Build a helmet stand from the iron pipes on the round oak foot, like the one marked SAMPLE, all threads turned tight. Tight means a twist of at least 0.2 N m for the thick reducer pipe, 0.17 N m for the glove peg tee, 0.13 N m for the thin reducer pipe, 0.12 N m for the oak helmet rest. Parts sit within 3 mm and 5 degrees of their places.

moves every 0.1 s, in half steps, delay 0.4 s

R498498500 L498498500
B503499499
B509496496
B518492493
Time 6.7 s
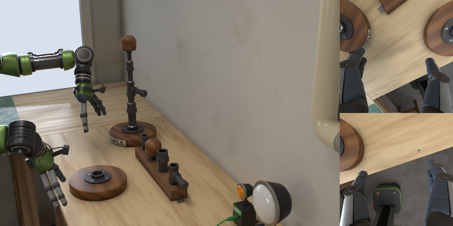C521 R418690593536593505514500401126t500425646i512574647m488574647e313640578 L427681710522598500473506404126t500575645i512426647m488426647e336619705

B528488489
B536485486
B542482483
L502500496 B546480482
B549478481
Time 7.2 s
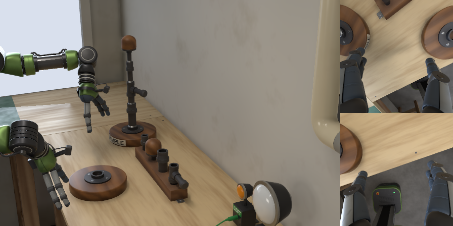C521 R422689590536593505512500401126t500425646i512574647m488574647e317640576 L433681706522597499471506404126t500575645i512426647m488426647e341618703

B550478480
B549479480
B546480481
B541482483
B535485486
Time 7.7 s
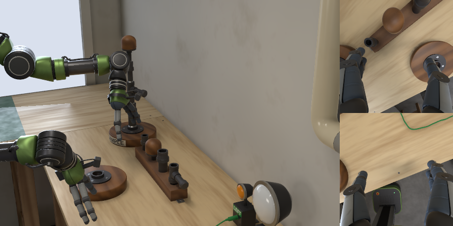C521 R445690572536593502506500400126t500425646i512574647m488574647e337640566 L464682687522598498465506406126t500575645i512426647m488426647e369618691

B528488489
B520491492
B511495495
hold
hold
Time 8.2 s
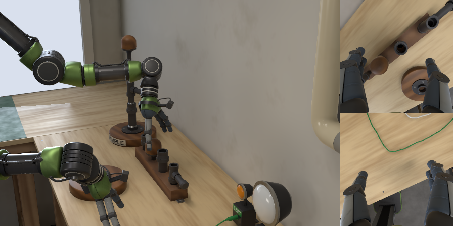C521 R465690553536593500500501400126t500425646i512574647m488574647e357640553 L491682667521598497459506409126t500575645i512426647m488426647e397619676

hold
hold
hold
hold
hold
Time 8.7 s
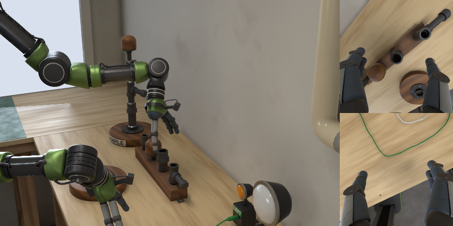C521 R467690550536593500498500400126t500425646i512574647m488574647e361640550 L494681663522598496458506409126t500575645i512426647m488426647e403619672

hold
hold
hold
hold
hold
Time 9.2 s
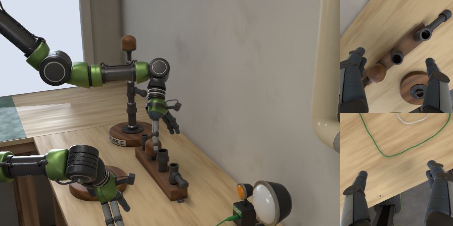C521 R468690549536593500498500400126t500425646i512574647m488574647e362640550 L495682663522598496458506409126t500575645i512426647m488426647e404618672

R493500517500496498500t500504500i500496500m500496500 L494498496500494502500t500496500i500504500m500504500
R483498537500490498500t500512500i500488500m500488500 L491498493498486502500t500488500i500512500m500512500
R471496562500482496500 L487498489498478504500t500488500i500512500m500512500
R463492577501476494500t500511499i500490499m500490499 L487498491498472504500t500489500i500511500m500511500
R458490595501470490500t500504500i500498500m500498500 L487498489498466506500t500489500i500511500m500511500
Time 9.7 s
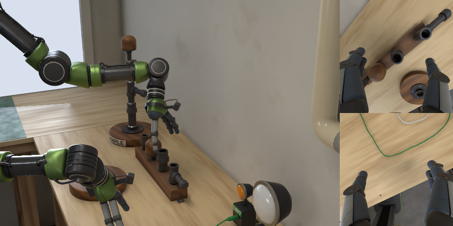C521 R467690550537593500499500400126t500426646i512573647m488573647e362640550 L495681663522598496459506409126t500574646i512427647m488427647e404619672

R455490607501466488500t500517502i500487502m500487502 L487500491498460506500t500489500i500511500m500511500
R452490612503462486500t500505501i500496501m500496501 L489498489495456508500t500489500i500511500m500511500
R450488614503460486500t500514501i500489501m500489501 L489498491495456508500t500489500i500511500m500511500
R450488612505460484500t500493498i500504498m500504498 L489498491495456508500t500496500i500503500m500503500
R453488610505458484500 L489498493495456508500t500484498i500512499m500512499
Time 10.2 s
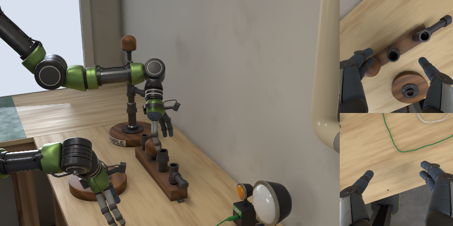C521 R461689565540591506514500401102t500440646i512560647m488560647e356641553 L493681661519598499476503403095t500557646i512445647m488445647e400622671

R453490606507458483500i500506499m500506499 L488500495498456506500t500498500i500502500m500502500
R453492604507458485500 L490500499498456506500t500484498i500513499m500513499
R455496605507458485500t500499500 L496502504498456506500t500504500i500498500m500498500
R455498605507458485500 L499502506496456506500t500505500
R455502607509458485500 L503500508496456506500
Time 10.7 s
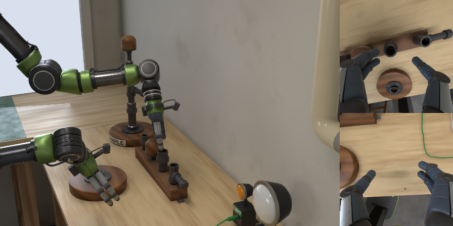C521 R451687589546586520542499409096t500443646i512556647m488556647e347642556 L491681659513599501508500400065t500540645i512459647m488459647e396625670

R455506609509458485500 L503500510495456508500
R453512610511460487500 L505500510497456508500
R452518612511460487500 L505500510498456506500
R455528607509462489500 L505500510498458506500
R460536597509466491500 L505500510498460506500
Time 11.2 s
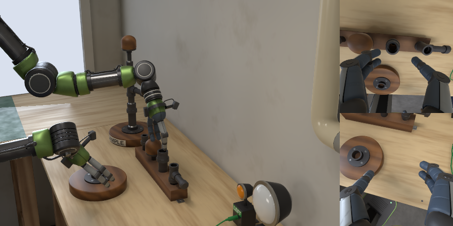C521 R442686612547579539567497426099t500441645i512558647m488558647e344643556 L490682660508600502540498408068t500543645i512458647m488458647e392627669

R465544577506472495500 L507500511498466506500
R473548560504480496500 L507500509498472504500
R481546539504486496500 L505500508498478502500
R488538525 L503500506500482502500
R493524511502496498500
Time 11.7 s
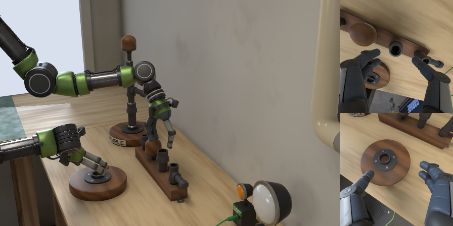C521 R433692635540573556584495446099t500441645i512558647m488558647e346642559 L492682663502600501566499425068t500543645i512458646m488458646e392628669

hold
hold
hold
hold
hold
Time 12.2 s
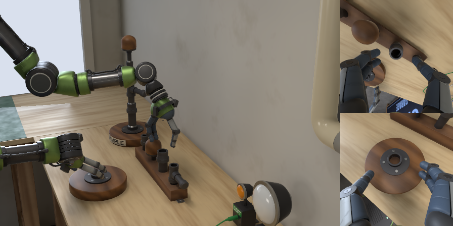C521 R430700642537571561588494453099t500441645i512558647m488558647e350642561 L493683665500600500576500435069t500543645i512458646m488458646e393627669

L496496498
R496498498
L496496498
R496498498
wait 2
L496512498t500495500i500505500m500505500
L494528498
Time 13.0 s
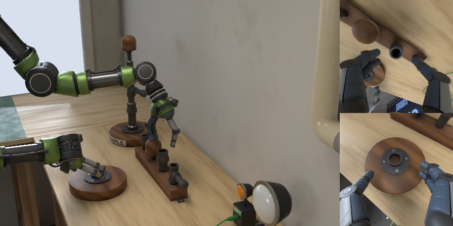C521 R430700642537571561588494454099t500441645i512558647m488558647e350642561 L493683664500600500576500435069t500543645i512458646m488458646e393627669

L494542496t500495500i500505500m500505500
L494548498t500495500i500505500m500505500
L496544498t500495500i500505500m500505500
L496536500t500495500i500505500m500505500
L498520500t500495500i500505500m500505500
Lt500495500i500505500m500505500
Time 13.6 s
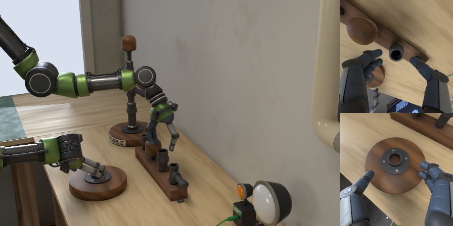C521 R430700642537571561588494454099t500441645i512558647m488558647e350642561 L492689664500600500576500435057t500538645i512463647m488463647e393627669

Lt500495500i500505500m500505500
L498498498t500495500i500505500m500505500
Lt500495500i500505500m500505500
Lt500495500i500505500m500505500
Lt500500501i500505500m500505500
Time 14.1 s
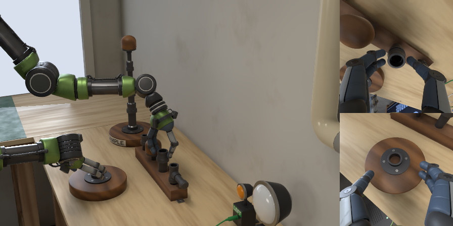C521 R430700642537571561588494454099t500441645i512558647m488558647e350642561 L492693664500600500576500435044t500531645i512470647m488470647e393627669

Lt500501500i500505500m500505500
Li500502500m500505500
Lt500485495i500508497m500508497
Lt500472489i500517494m500517494
Lt500464482i500525489m500525489
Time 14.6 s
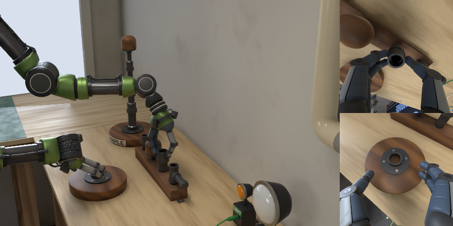C521 R430700642537571561588494454099t500441645i512558647m488558647e350642561 L492693664500600500576500435033t500527646i512476647m488476647e393627669

Lt500467484i500526489m500526489
Lm500527489
L498488500i500527489
L498474500
L498454500
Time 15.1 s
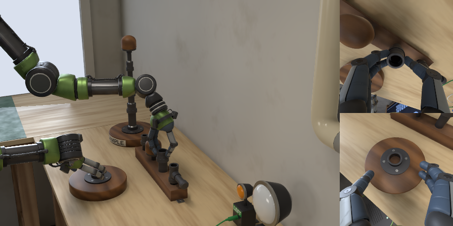C521 R430700642537571561588494454099t500441645i512558647m488558647e350642561 L492694664500600500576500435028t500523644i512478646m488478646e393627669

L498440498
L494432498
L490436497
L476444494500502500500
L458452492500504500500
L437456489500508500500
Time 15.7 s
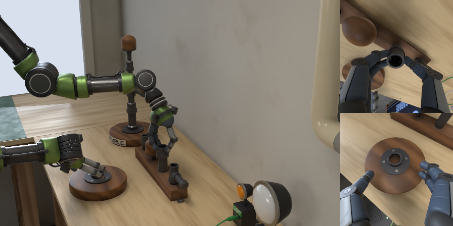C521 R430700642537571561588494454099t500441645i512558647m488558647e350642561 L492688664500600500576500435028t500523644i512478646m488478646e392628669

L415460485500510500500
L395466481500514502500
L377474478502516502500
L369480477502520502500
L363488476502522502500
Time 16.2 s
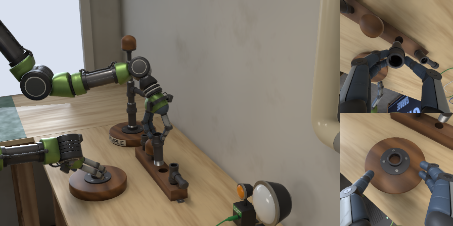C521 R430700642537571561588494454099t500441645i512558647m488558647e350642561 L487677663500600500575500433028t500523644i512478646m488478646e387631669

L367494477502522502500
L375502477502520504500
L391506479502518502500
L407512482500514502500
L425514486500510502500
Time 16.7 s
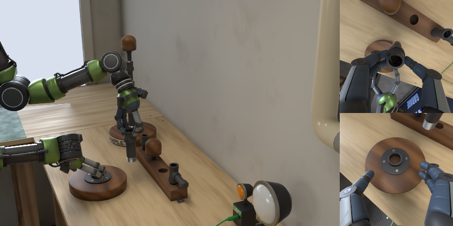C521 R430700642537571561588494454099t500441645i512558647m488558647e350642561 L459672658500600501565501424028t500523644i512478646m488478646e363640667

L445518489500508502500t500469486m500527488
L464514493
L480510496
hold
hold
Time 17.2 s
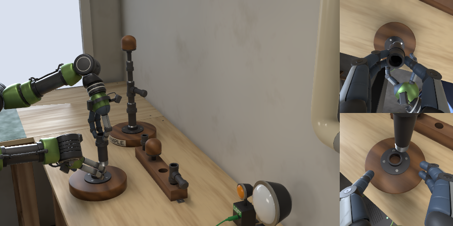C521 R430700642537571561588494454099t500441645i512558647m488558647e350642561 L440674655499600502556502417028t500523644i512478646m488478646e348643666

hold
hold
L498500500
L498504500
L498506498502500500500
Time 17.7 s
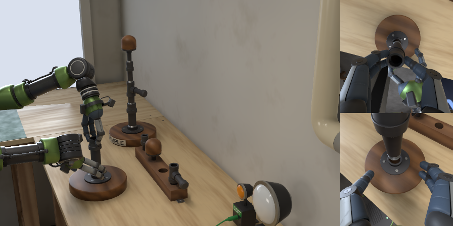C521 R430700642537571561588494454099t500441645i512558647m488558647e350642561 L436676654498600502555503416028t500523644i512478646m488478646e343643666

L498508498
L498508498
L498510500500500498500
L498510500
L496510500
L496510498
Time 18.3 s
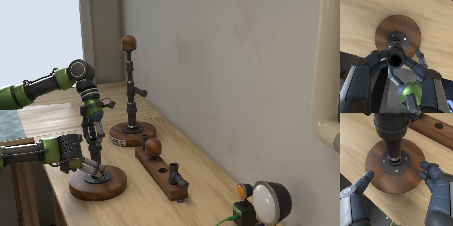C521 R430700642537571561588494454099t500441645i512558647m488558647e350642561 L436678654498600503555503416028t500523644i512478646m488478646e343643666

L496510498
L498508498
L498508500
L498506500500506500500
L498504500502518500500
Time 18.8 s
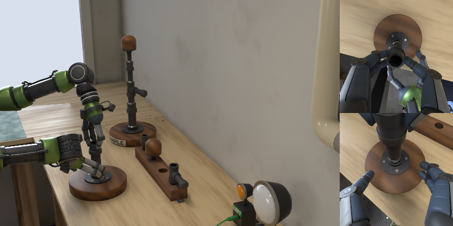C521 R430700642537571561588494454099t500441645i512558647m488558647e350642561 L436681654499600503555503416028t500523644i512478646m488478646e342643666

L496500500502530500500
L496500500500536500500
L496500500500532500500
hold
L496500500500510500500
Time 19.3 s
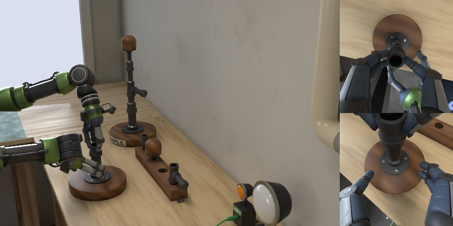C521 R430700642537571561588494454099t500441645i512558647m488558647e350642561 L436682654499600503550503413028t500523644i512478646m488478646e342643666

hold
hold
hold
R498504502 Lt500484495i500514495m500514495
R500510504 Lt500501500i500501500m500501500
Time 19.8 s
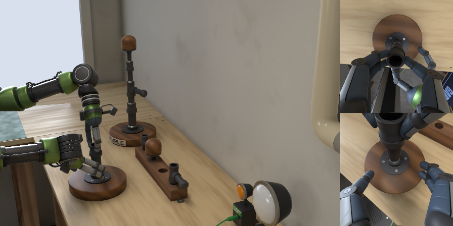C521 R430700642537571561588494454099t500441645i512558647m488558647e350642561 L436682654500600503534503406028t500523644i512478646m488478646e345643666

R499516506 Lt500501500i500499500m500499500
R501520506 L498496500t500502500i500498500m500497500
R501522506 L498482500t500502500i500496500m500496500
R501524506 L500468498t500507500i500491500m500491500
R500524504 L508458497500498500500t500517500i500484500m500485500
R498522502 L516458495500498498500t500514500i500487500
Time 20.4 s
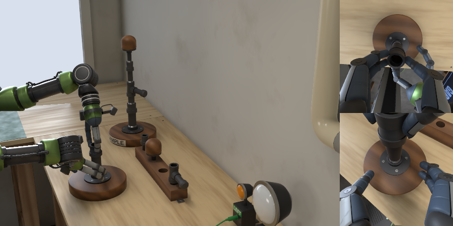C521 R430702643537571561588494454099t500441645i512558647m488558647e350642561 L436682654500600503534503406032t500526645i512476647m488477646e345643666

R498520500 L531460493499496492500t500508501
R498518500 L541466489497496484500
R498514500 L549470488494494471500
R498512500 L551474486493494463500m500499500
L555476487492492457500
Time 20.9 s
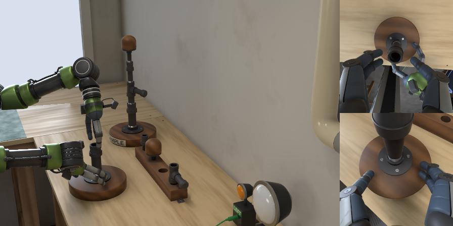C521 R430708644537571561588494454099t500441645i512558647m488558647e353641563 L438675654501600503535503406063t500541645i512461647m488461646e348643666

R498512500 L559480487492490455500
L565484487490488455500
L574486484488486457500
L588488481485484461500
L604490479483482468500
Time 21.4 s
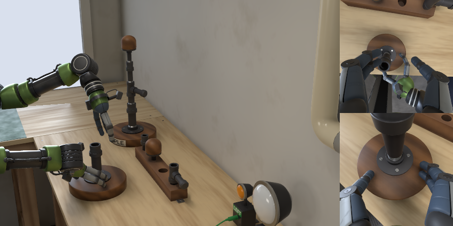C521 R431708644537570561588493453099t500441645i512558647m488558646e353641563 L449670651523597500538491408065t500542646i512460647m488460646e348643666

L618494476483480485500
L625500474486478505500
L618508476492480523500
L604514477495482536500
L588520481498486542500
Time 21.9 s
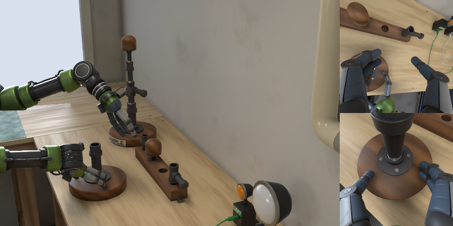C521 R431708644537570561588493453099t500441645i512558647m488558646e353641563 L468667647549587495543471415065t500542646i512460647m488460646e347643666

Rt500500501 L574524484500488544500
R496512500 L563530487504490545500
L553534490504490543500
Rm500501501 L543536492505492539500
L535538493503494530500
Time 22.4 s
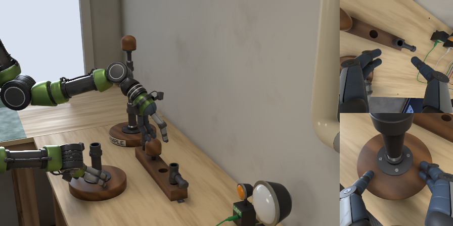C521 R431708644537570561588493453100t500441645i512558647m488557646e353641563 L490671642531595496560477423065t500542646i512460647m488460646e375637664

L525538494502496520500
L516536497501496510500
L508524499
hold
Rm500501500 L500504500
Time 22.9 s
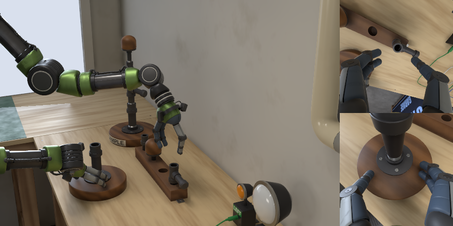C521 R431708644537570561588493454099t500441646i512558647m488557647e353641563 L500679640503600499568498427065t500542646i512460647m488460646e399623661

hold
Rt500504500i500496500m500497500
Rt500508501i500493501m500493501
Rt500510501i500493501m500492501
Rt500508500i500497500m500494501
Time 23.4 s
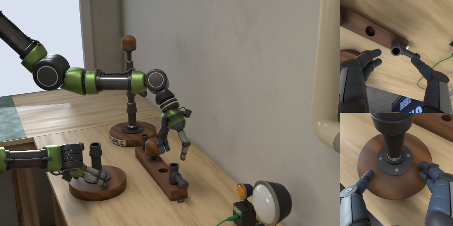C521 R431708644537570561588493454099t500441646i512558647m488558647e353641563 L502683640500600500569500428065t500542646i512460647m488460646e404619660

Rt500505500i500501500m500495501 L500500502
Rt500501500i500503500m500496501
Rt500499501i500504500m500497501
Rt500499500m500498500
Rt500498500i500502499
Rm500499501
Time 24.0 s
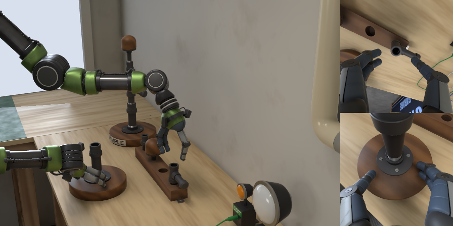C521 R431708644537570561588493453092t500445646i512552647m488558646e353641563 L502683640500600500569500428065t500542646i512460647m488460646e404619660

Ri500502500
Rt500498500 L498506500t500495500i500505500m500505500
Ri500501500 L500522500
L500538500t500495500i500505500m500505500
L500548502t500495500i500505500m500505500
L500548502t500495500i500505500m500505500
L500542502t500495500i500505500m500505500
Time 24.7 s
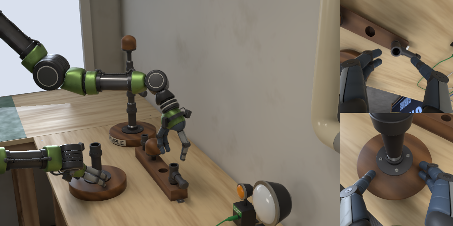C521 R431708644538570561588493453095t500445646i512557647m488557647e353641563 L502684640500600500569500428058t500538646i512463647m488463646e404619660

L500530500t500494500i500505500m500505500
L498516502t500494500i500505500m500505500
Lt500494500i500505500m500505500
Lt500494500i500505500m500505500
Lt500494500i500505500m500505500
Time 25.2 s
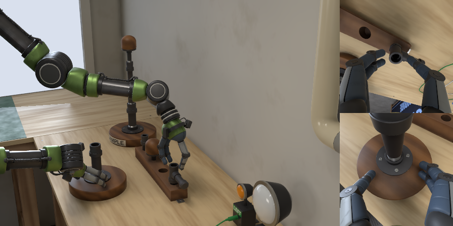C521 R431708644538570561588493453095t500444646i512557647m488557647e353641563 L502693640500600500569500428046t500532646i512469647m488469647e406617660

Lt500494500i500505500m500505500
Lt500499499i500505500m500505500
Li500505500m500501500
L498500500i500505500
Lt500499500i500505500m500499500
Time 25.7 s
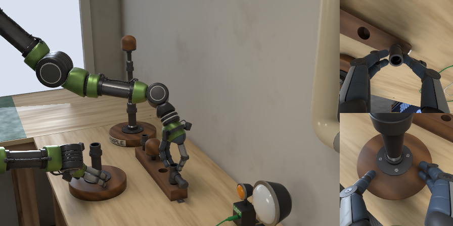C521 R431708644538570561588493453095t500445646i512557647m488557647e353641563 L502694640500600500569500428030t500523646i512476647m488477646e406616660

Lt500487496i500509497m500510497
Lt500475489i500518492m500520493
Lt500466482i500526488m500526489
Lt500470484i500523489m500523490
L500494500t500477490i500519492m500519493
L500482500t500479491i500518493m500518493
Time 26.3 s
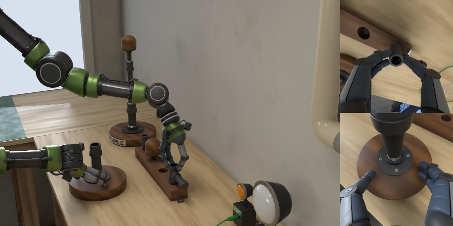C521 R431708644538570561588493453095t500445646i512557647m488557647e353641563 L502694640500600500569500428024t500522645i512482647m488480646e406616660

L500464500
L500444502t500475489i500520491m500521492
L498428502t500472487i500523490m500523491
L490424503t500469484i500525488m500526489
L480424504500502500500
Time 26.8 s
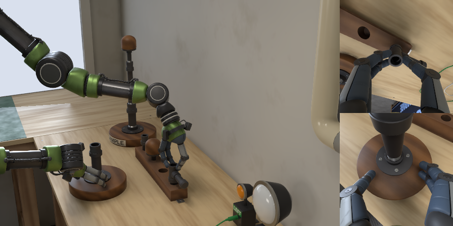C521 R431708644538570561588493453095t500444646i512557647m488557647e353641563 L502694640500600500569500428022t500520644i512482646m488480646e406616660

L461428509500504500500
L445424511500506500500
L424420518500508502500
L408416520498510502500
L396418523498514502500
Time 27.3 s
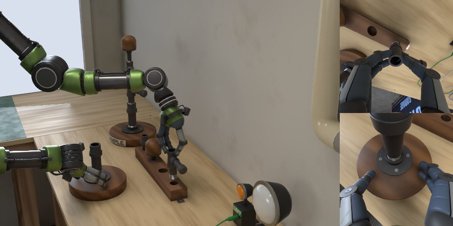C521 R431708644538570561588493453095t500444646i512557647m488557647e353641563 L500680640500600500568500427022t500520644i512483646m488480646e402620660

L388424525498516502500
L381430526498516502500
L377438526498516502500
L373446527500516502500
L373454527500514502500
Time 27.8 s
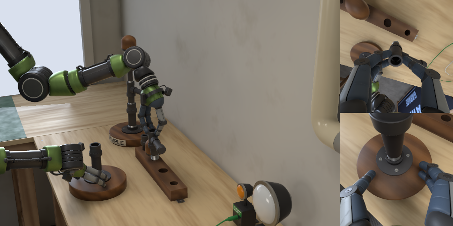C521 R431708644538570561588493453095t500444646i512557647m488557647e353641563 L483663644501600500563499422022t500520644i512483646m488480646e390629663

L377464528500512502500
L386474524498510504500
L398486521498508504500
L414496519
L433502514
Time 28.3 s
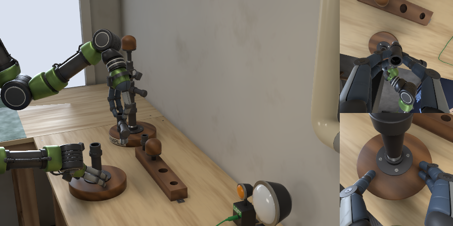C521 R431708644538570561588493453095t500444646i512557647m488557647e353641563 L457651650501600499554499416022t500520644i512483646m488480646e374637665

L451506510500502502500
L471506506
L486504503
hold
hold
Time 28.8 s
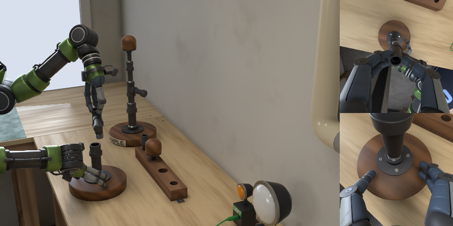C521 R431708644538570561588493453095t500445646i512557647m488557647e353641563 L437649654499600499551499414022t500520644i512483646m488480646e357641666

L500498500498500500500
hold
Lt500470485m500526488
hold
L500498502498500500500
L500500502496500502500
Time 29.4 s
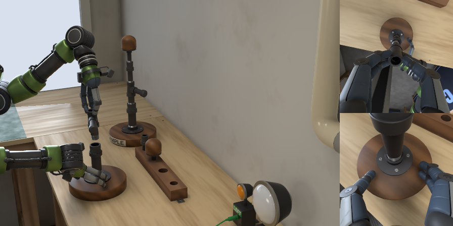C521 R431708644538570561588493453095t500445646i512557647m488557647e353641563 L436650654499600499550500413022t500520644i512483646m488480646e355642666

L502504502494500503500
L504506502494502505500
L504508502494502505500
L502508502
L500508502496500504500
L500508502
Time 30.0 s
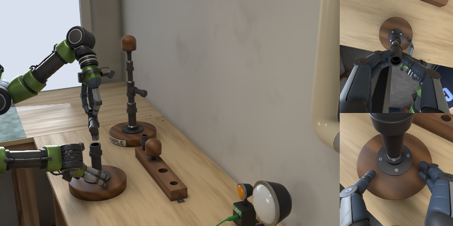C521 R431708644538570561588493453095t500445646i512557647m488557647e353641563 L436651654498600496550498414022t500520644i512483646m488480646e356642667

L500510500
L500510500
L498510500
L498510500
L498506500500504500500
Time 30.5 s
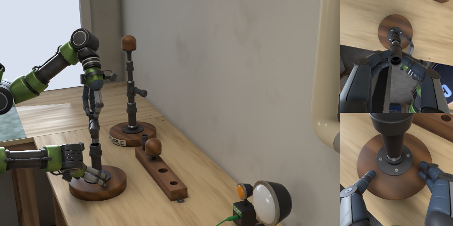C521 R431708644538570561588493453095t500445646i512557647m488557647e353641563 L437653655495600494550497413022t500520644i512483646m488480646e357642667

L500502500500512500500
L500500500500520500500
L500498500500526500500
L498498498498522500500
L500496500498514498500
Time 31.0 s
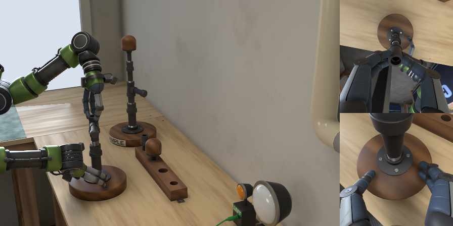C521 R431708644538570561588493453095t500445646i512557647m488557647e353641563 L437656655494600494549497413022t500520644i512483646m488480646e356642667

hold
hold
hold
L500496500500500500500
hold
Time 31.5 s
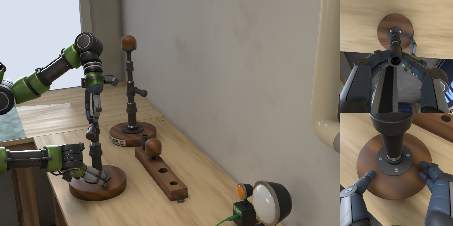C521 R431708644538570561588493453095t500444646i512557647m488557647e353641563 L436656655493600494537497407022t500520644i512483646m488480646e358641667

L500500500
hold
L500502500
hold
R500500500500500500500 L500496500
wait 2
Rt500498500
Rm500501500
hold
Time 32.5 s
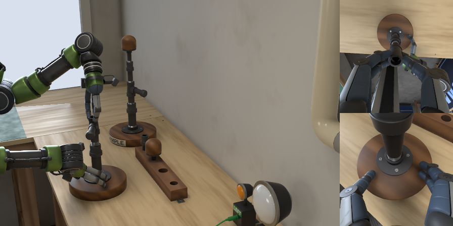C521 R431708644538570561588493453095t500444646i512557647m488557647e353641563 L436656655494600495536497407022t500520644i512483646m488480646e358641667

L500500500t500473487i500522490m500524489
R498504500 L500500500500500500500t500487495i500510496m500511496
R498508500 L500498500t500501500i500500501m500499500
R498512500 Lt500502500i500499500m500498500
R498514500 L500496500t500502500i500498500m500498500
R498516500 L500492500t500503500i500497499m500497500
L500488500t500510500i500488500m500491500
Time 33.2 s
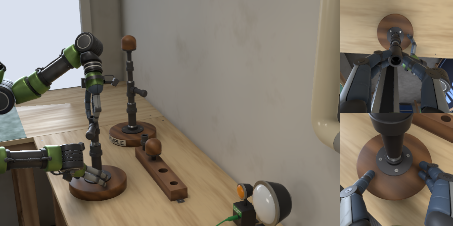C521 R431708644538570561588493453097t500442646i512557647m488557647e353641563 L437656655494600495536497407023t500521644i512482646m488480646e358641667

L514488505504490494500t500518501i500479500m500483500
L531492513511478489500t500517501i500480500m500483500
L527504508511468489500i500488500
L507518493507468493500i500495500
L484532481504476496500
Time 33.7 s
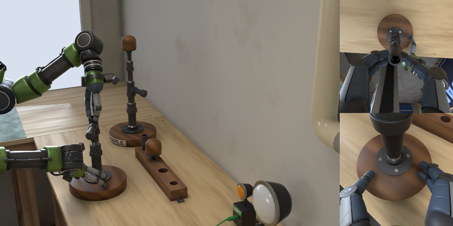C521 R431708644538569561588493453097t500442646i512557647m488557647e354641563 L437654655494600495537498407046t500533645i512470646m488469646e359641667

L470540475502486498500
L460536477
L450526480
L435514490
L421506503
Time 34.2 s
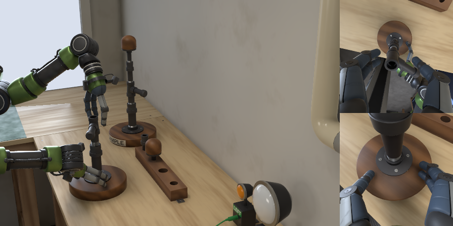C521 R431708644538569561588493453098t500442646i512557647m488557647e354641563 L439658654500600500553500415068t500543646i512458646m488458646e355642666

L415502531
L417502561
L444502594
L478502615
L531500613
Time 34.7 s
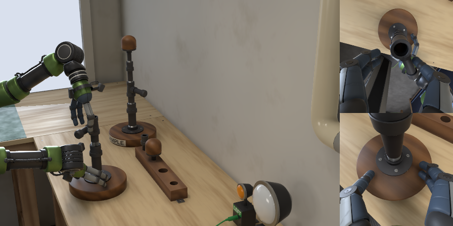C521 R431708644538569561588493453098t500442646i512557647m488557646e354641563 L427662651500600500554500416069t500544646i512458646m488458646e341643666

L574500597
L608500553t500498500
L622500506
L607500451
L578500408
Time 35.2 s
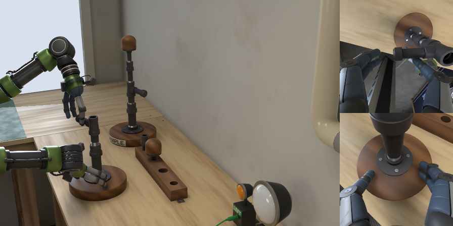C521 R431708644538569562588493453097t500443646i512557647m488557647e354641563 L421662671500600500554499416070t500545646i512458646m488458646e334643664

L528500386t500501500
L478500380
L428500406t500502500
L393500441t500502500
L382500496t500502500
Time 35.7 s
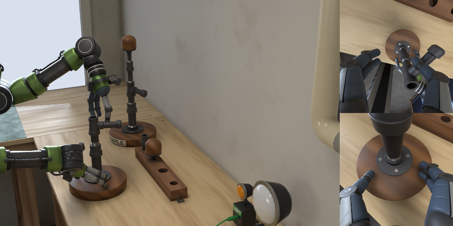C521 R431708644538569561588493453098t500442646i512557647m488557646e353641563 L442662664499600500554501416067t500542646i512458646m488458646e355642668

L388502545
L420502588
L462502615
L518502616
L566502602
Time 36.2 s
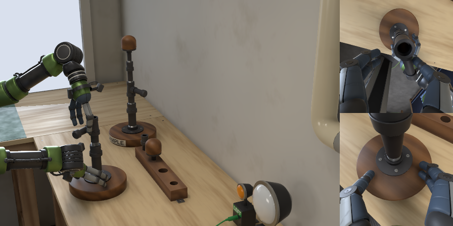C521 R431708644538569561588493453098t500442646i512557647m488557646e354641563 L425662653500600500554500416070t500545646i512458646m488458646e340643665

L603500561
L621500514t500498499
L612500459
L585500415t500499500
L535500389
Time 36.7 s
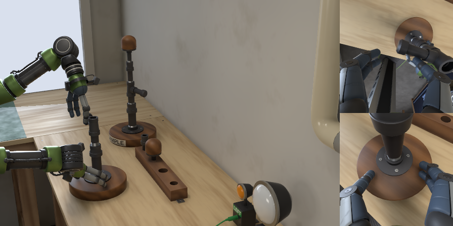C521 R431708644538569562588493453097t500443646i512557647m488557647e354641563 L426663675500600499554500416070t500545646i512458646m488458646e342643666

L486500380
L436500400t500502500
L399500433
L383500486
L385500536
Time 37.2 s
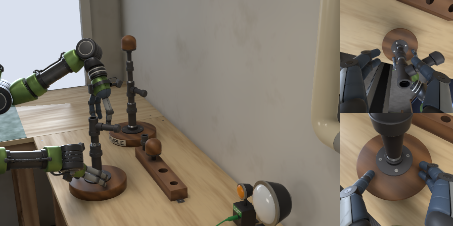C521 R431708644538569561588493453098t500442645i512557647m488557646e353641563 L442663662499600501554501416067t500542645i512458646m488458646e355642668

L415502581
L453502610t500500501
L508502615
L557502605
L599502569t500498500
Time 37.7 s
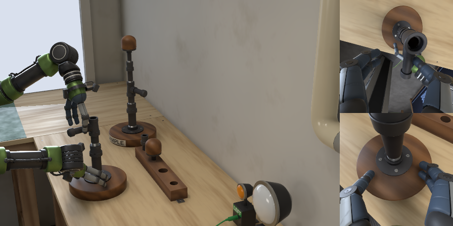C521 R431708644538569562588493453098t500442646i512557647m488557646e354641563 L421663655500600500554500416070t500545645i512458646m488458646e336643665

L620500526
L613500471
L593500424
L545500391
L498500377
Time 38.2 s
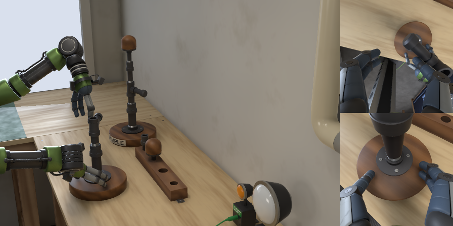C521 R431708644538569562588493453097t500443646i512557647m488557647e354641563 L428663675500600500554500416069t500544646i512458646m488458646e341643666

L445500395
L404500426
L383500478
L381500526t500501500
L407502574
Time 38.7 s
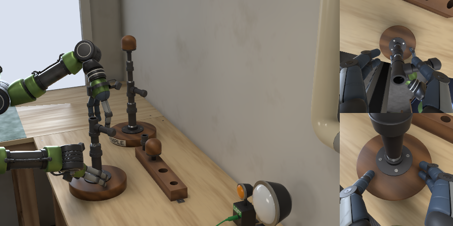C521 R431708644538569561588493453098t500442645i512557647m488557646e353641563 L441663658499600501554501416068t500543646i512458646m488458646e354642667

L445502608
L498502616
L549502609
L592500574
L618500534t500498499
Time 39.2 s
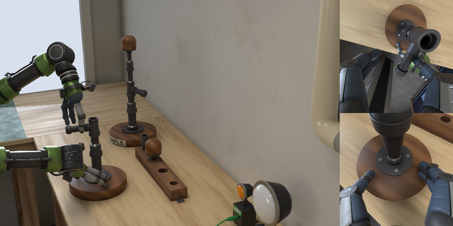C521 R431708644538569562588493453097t500443646i512557647m488557647e354641563 L418664661501600500554500416070t500545646i512458646m488458646e331642664

L616500480
L598500432
L565500425
L532500449
Lt500502500
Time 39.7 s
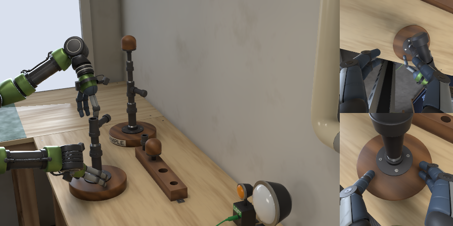C521 R431708644538569561588493453097t500442646i512557647m488557646e354641563 L432664675500600500554500416068t500543645i512458646m488458646e345643667

Lt500501501
hold
Lt500501501
L495500488
L482500450t500501500
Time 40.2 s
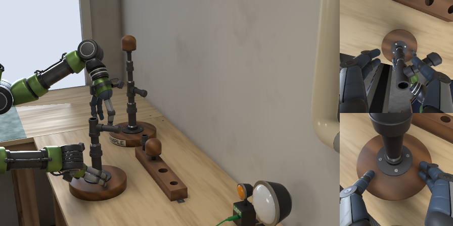C521 R431708644538569561588493453098t500442646i512557647m488557646e354641563 L443664665500600500554501416068t500543645i512458646m488458646e356642668

R496518500 L459500418
L425500415
R496520500 L396500443
L382500492
L388502541
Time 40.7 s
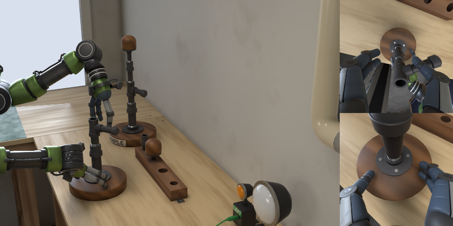C521 R431708644538569561588493453098t500442646i512557647m488557646e354641563 L442664661500600500554500416069t500544646i512458646m488458646e354642667

L418502587
L462502613
L518502618t500499500
L564502600t500498500
L603502563
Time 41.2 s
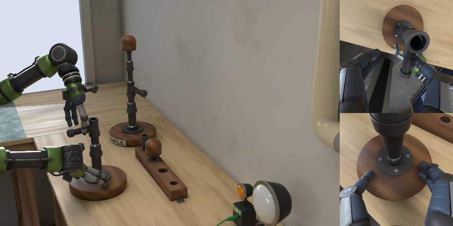C521 R431708644538569562588493453097t500442646i512557647m488557646e354641563 L421664656500600500554500416070t500545646i512458646m488458646e334643665

L619500516
L611500463
L587500419
L541500389
L492500381
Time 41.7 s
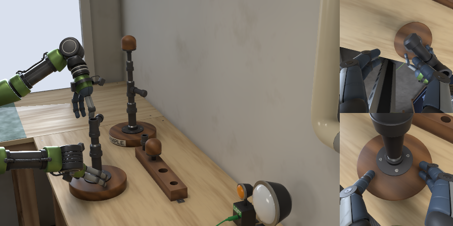C521 R431708644538569562588493453097t500443646i512557647m488558646e354641563 L429664675500600500554500416069t500544646i512458646m488458646e341643666

L438500398
L401500433
L381500484t500502499
L387502535
L413502581t500501500
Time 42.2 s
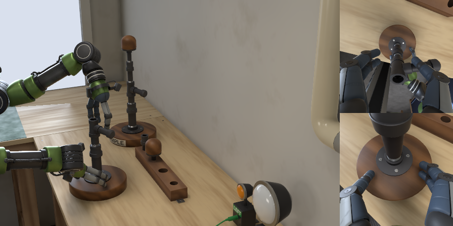C521 R431708644538569562588493453098t500442645i512557647m488557646e354641563 L440665657500600501554501416068t500542646i512458646m488458646e353642667

L453502608
L506502617t500499500
L555502605t500498500
L598502571t500497500
L618502528
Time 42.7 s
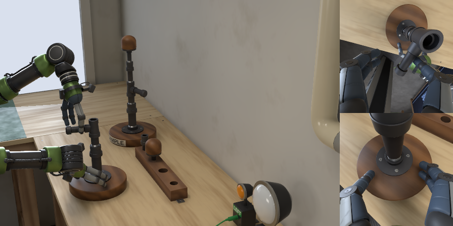C521 R431708644538569562588493453097t500443646i512557647m488557646e354641563 L419665660501600500554500416071t500546645i512458646m488458646e331642665

L615500472
L592500428
L549500392
L502500382
L447500393
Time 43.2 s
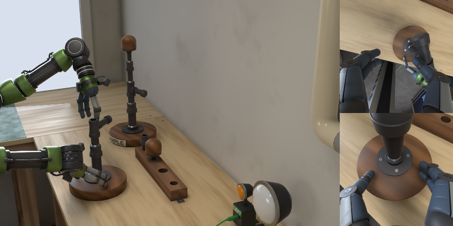C521 R431708644538569562588493453097t500443646i512557647m488558646e354641563 L433665675500600500554500416068t500543645i512458646m488458646e345643667

L408500424t500502501
L384502474
L384502524
L406502572
L445502604
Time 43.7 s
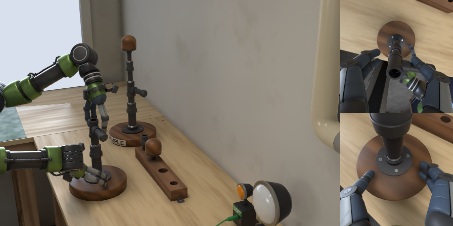C521 R431708644538569562588493453098t500442645i512557647m488557646e354641563 L437665654500600501554501416068t500542645i512458646m488458646e350642666

L498502618
L547502610
L590502580t500498499
L615500536
L618500482
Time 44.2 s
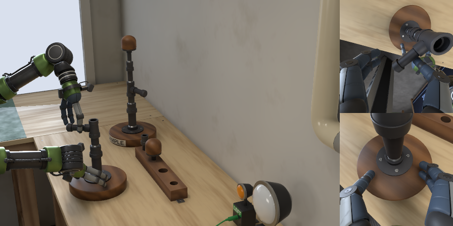C521 R431708644538569562588493453097t500443646i512557647m488558646e354641563 L418665663501600500554500416070t500545646i512458646m488458646e330642664

R498520498 L600500434
L559500397
L510500380
L455500390
L415502419t500502500
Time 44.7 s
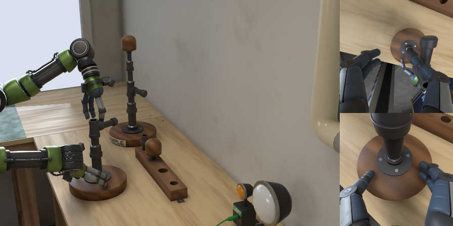C521 R431708644538569562588493453097t500443646i512557647m488557646e354641563 L437666673500600500554500416068t500542645i512458646m488458646e349642668

L387500464
L382502514
L400502564
L435502599
L488502617
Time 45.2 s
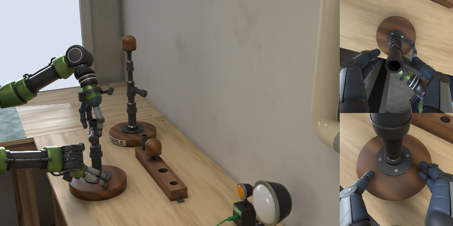C521 R431708644538569562588493453098t500442645i512557647m488557646e354641563 L433666652500600501554501416069t500543645i512458646m488458646e347643666

L539502614
L585502587t500498501
L614500550
L620500500
L610500459
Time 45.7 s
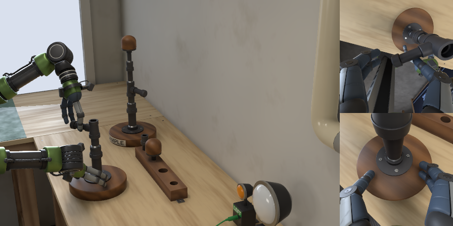C521 R431708644538569562588493453097t500442646i512557647m488557646e354641563 L419666668501600500554499416071t500545645i512458646m488458646e330642663

L580500428
L549500418
L521500419
L502500430t500501499
L489500443
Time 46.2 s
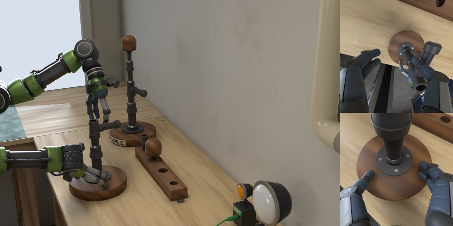C521 R431708644538569562588493453098t500442645i512557647m488557646e354641563 L442666671499600500554500416068t500542646i512458646m488458646e355642668

L482500454t500502499
L479500462t500504500
L476500470t500505500
L478500476t500506500
L482500480
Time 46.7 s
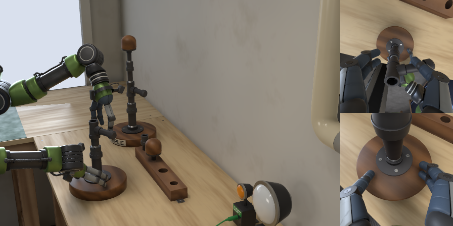C521 R431708644538569562588493453098t500442645i512557647m488557646e354641563 L444666657500600501554501416066t500541645i512458646m488458646e355642667

L487500487t500506500
hold
hold
hold
L499498512t500501500i500502500m500502500
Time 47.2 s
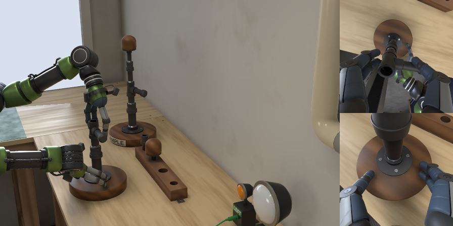C521 R431708644538569562588493453098t500442645i512557647m488557646e354641563 L440666652500600501555500416068t500543645i512458646m488458646e351642666

L502492524t500497500i500503500m500503500
L504478528500500500500t500484498i500511499m500511499
L504462526500498500500t500471494i500520497m500520497
L502448526500496500500t500468491i500524495m500524495
L506438529500494500500t500510502i500493501m500493501
L513438537499490494500m500484503
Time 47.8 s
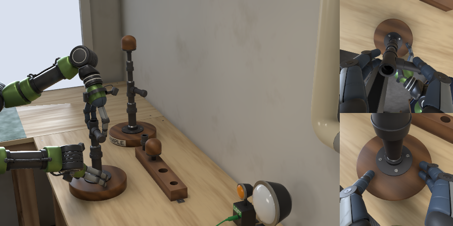C521 R431708644538569562588493453098t500442645i512557647m488557646e354641563 L440665654500600500555500416066t500543645i512460646m488460646e351642666

L520446546499486486500
L528460555500484474500m500494500
L531474557501484466500
L533486561502484458500
L535494561502484456500
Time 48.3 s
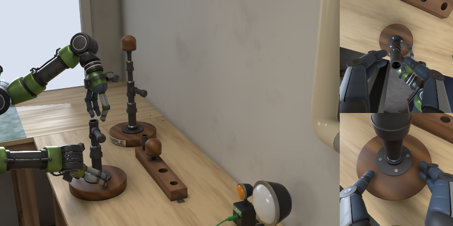C521 R431708644538569562588493453098t500442645i512557647m488557646e354641563 L441655659501600500558499418047t500531644i512468646m488467646e355642667

L539504565502482454500
L542514570504482454500
L552528579506480458500
L559540587505480464500
L566556594504480482500
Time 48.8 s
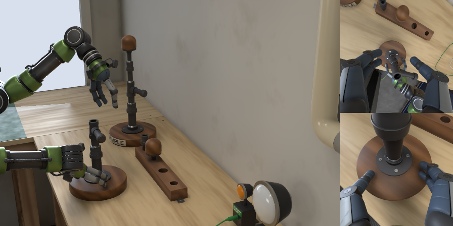C521 R431708644538569562588493453098t500442645i512557647m488557646e354641563 L448649671525597501565484425061t500539645i512462646m488461646e350642668

L568568594500480500500
L565574584496482520500
L558576571491486533500
L547570556488490543500
L538568545488492545500
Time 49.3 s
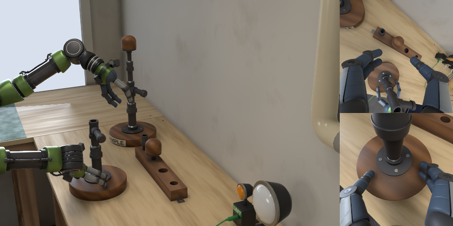C521 R431708644538569562588493453098t500442645i512557647m488557646e354641563 L459655688550586509568468434061t500539645i512462646m488461646e344643667

L529564537488494545500
L524562530488494543500
L518558524489496539500
L515556517491496531500
L511550513494498520500
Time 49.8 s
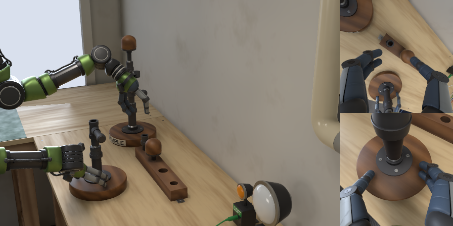C521 R431708644538569562588493453098t500442645i512557647m488557646e354641563 L471671703528596507580481443061t500539645i512462646m488461646e364639675

L505542508497498510500
L502528504
hold
L500504500
hold
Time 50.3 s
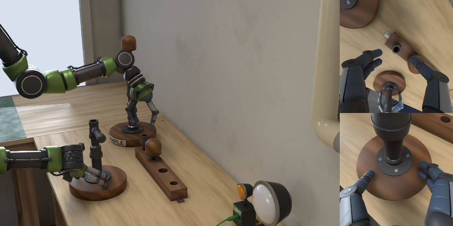C521 R431708644538569562588493453098t500442645i512557647m488557646e354641563 L474684708502600500584499446061t500539645i512462646m488461646e380633682

hold
L502516500t500495500i500505500m500505500
L504530498
L504546498t500495500i500505500m500505500
L502550498t500495500i500505500m500505500
L500546500t500495500i500505500m500505500
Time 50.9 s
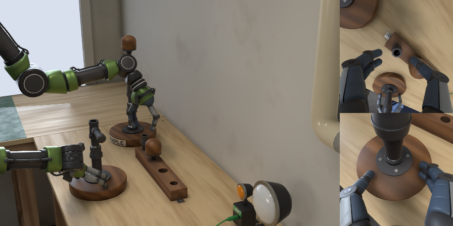C521 R431708644538569562588493453098t500442645i512557647m488557646e354641563 L474687708500600500585500447061t500539645i512462646m488461646e380632683

L500536500t500495500i500505500m500505500
L500522500500500500500t500495500i500505500m500505500
Lt500495500i500505500m500505500
Lt500495500i500505500m500505500
Lt500495500i500505500m500504500
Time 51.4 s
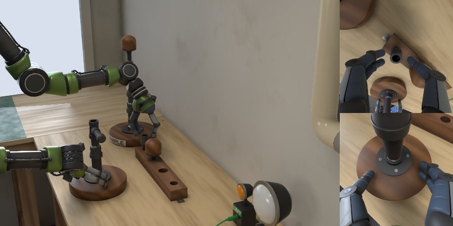C521 R431708644538569562588493453098t500442645i512557647m488557646e354641563 L475696708500600500584500446046t500532645i512469647m488468646e381632683

Lt500495500i500505500m500504500
Lt500495500i500505500m500504500
Lt500495500i500505500m500504500
Lt500495500i500505500m500504500
Lt500500501i500505500m500504500
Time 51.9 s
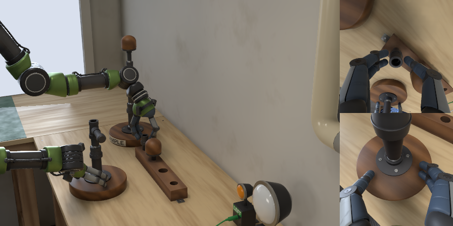C521 R431708644538569562588493453098t500442645i512557647m488557646e354641563 L475698708500600500584500446032t500524645i512476646m488475646e382632683

Lt500499500i500501500m500501500
Lt500486494i500509496m500509497
Lt500473486i500518492m500518493
Lt500467481i500525488m500525489
L500500500
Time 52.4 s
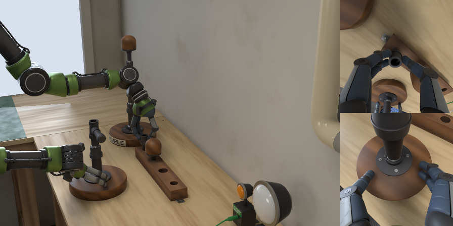C521 R431708644538569562588493453098t500442645i512557647m488557646e354641563 L475698708500600500584500446022t500520646i512482647m488480647e382632683

L500492500i500526488m500526488
L500476500t500471484
L500456500
L500438500
L496428496
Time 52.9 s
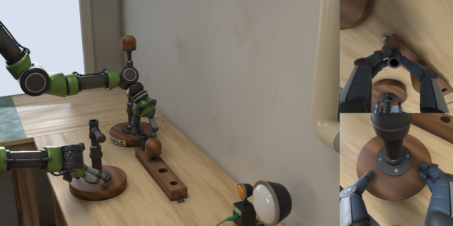C521 R431708644538569562588493453098t500442645i512557647m488557646e354641563 L475699708500600500584500446017t500516644i512483646m488480646e382632683

L493424489
L484422479500498502500
L477416468
L467408457500496502500
L461402444500494502500
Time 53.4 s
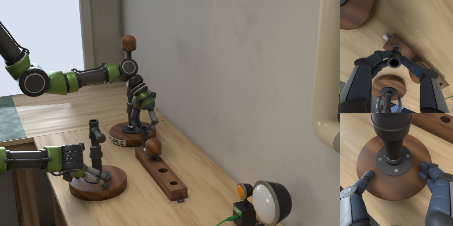C521 R431708644538569562588493453098t500442645i512557647m488557646e354641563 L475688708501600500584499447017t500516644i512483646m488480646e381632683

L453398436500490502500
L450398432502490502500
L446400427502490504500
L444404423500490504500
L442408421500490504500
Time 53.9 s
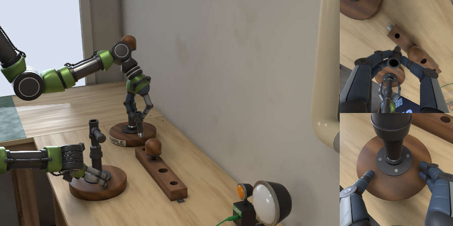C521 R431708644538569562588493453098t500442645i512557647m488557646e354641563 L470672701500600500586500448016t500515643i512483646m488481646e377635680

L439412417500490504500t500472485m500527488
L437418414
L435424410
L435434412502500504500
L437448414502504504500
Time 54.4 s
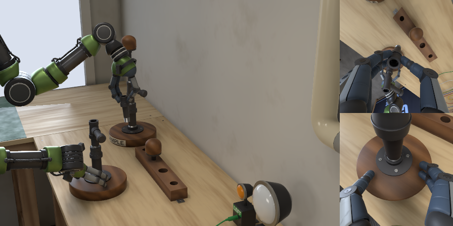C521 R431708644538569562588493453098t500442645i512557647m488557646e354641563 L457649684498600501590502456016t500515643i512483646m488481646e371638673

L442462421500508502500
L450478430500510502500
L457490442500510502500
L468498455500508502500
L478502470500506502500
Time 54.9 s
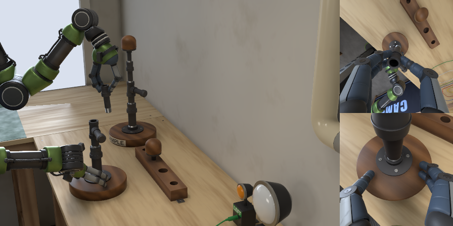C521 R431708644538569562588493453098t500442645i512557647m488557646e354641563 L445635667497600502590504457016t500515643i512483646m488481646e369638668

L489504485
hold
hold
L500500500
Lt500473486m500527487
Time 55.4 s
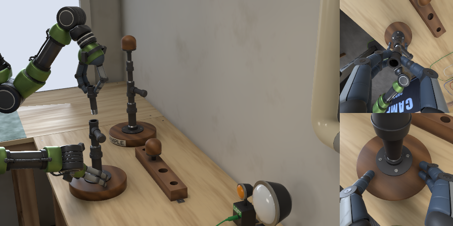C521 R431708644538569562588493453098t500442645i512557647m488557646e354641563 L436633655496600503587504451016t500515643i512483646m488481646e365640665

L500500500
hold
hold
hold
hold
L500500502
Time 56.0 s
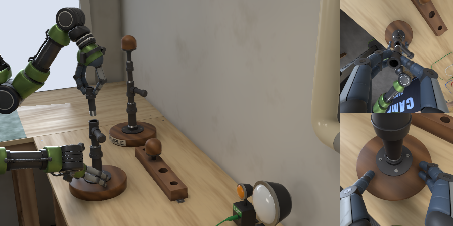C521 R431708644538569562588493453098t500442645i512557647m488557646e354641563 L436633655496600502587505451016t500516643i512484646m488481646e365640665

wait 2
L502502500
L502506500502500502500
L504510500502500504500
L504512500503500506500
L504512502
L504510502501500506500
L504512502502500504500
L502512500
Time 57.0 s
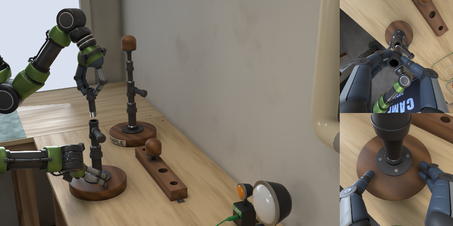C521 R431708644538569562588493453098t500442645i512557647m488557646e354641563 L436634655494600503587507451016t500516643i512484646m488481646e365640664

L500512500
L500512500
L500512502
L500512502
L500510500500508500500
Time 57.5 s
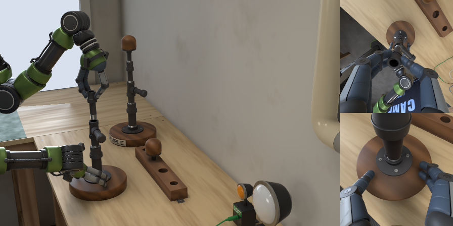C521 R431708644538569562588493453098t500442645i512557647m488557646e354641563 L437637655491599505587510451016t500516643i512484646m488481646e365640664

L500506500500520500500
L500502500500532500500
L500502502500540500500
L500502502500534500500
L500502502498522500500
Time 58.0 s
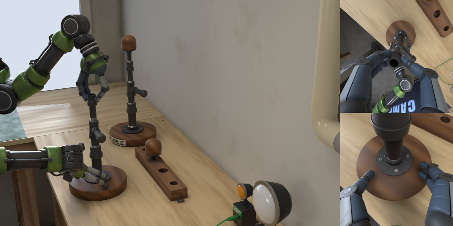C521 R431708644538569562588493453098t500442645i512557647m488557646e354641563 L437639655491599505586510449016t500516644i512484646m488481646e363640664

hold
hold
hold
Lt500479491i500519491m500521491
L500502502500500500500t500493498i500507498m500507498
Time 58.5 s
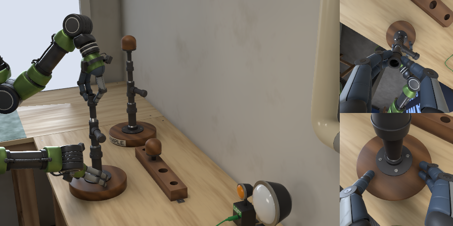C521 R431708644538569562588493453098t500442645i512557647m488557646e354641563 L437639654493599507573510433016t500516644i512484646m488481646e364640665

L500500502t500501500i500499500m500499500
L500496502t500502500i500498500m500498500
L502484502t500502500i500497500m500497500
L502470502t500503500i500496500m500496500
L507464507t500513500i500486500m500487500
L515468511498498498500t500522500i500479500m500480500
L528486522497496494500t500527501i500474501m500475501
L542504530495494488500t500526500i500474500m500475500
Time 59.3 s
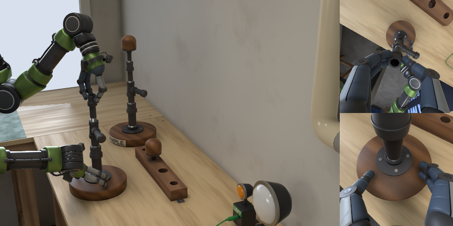C521 R431708644538569562588493453098t500442645i512557647m488557646e354641563 L437638655493599507572510432024t500520645i512481646m488478646e365640665

L549522536494494477500t500517500m500484500
L553534539493494469500t500509500
L555546543493496461500
L556554545494496457500
L562566547492500455500i500499500
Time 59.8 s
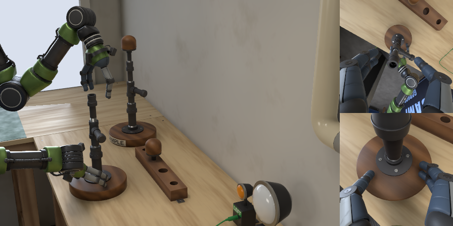C521 R431708644538569562588493453098t500442645i512557647m488557646e354641563 L442634658497600505574505433086t500552645i512450647m488448647e370638666

L568576550492502455500
L574586552491504463500
L578592555490504473500
L580598555489504489500
L580600555488506503500
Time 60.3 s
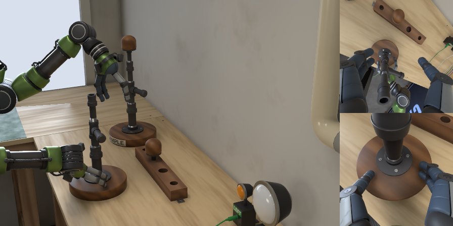C521 R431708644538569562588493453098t500442645i512557647m488557646e354641563 L455645667525597499573481435097t500558646i512444646m488444647e359641668

L576598551489506517500
L570594548488504525500
L559584539490502527500
L547572532490502523500
L534558523
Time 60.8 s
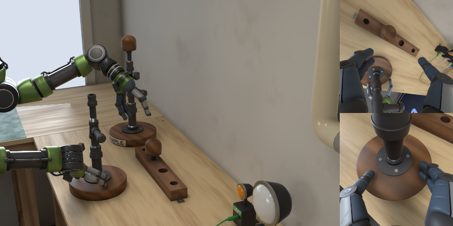C521 R431708644538569562588493453098t500442645i512557647m488557646e354641563 L472665678535593490568467435097t500558646i512444646m488444647e359641671

L523544516498500506500
L511526507
hold
hold
L500500500500500500500
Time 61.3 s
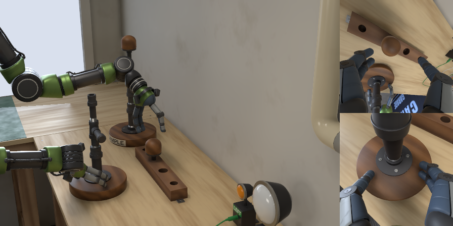C521 R431708644538569562588493453098t500442645i512557647m488557646e354641563 L483681686520597483572474435097t500558646i512444646m488444647e377635678

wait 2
L498514500t500495500i500505500m500505500
L498530498
L498548498t500495500i500505500
L500556498t500495500i500506500m500505500
L500558498t500495500m500505500
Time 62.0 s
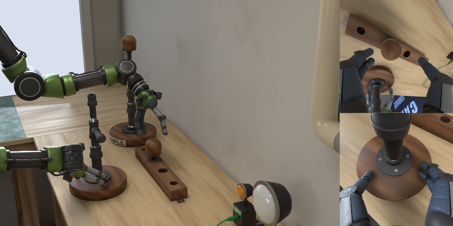C521 R431708644538569562588493453098t500442645i512557647m488557646e354641563 L484684686519597483572474436095t500557646i512445646m488445647e379634679

L500554500t500495500i500505500m500505500
L498544500t500495500i500505500m500505500
L498534500t500495500i500505500m500505500
L500522500t500495500i500505500m500505500
Lt500495500i500505500m500505500
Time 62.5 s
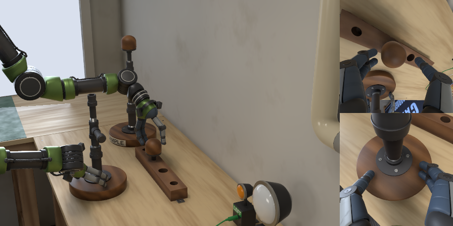C521 R431708644538569562588493453098t500442645i512557647m488557646e354641563 L484694686519597483572474436080t500549646i512452646m488452647e379634679

Lt500495500i500505500m500505500
Lt500495500i500505500m500505500
Lt500495500i500505500m500505500
Lt500495500i500505500m500505500
Lt500495500i500505500m500505500
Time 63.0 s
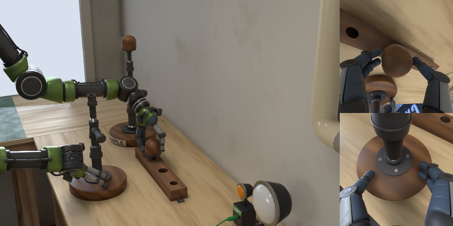C521 R431708644538569562588493453098t500442645i512557647m488557646e354641563 L484700686519597483572474436066t500542646i512459646m488459647e380633679

Lt500494499
Lt500480495i500515497m500515497
Lt500468489i500525494m500525494
Lt500466487i500529492m500529492
Lt500466487i500531491m500531491
Lt500467488
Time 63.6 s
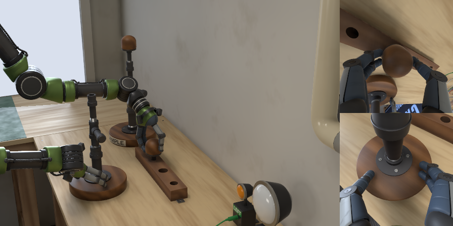C521 R431708644538569562588493453098t500442645i512557647m488557646e354641563 L484700686519597483572474436056t500536645i512464647m488463647e380633679

hold
hold
hold
L500496498
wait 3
L500484500
L500466500
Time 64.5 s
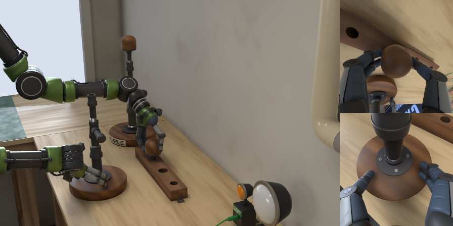C521 R431708644538569562588493453098t500442645i512557647m488557646e354641563 L484700686519597483572474436052t500533644i512464646m488464647e380633679

L500446500
L498432498
L494416496
L491406489
L483394483
L478388476
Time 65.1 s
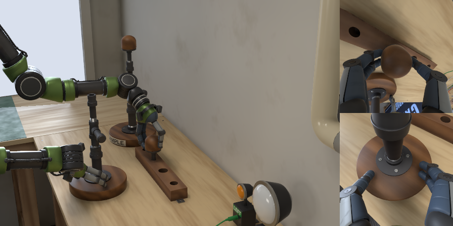C521 R431708644538569562588493453098t500442645i512557647m488557646e354641563 L484694686519597483572474436052t500533644i512464646m488464647e379634679

L474380472500500502500
L472378470502498502500
L470376469
L467378467502498502500
L465378465
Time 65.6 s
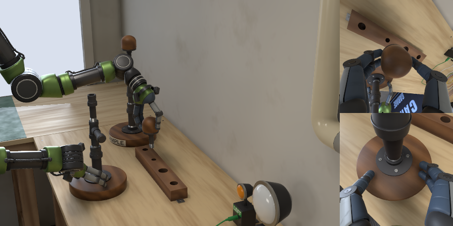C521 R431708644538569562588493453098t500442645i512557647m488557646e354641563 L481675683520597483572474436052t500533644i512464646m488464647e376635677

L465378463500498504500
L465378461
L463380459
L462382457502502502500
L458386456
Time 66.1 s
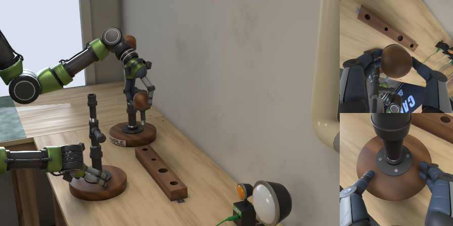C521 R431708644538569562588493453098t500442645i512557647m488557646e354641563 L475650677519597484573475436052t500533644i512464646m488464647e376636675

L458396456502504502500
L458410456500504502500
L460430456500506502500
L461446459500508502500
L467470463500508502500
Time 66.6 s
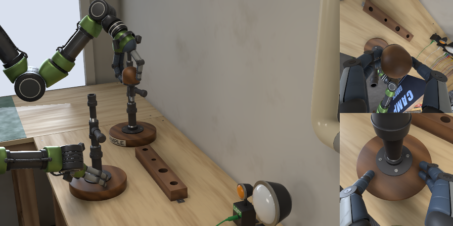C521 R431708644538569562588493453098t500442645i512557647m488557646e354641563 L467624668518597485573477436052t500533644i512464646m488464647e382633674

L472486472500506500500
L483496483500504500500
hold
hold
hold
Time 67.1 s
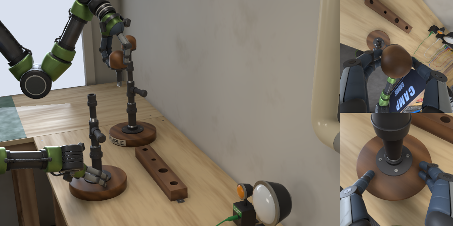C521 R431708644538569562588493453098t500442645i512557647m488557646e354641563 L458610658516598485571478433052t500533644i512464646m488464647e388630672

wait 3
L498500500
hold
Lt500468489
hold
hold
R498520500
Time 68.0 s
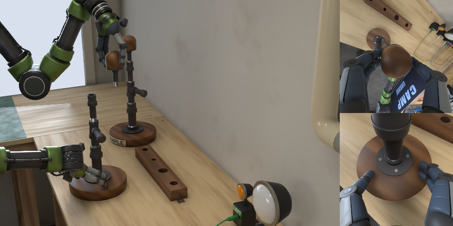C521 R431708644538569562588493453098t500442645i512557647m488557646e354641563 L456610656516598485570478432052t500533644i512464646m488464647e387631671

R500520500 B498500500
R506520501 B495499500
R512520501 B493499500
R514520499 B491499500
R518520500 L498498502 B489499500
R522520500 B487499500
R526520500 B486499500
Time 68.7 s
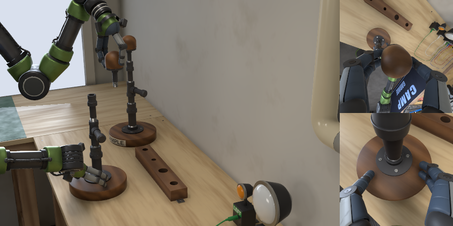C521 R431708644538569562588493453098t500442645i512557647m488557646e353641564 L455610656516598485570478432052t500533644i512464646m488464647e385631671

R528520500 B485498500
R528520500 B484498500
R528520500 B484498500
R526520500 B485498500
R526520500 B486498500
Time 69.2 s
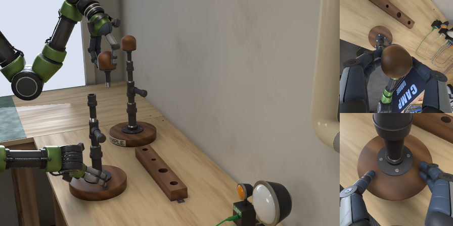C521 R431708645538569562588493454097t500444646i512557647m488559646e353640565 L449610656516598485570478432052t500533644i512464646m488464647e380631671

R524520498 B486499500
R520520498 B487499500
R516520499 B489499500
R510520499 B492499500
R506520497 B494499500
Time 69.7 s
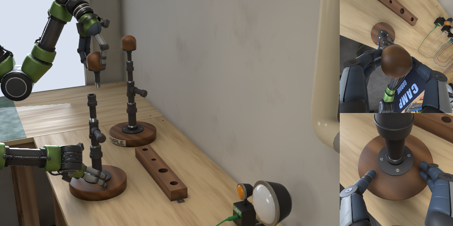C521 R430708645538569562588494454096t500445646i512557647m488560646e352637568 L440610655516598485570478432052t500533644i512464646m488464647e370631670

R502520496
B498500500
hold
R492520497
hold
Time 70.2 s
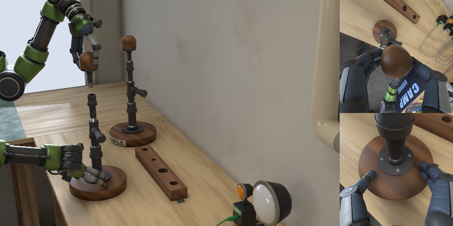C521 R430708645538569562588494453096t500445646i512557647m488560646e353635569 L435610655516598485570478432052t500533644i512464646m488464647e366631670

hold
R500500500500500500500 L500500500
L500504500
L500508500
R498500500 L500510498498500498500
L498510498
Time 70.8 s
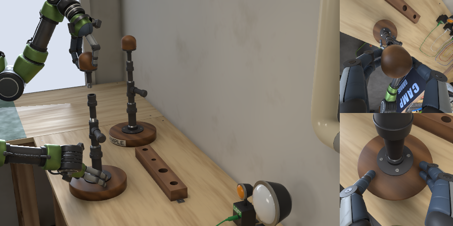C521 R431708645538569562588494453097t500444646i512557647m488559646e353634569 L435610655516598485570478432052t500533644i512464646m488464647e366631670

L498510498
L498510498498500498500
L498510498
L498512498
Rm500498500 L498510498
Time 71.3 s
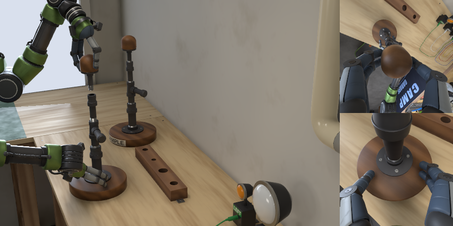C521 R431708645538569562588493453098t500442646i512557647m488558647e353635569 L436613655517597484570477432052t500533644i512464646m488464647e364632669

L498510498
L498510498
L496510498t500468490i500531490m500531490
L496512498
L496508500500508500500
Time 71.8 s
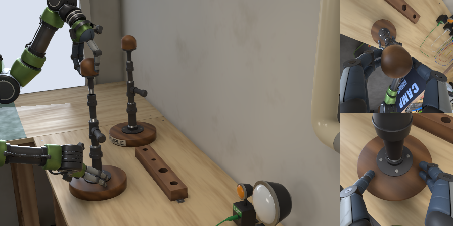C521 R431708645538569562588493453098t500442646i512557647m488558647e353635569 L436615655517597483569476432052t500533644i512464646m488464647e362633669

Rm500499500 L498504500500520500500
L498502500500532500500
L500502500500538500500
L500502500500534500500
hold
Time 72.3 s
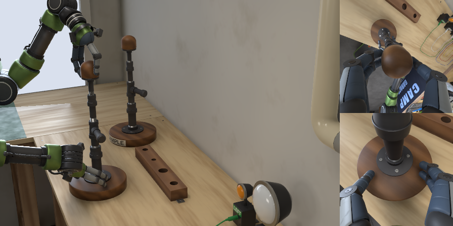C521 R431708645538569562588493453098t500442646i512557647m488558646e353635569 L436617655517597482568476431052t500534645i512465646m488465646e360634669

hold
hold
hold
R498504500 Lt500483496i500516497m500515497
R498508500 L498500500t500501500i500501500m500501500
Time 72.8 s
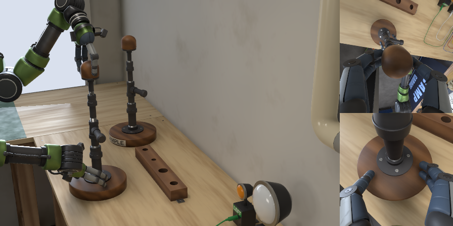C521 R431708645538569562588493453098t500442646i512557647m488558646e353634569 L436617655513597479552475418052t500534645i512465646m488465646e363632671

R498512500 Lt500501500i500499500m500499500
R498516498 L498502502t500502500i500497500m500497500
L496504506t500502500i500496500m500496500
L493508509t500508500i500492500m500492500
L489510517t500518500i500485500m500485500
L484512523t500526499i500481500m500481500
L469510515500496500500t500517500i500486500m500486500
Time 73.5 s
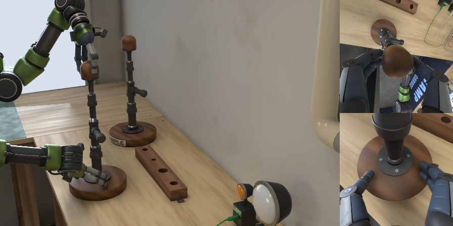C521 R431708645538568562588493453099t500442646i512557647m488558646e353634569 L436617655513597479551476418057t500537645i512463646m488463646e363632671

L453508504500488500500t500506500
L438504499500480498500t500498501
L427502504500472498500
L426502524498468498500t500496501
L436502545498468500500t500495501
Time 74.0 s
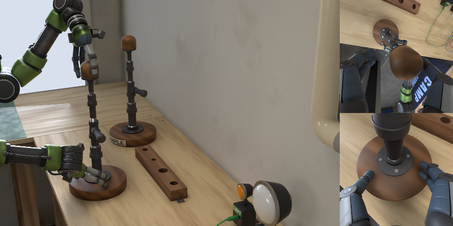C521 R431708645538568562588493453099t500441645i512557647m488558646e353634569 L433619658513597479552475418101t500562645i512444646m488444647e360633672

L462502565498476500500t500495501
L494502574498484502500t500495501
L532504571500490502500
L561506557
L578504527t500502500
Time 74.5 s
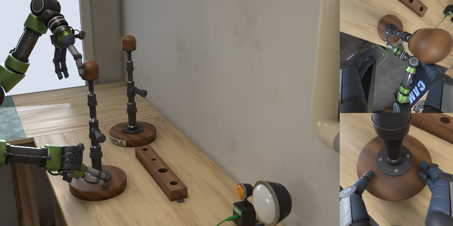C521 R431708645538568563588493453099t500441645i512557647m488557646e354634570 L419620660518597481565474429104t500562645i512442646m488442646e346639671

L581500495t500504499
L570500460t500507499
L552500432t500508499
L521500415t500508499
L487500413t500506499
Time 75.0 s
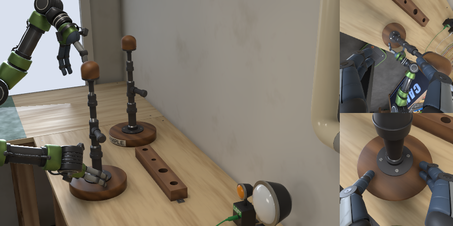C521 R431708645538568562588494453098t500442645i512557647m488558646e354634569 L424620673519596482570474434095t500554646i512442646m488442646e350637675

L452498430
L425498456t500498500
L416500493t500496501
L422502524t500494501
L443502553t500493501
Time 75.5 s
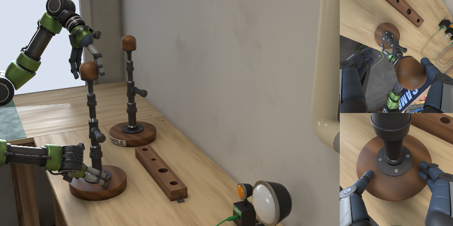C521 R431708645538568563588493454099t500440645i512557647m488557646e353634569 L433621660518597482571475434107t500566644i512442646m488442646e353637670

L468502572t500493501
L501502578t500494501
L532504577t500496501
L561506557t500500501
L578504529
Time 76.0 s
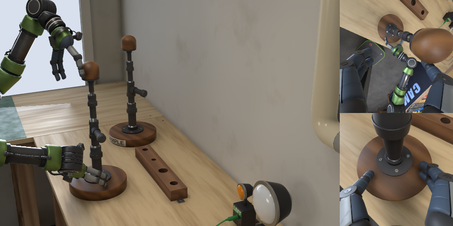C521 R431708645538568563588493454099t500441645i512557647m488558646e354634570 L418621659519597482570474433105t500563644i512442646m488442646e344640669

L579500493t500504500
L571500462t500507499
L550500432t500508499
L523500416t500509499
L485500412t500507499
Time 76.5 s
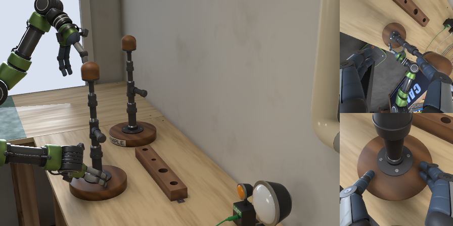C521 R431708645538568563588494453099t500442645i512557647m488558646e354634569 L424621673519596482570474434095t500553646i512442646m488442646e349637675

L452498426
L425498456t500498500
L416500491t500496500
L424502526t500495501
L439502551t500494501
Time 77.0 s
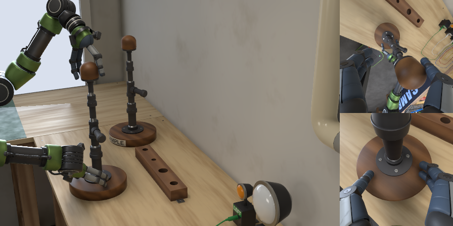C521 R431708645538568563588493454099t500440645i512557647m488557646e353634569 L434622662518597482571475435106t500565645i512442646m488442646e354636671

L468502572t500493501
L497502580t500494501
L532502575t500495501
L559506559t500499501
L576504526t500502500
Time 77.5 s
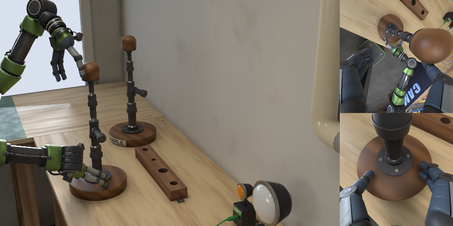C521 R431708645538568563588493454099t500441645i512557647m488558646e354634570 L418621661519597482570474433104t500563645i512442646m488442646e343640670

L579502495t500504500
L570500460t500507499
L554500434t500509499
L523500416t500509499
R494516499 L489500411t500507499
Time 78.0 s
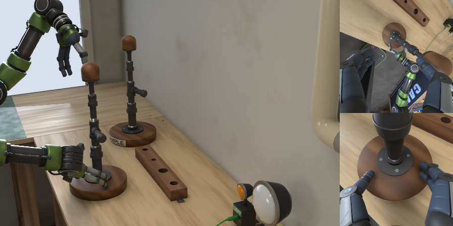C521 R431708645538568563588494453098t500442646i512557647m488559646e354634569 L424622673519596482570474434095t500553646i512442646m488442646e349638675

L452498428
L426498454t500498500
L416500491t500496500
L422502524t500495501
L441502553t500494501
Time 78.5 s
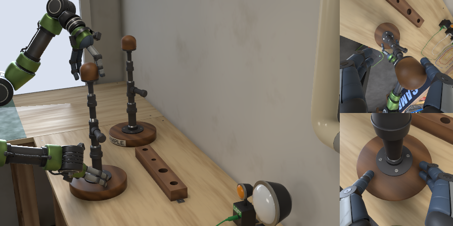C521 R431708645538568563588493454099t500441645i512557647m488558646e353634569 L434622662518597482571475435107t500565645i512442646m488442646e354636671

L466502571t500494501
L497502578t500495501
L530502577t500496501
L559504557t500499501
L578504531t500502500
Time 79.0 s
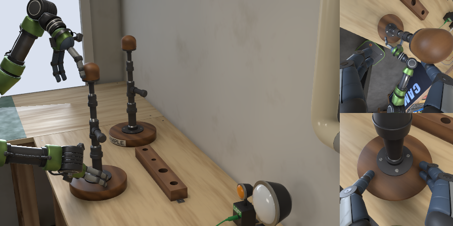C521 R431708645538568563588494454099t500442646i512557647m488559646e354634570 L419622659519597482570474433105t500563645i512442646m488442646e343640669

L579502495t500504499
L573502464t500508499
L551502438t500509499
L528500424t500508499
L502500426t500506499
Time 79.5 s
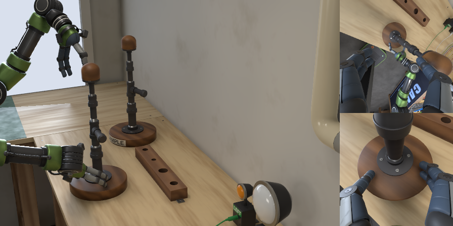C521 R431708645538568563588494453098t500443646i512557647m488559646e354634569 L424622673519596482570474434094t500553647i512442646m488442646e348638675

L485498437
L481500460t500499500
Lt500497500
Lt500496500
L500500498t500496501
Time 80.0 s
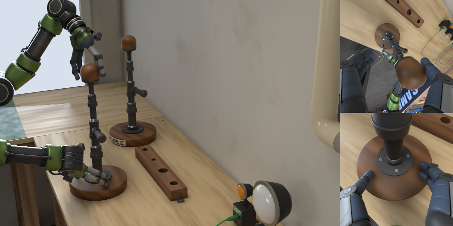C521 R431708645538568563588493453099t500441645i512557647m488558646e353634569 L434622662518597482571475434106t500565645i512442646m488442646e354636671

hold
Lt500496501
L492500495
L481502486t500496501
L463502485
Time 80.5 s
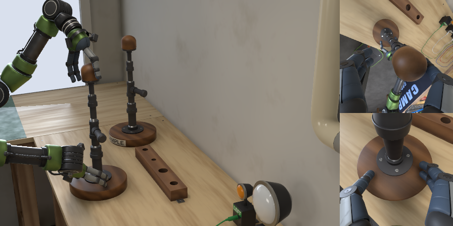C521 R431708645538568563588494453099t500442645i512557647m488559646e354634569 L432622658519597482570474434104t500563645i512442646m488442646e353637670

L447502487t500496501
L435502507
L431502528
L443502553t500495501
L464502573
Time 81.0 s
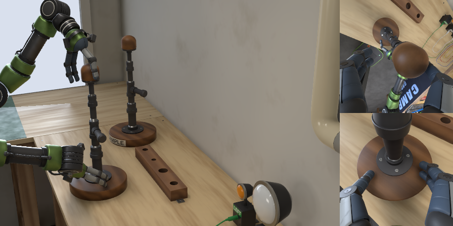C521 R431708645538568563588494453099t500442645i512557647m488558646e353634569 L430622656519597482570474434103t500561645i512442646m488442646e351638669

L495502580
L527502579
L557504561t500501500
L574504532t500504499
L578502499t500506499
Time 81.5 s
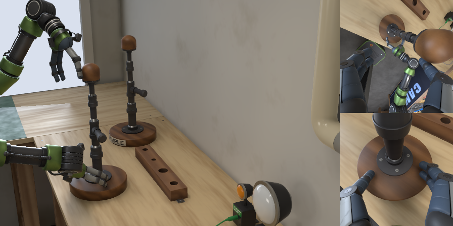C521 R431708645538568563588494453098t500442646i512557647m488559646e354634570 L417622663519596482569474433099t500557646i512442646m488442646e342640671

L573502466t500509499
L555502438t500510499
L529500418t500509499
L493498415t500507499
L458498424
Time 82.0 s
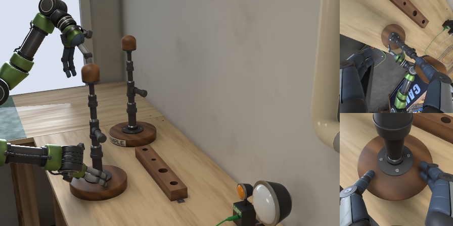C521 R431708645538568562588494453098t500443646i512557647m488559646e354634569 L429623673519597482570474434095t500553646i512442646m488442646e352637675

L432498450t500499500
L419500483t500497500
L424500516t500495501
L436502547t500494501
L460502567t500493501
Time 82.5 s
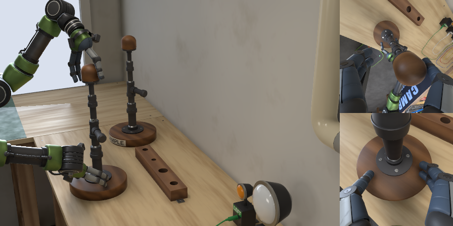C521 R431708645538568563588493453099t500441645i512557647m488558646e353634569 L432623659518597482571475434108t500566645i512442646m488442646e352637670

L489502579t500493501
L522502578t500494501
L555504567
L573506538
L582502507t500503500
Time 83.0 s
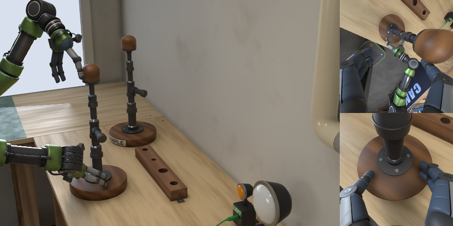C521 R431708645538568563588494453099t500442646i512557647m488559646e354634570 L418623661519597482570474433104t500563645i512442646m488442646e342640669

L575502472t500507500
L561502443t500509499
L533502422t500509499
L501500412t500508499
L467498421
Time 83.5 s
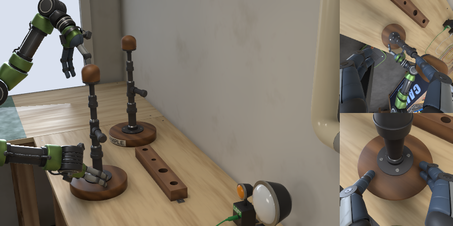C521 R431708645538568562588494453098t500443646i512557647m488560646e354634569 L426623673519596482570474434094t500552646i512442646m488442646e349637675

L434498444
L420498477t500497500
L421500511t500496500
L436502543t500494501
L456502565t500494501
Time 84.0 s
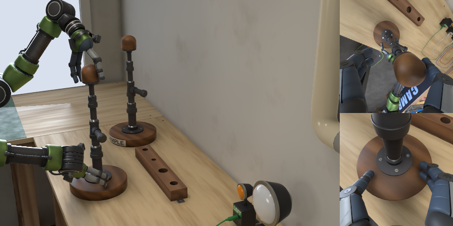C521 R431708645538568563588493453099t500441645i512557647m488558646e353634569 L433624659518597482571475434107t500566645i512442646m488442646e352637670

L485502577t500494501
L517502580t500495501
L548504568t500496501
L572506546t500501500
L581504511t500503500
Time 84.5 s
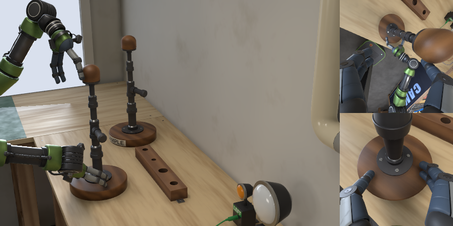C521 R431708645538568563588494454098t500442646i512557647m488559646e354634570 L418623661519597482570474433104t500563645i512442646m488442646e341640669

L580502479t500507499
L564502449t500509499
L542500429t500511499
L518498425t500511499
L496498431t500508499
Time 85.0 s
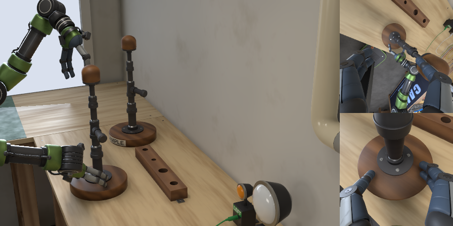C521 R431708645538568563588494453098t500443646i512557647m488560646e354634569 L426624673519596482570474434094t500552646i512442646m488442646e348638674

L489498443
L500500458t500499500
L510500471t500497500
Lt500496500
Lt500496500
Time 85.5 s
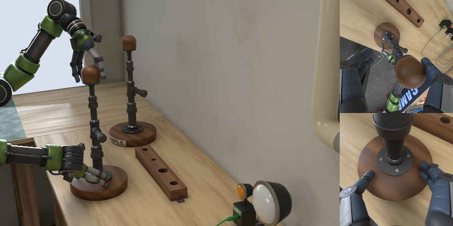C521 R432708645538568563588494453098t500442646i512557647m488559646e353634569 L435624662518597482571474434107t500566645i512442646m488442646e353637671

L502498498
hold
hold
hold
hold
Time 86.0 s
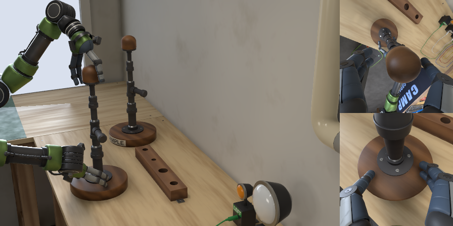C521 R431708645538568563588494453098t500443646i512557647m488559646e354634570 L435624656519597482570474434103t500562645i512442646m488442646e353637669

L500496498506492495500t500493500i500506500m500506500
R494518498 L500492496511484491500
L501488492517476489500t500493500i500506500m500506500
R492520497 L503486492519472488500t500494500i500506500m500506500
L503486492519472488500t500494500i500506500m500506500
L504488494517474487500t500494500i500506500m500506500
L502488494517476489500t500494500i500506500m500506500
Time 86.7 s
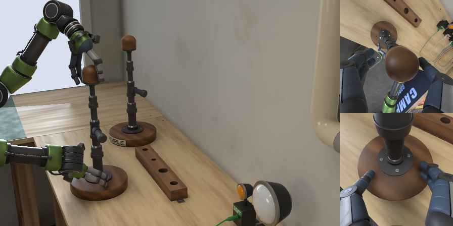C521 R431708645538568563588494453098t500443646i512557647m488559646e354634570 L435623656522597487573475437091t500555645i512446646m488446646e352637668

L502490494515480491500t500494500i500506500m500506500
Lt500494500i500506500m500505500
L500498498504494496500t500494500i500505500m500505500
Lt500495500i500505500m500505500
Lt500495500i500505500m500505500
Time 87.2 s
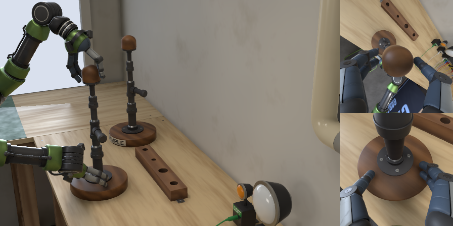C521 R431709645538568563588494453098t500443646i512557647m488559646e354634570 L436620655531595505582476449074t500546645i512455646m488455646e350638663

Lt500495500i500505500m500505500
Lt500495500i500505500m500501500
Lt500499500i500501500
Lt500494500i500505500m500506500
Lt500487498i500510499m500511499
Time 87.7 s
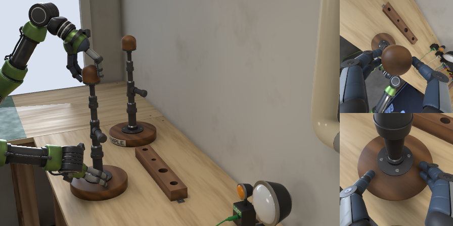C521 R431709645538568563588494453098t500443646i512557647m488559646e354634570 L436620654533594509584475451059t500538645i512462646m488461646e349638662

Lt500483496i500513498m500514498
Li500513498
L500500500500502500500t500484497i500515498m500515498
L500500502500514500500t500484497
L500500502500526498500
L500500502500536498500
L500500502500540498500
L500500502500542500500
L500500502498542500500
L500500502498540500500
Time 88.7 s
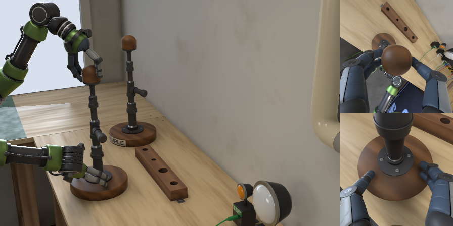C521 R431709645538568563588494453098t500443646i512557647m488559646e354634570 L437620654533594507581476446054t500535645i512464646m488463647e349638662

L500500502498540500500
L502500502500538500500
L502500502500538500500
L502500502500536498500
L500500500500536498500
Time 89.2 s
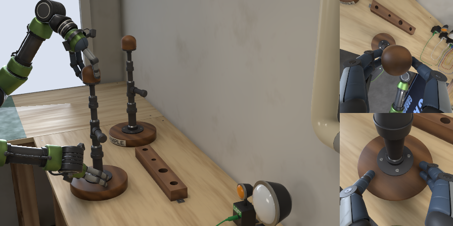C521 R431709645538568563588494453098t500443646i512557647m488559646e354634570 L436620654534594497562476425054t500535645i512464646m488463647e351637666

L502500500500534500500
L502500500500534500500
L502500500498532500500
L500498502498528500500
L500498500
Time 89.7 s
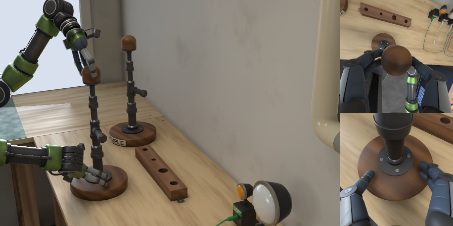C521 R431709645538568563588494453098t500443646i512557647m488559646e354634570 L436620655532594488538476411054t500535645i512464646m488463647e356636669

hold
L500498498500506498500
hold
hold
hold
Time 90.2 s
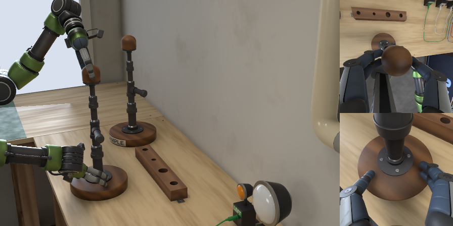C521 R431709645538568563588494453098t500443646i512557647m488559646e354634570 L436620655529594482522475406054t500535645i512464646m488463647e358634671

R493508493t500498500i500502500m500499501 Lt500492498i500507499m500507499
R489496489498502502500t500491501i500508501m500505502 Lt500501500i500501500m500501500
R484478481498502504500t500488501i500514500m500511501 L500496500t500501500i500499500m500499500
R480460470500504504500t500487500i500514499m500513500 L498492498t500502500i500497500m500497500
R475446458500506504500t500490499i500509499m500509499 L496480498t500503500i500496500m500497500
R468448445502506504500 L494466498t500509500i500492500m500493500
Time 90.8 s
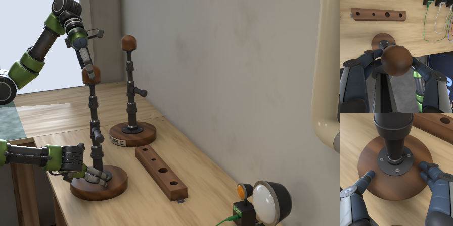C521 R431708645538568563588494453099t500442646i512558647m488559646e354634570 L437620655529594482521476405055t500535645i512464646m488463647e358634671

R463456435502506504500 L494456501t500516500i500485500m500484499
R464462433501506506500 L495452510500496498500t500522500i500479500m500478500
R465468435 L494450526502490496500t500525500i500475500m500475500
R469474441500504504500 L492452544502484494500t500522500i500481500m500481500
R474480452500504504500 L488452565503478490500i500487499
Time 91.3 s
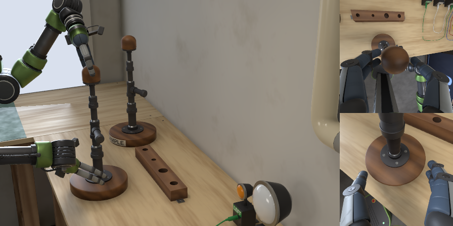C521 R427700637538570561587496450126t500425646i512574646m488574646e344638564 L437616655529594482520475405069t500543645i512458647m488456647e360633671

R479484464 L483458583505472486500
R486488481 L480464595507466483500i500497500
L479472601510464481500
R496498498 L479482603510462479500
R498500498 L481490603510462481500
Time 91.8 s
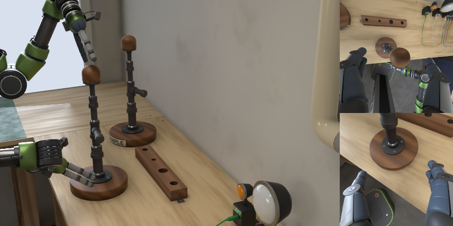C521 R420694624538571560585500447126t500425645i512574646m488574646e333641558 L436606663535593486528475407126t500574646i512428647m488426647e365631675

L481498601512462481500
L482506597511464485500
L482512589509468487500
L483516577507474491500
L487516559507480493500
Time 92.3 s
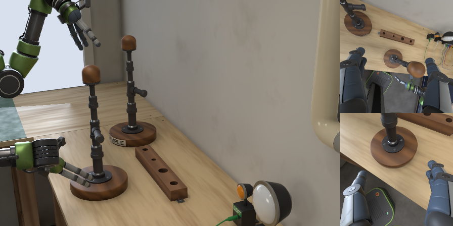C521 R419694623538571560585500447126t500425646i512574646m488574646e330642557 L433601685549587503548475416126t500575646i512426647m488426647e360632681

L490514543504486496500
L494508526
L497504510502496498500
hold
hold
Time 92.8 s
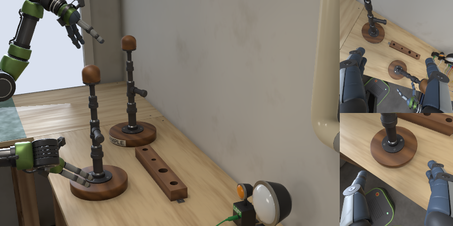C521 R419694623538571560585500447126t500425646i512574646m488574646e330642557 L430604703554582518562475426126t500575646i512426647m488426647e351636682

hold
hold
hold
L496496498
L494496496
hold
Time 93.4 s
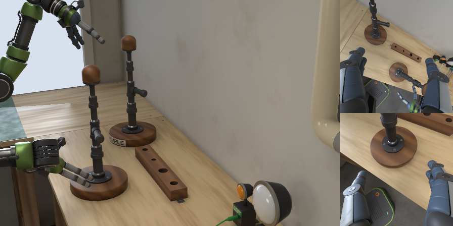C521 R419694623538571560585500447126t500425646i512574646m488574646e331642557 L430605705554582520564476427126t500575646i512426647m488426647e349636682

hold
hold
hold
hold
hold
hold
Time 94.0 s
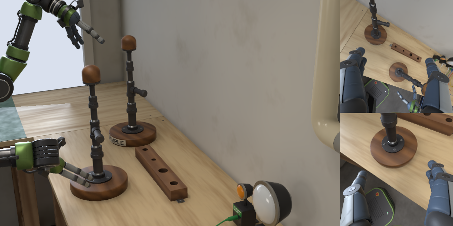C521 R419694623538571560585500447126t500425646i512574646m488574646e330642557 L429605705554582520564476427126t500575646i512426647m488426647e349636682

hold
hold
hold
hold
hold
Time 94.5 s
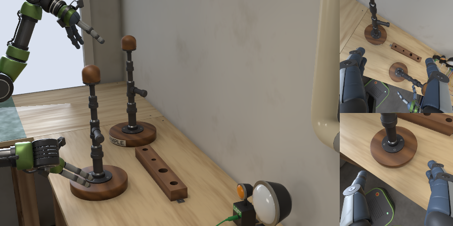C521 R419694623537571560585500447126t500425646i512574646m488574646e330642557 L429605705554582520564476427126t500575646i512426647m488426647e349636682

done
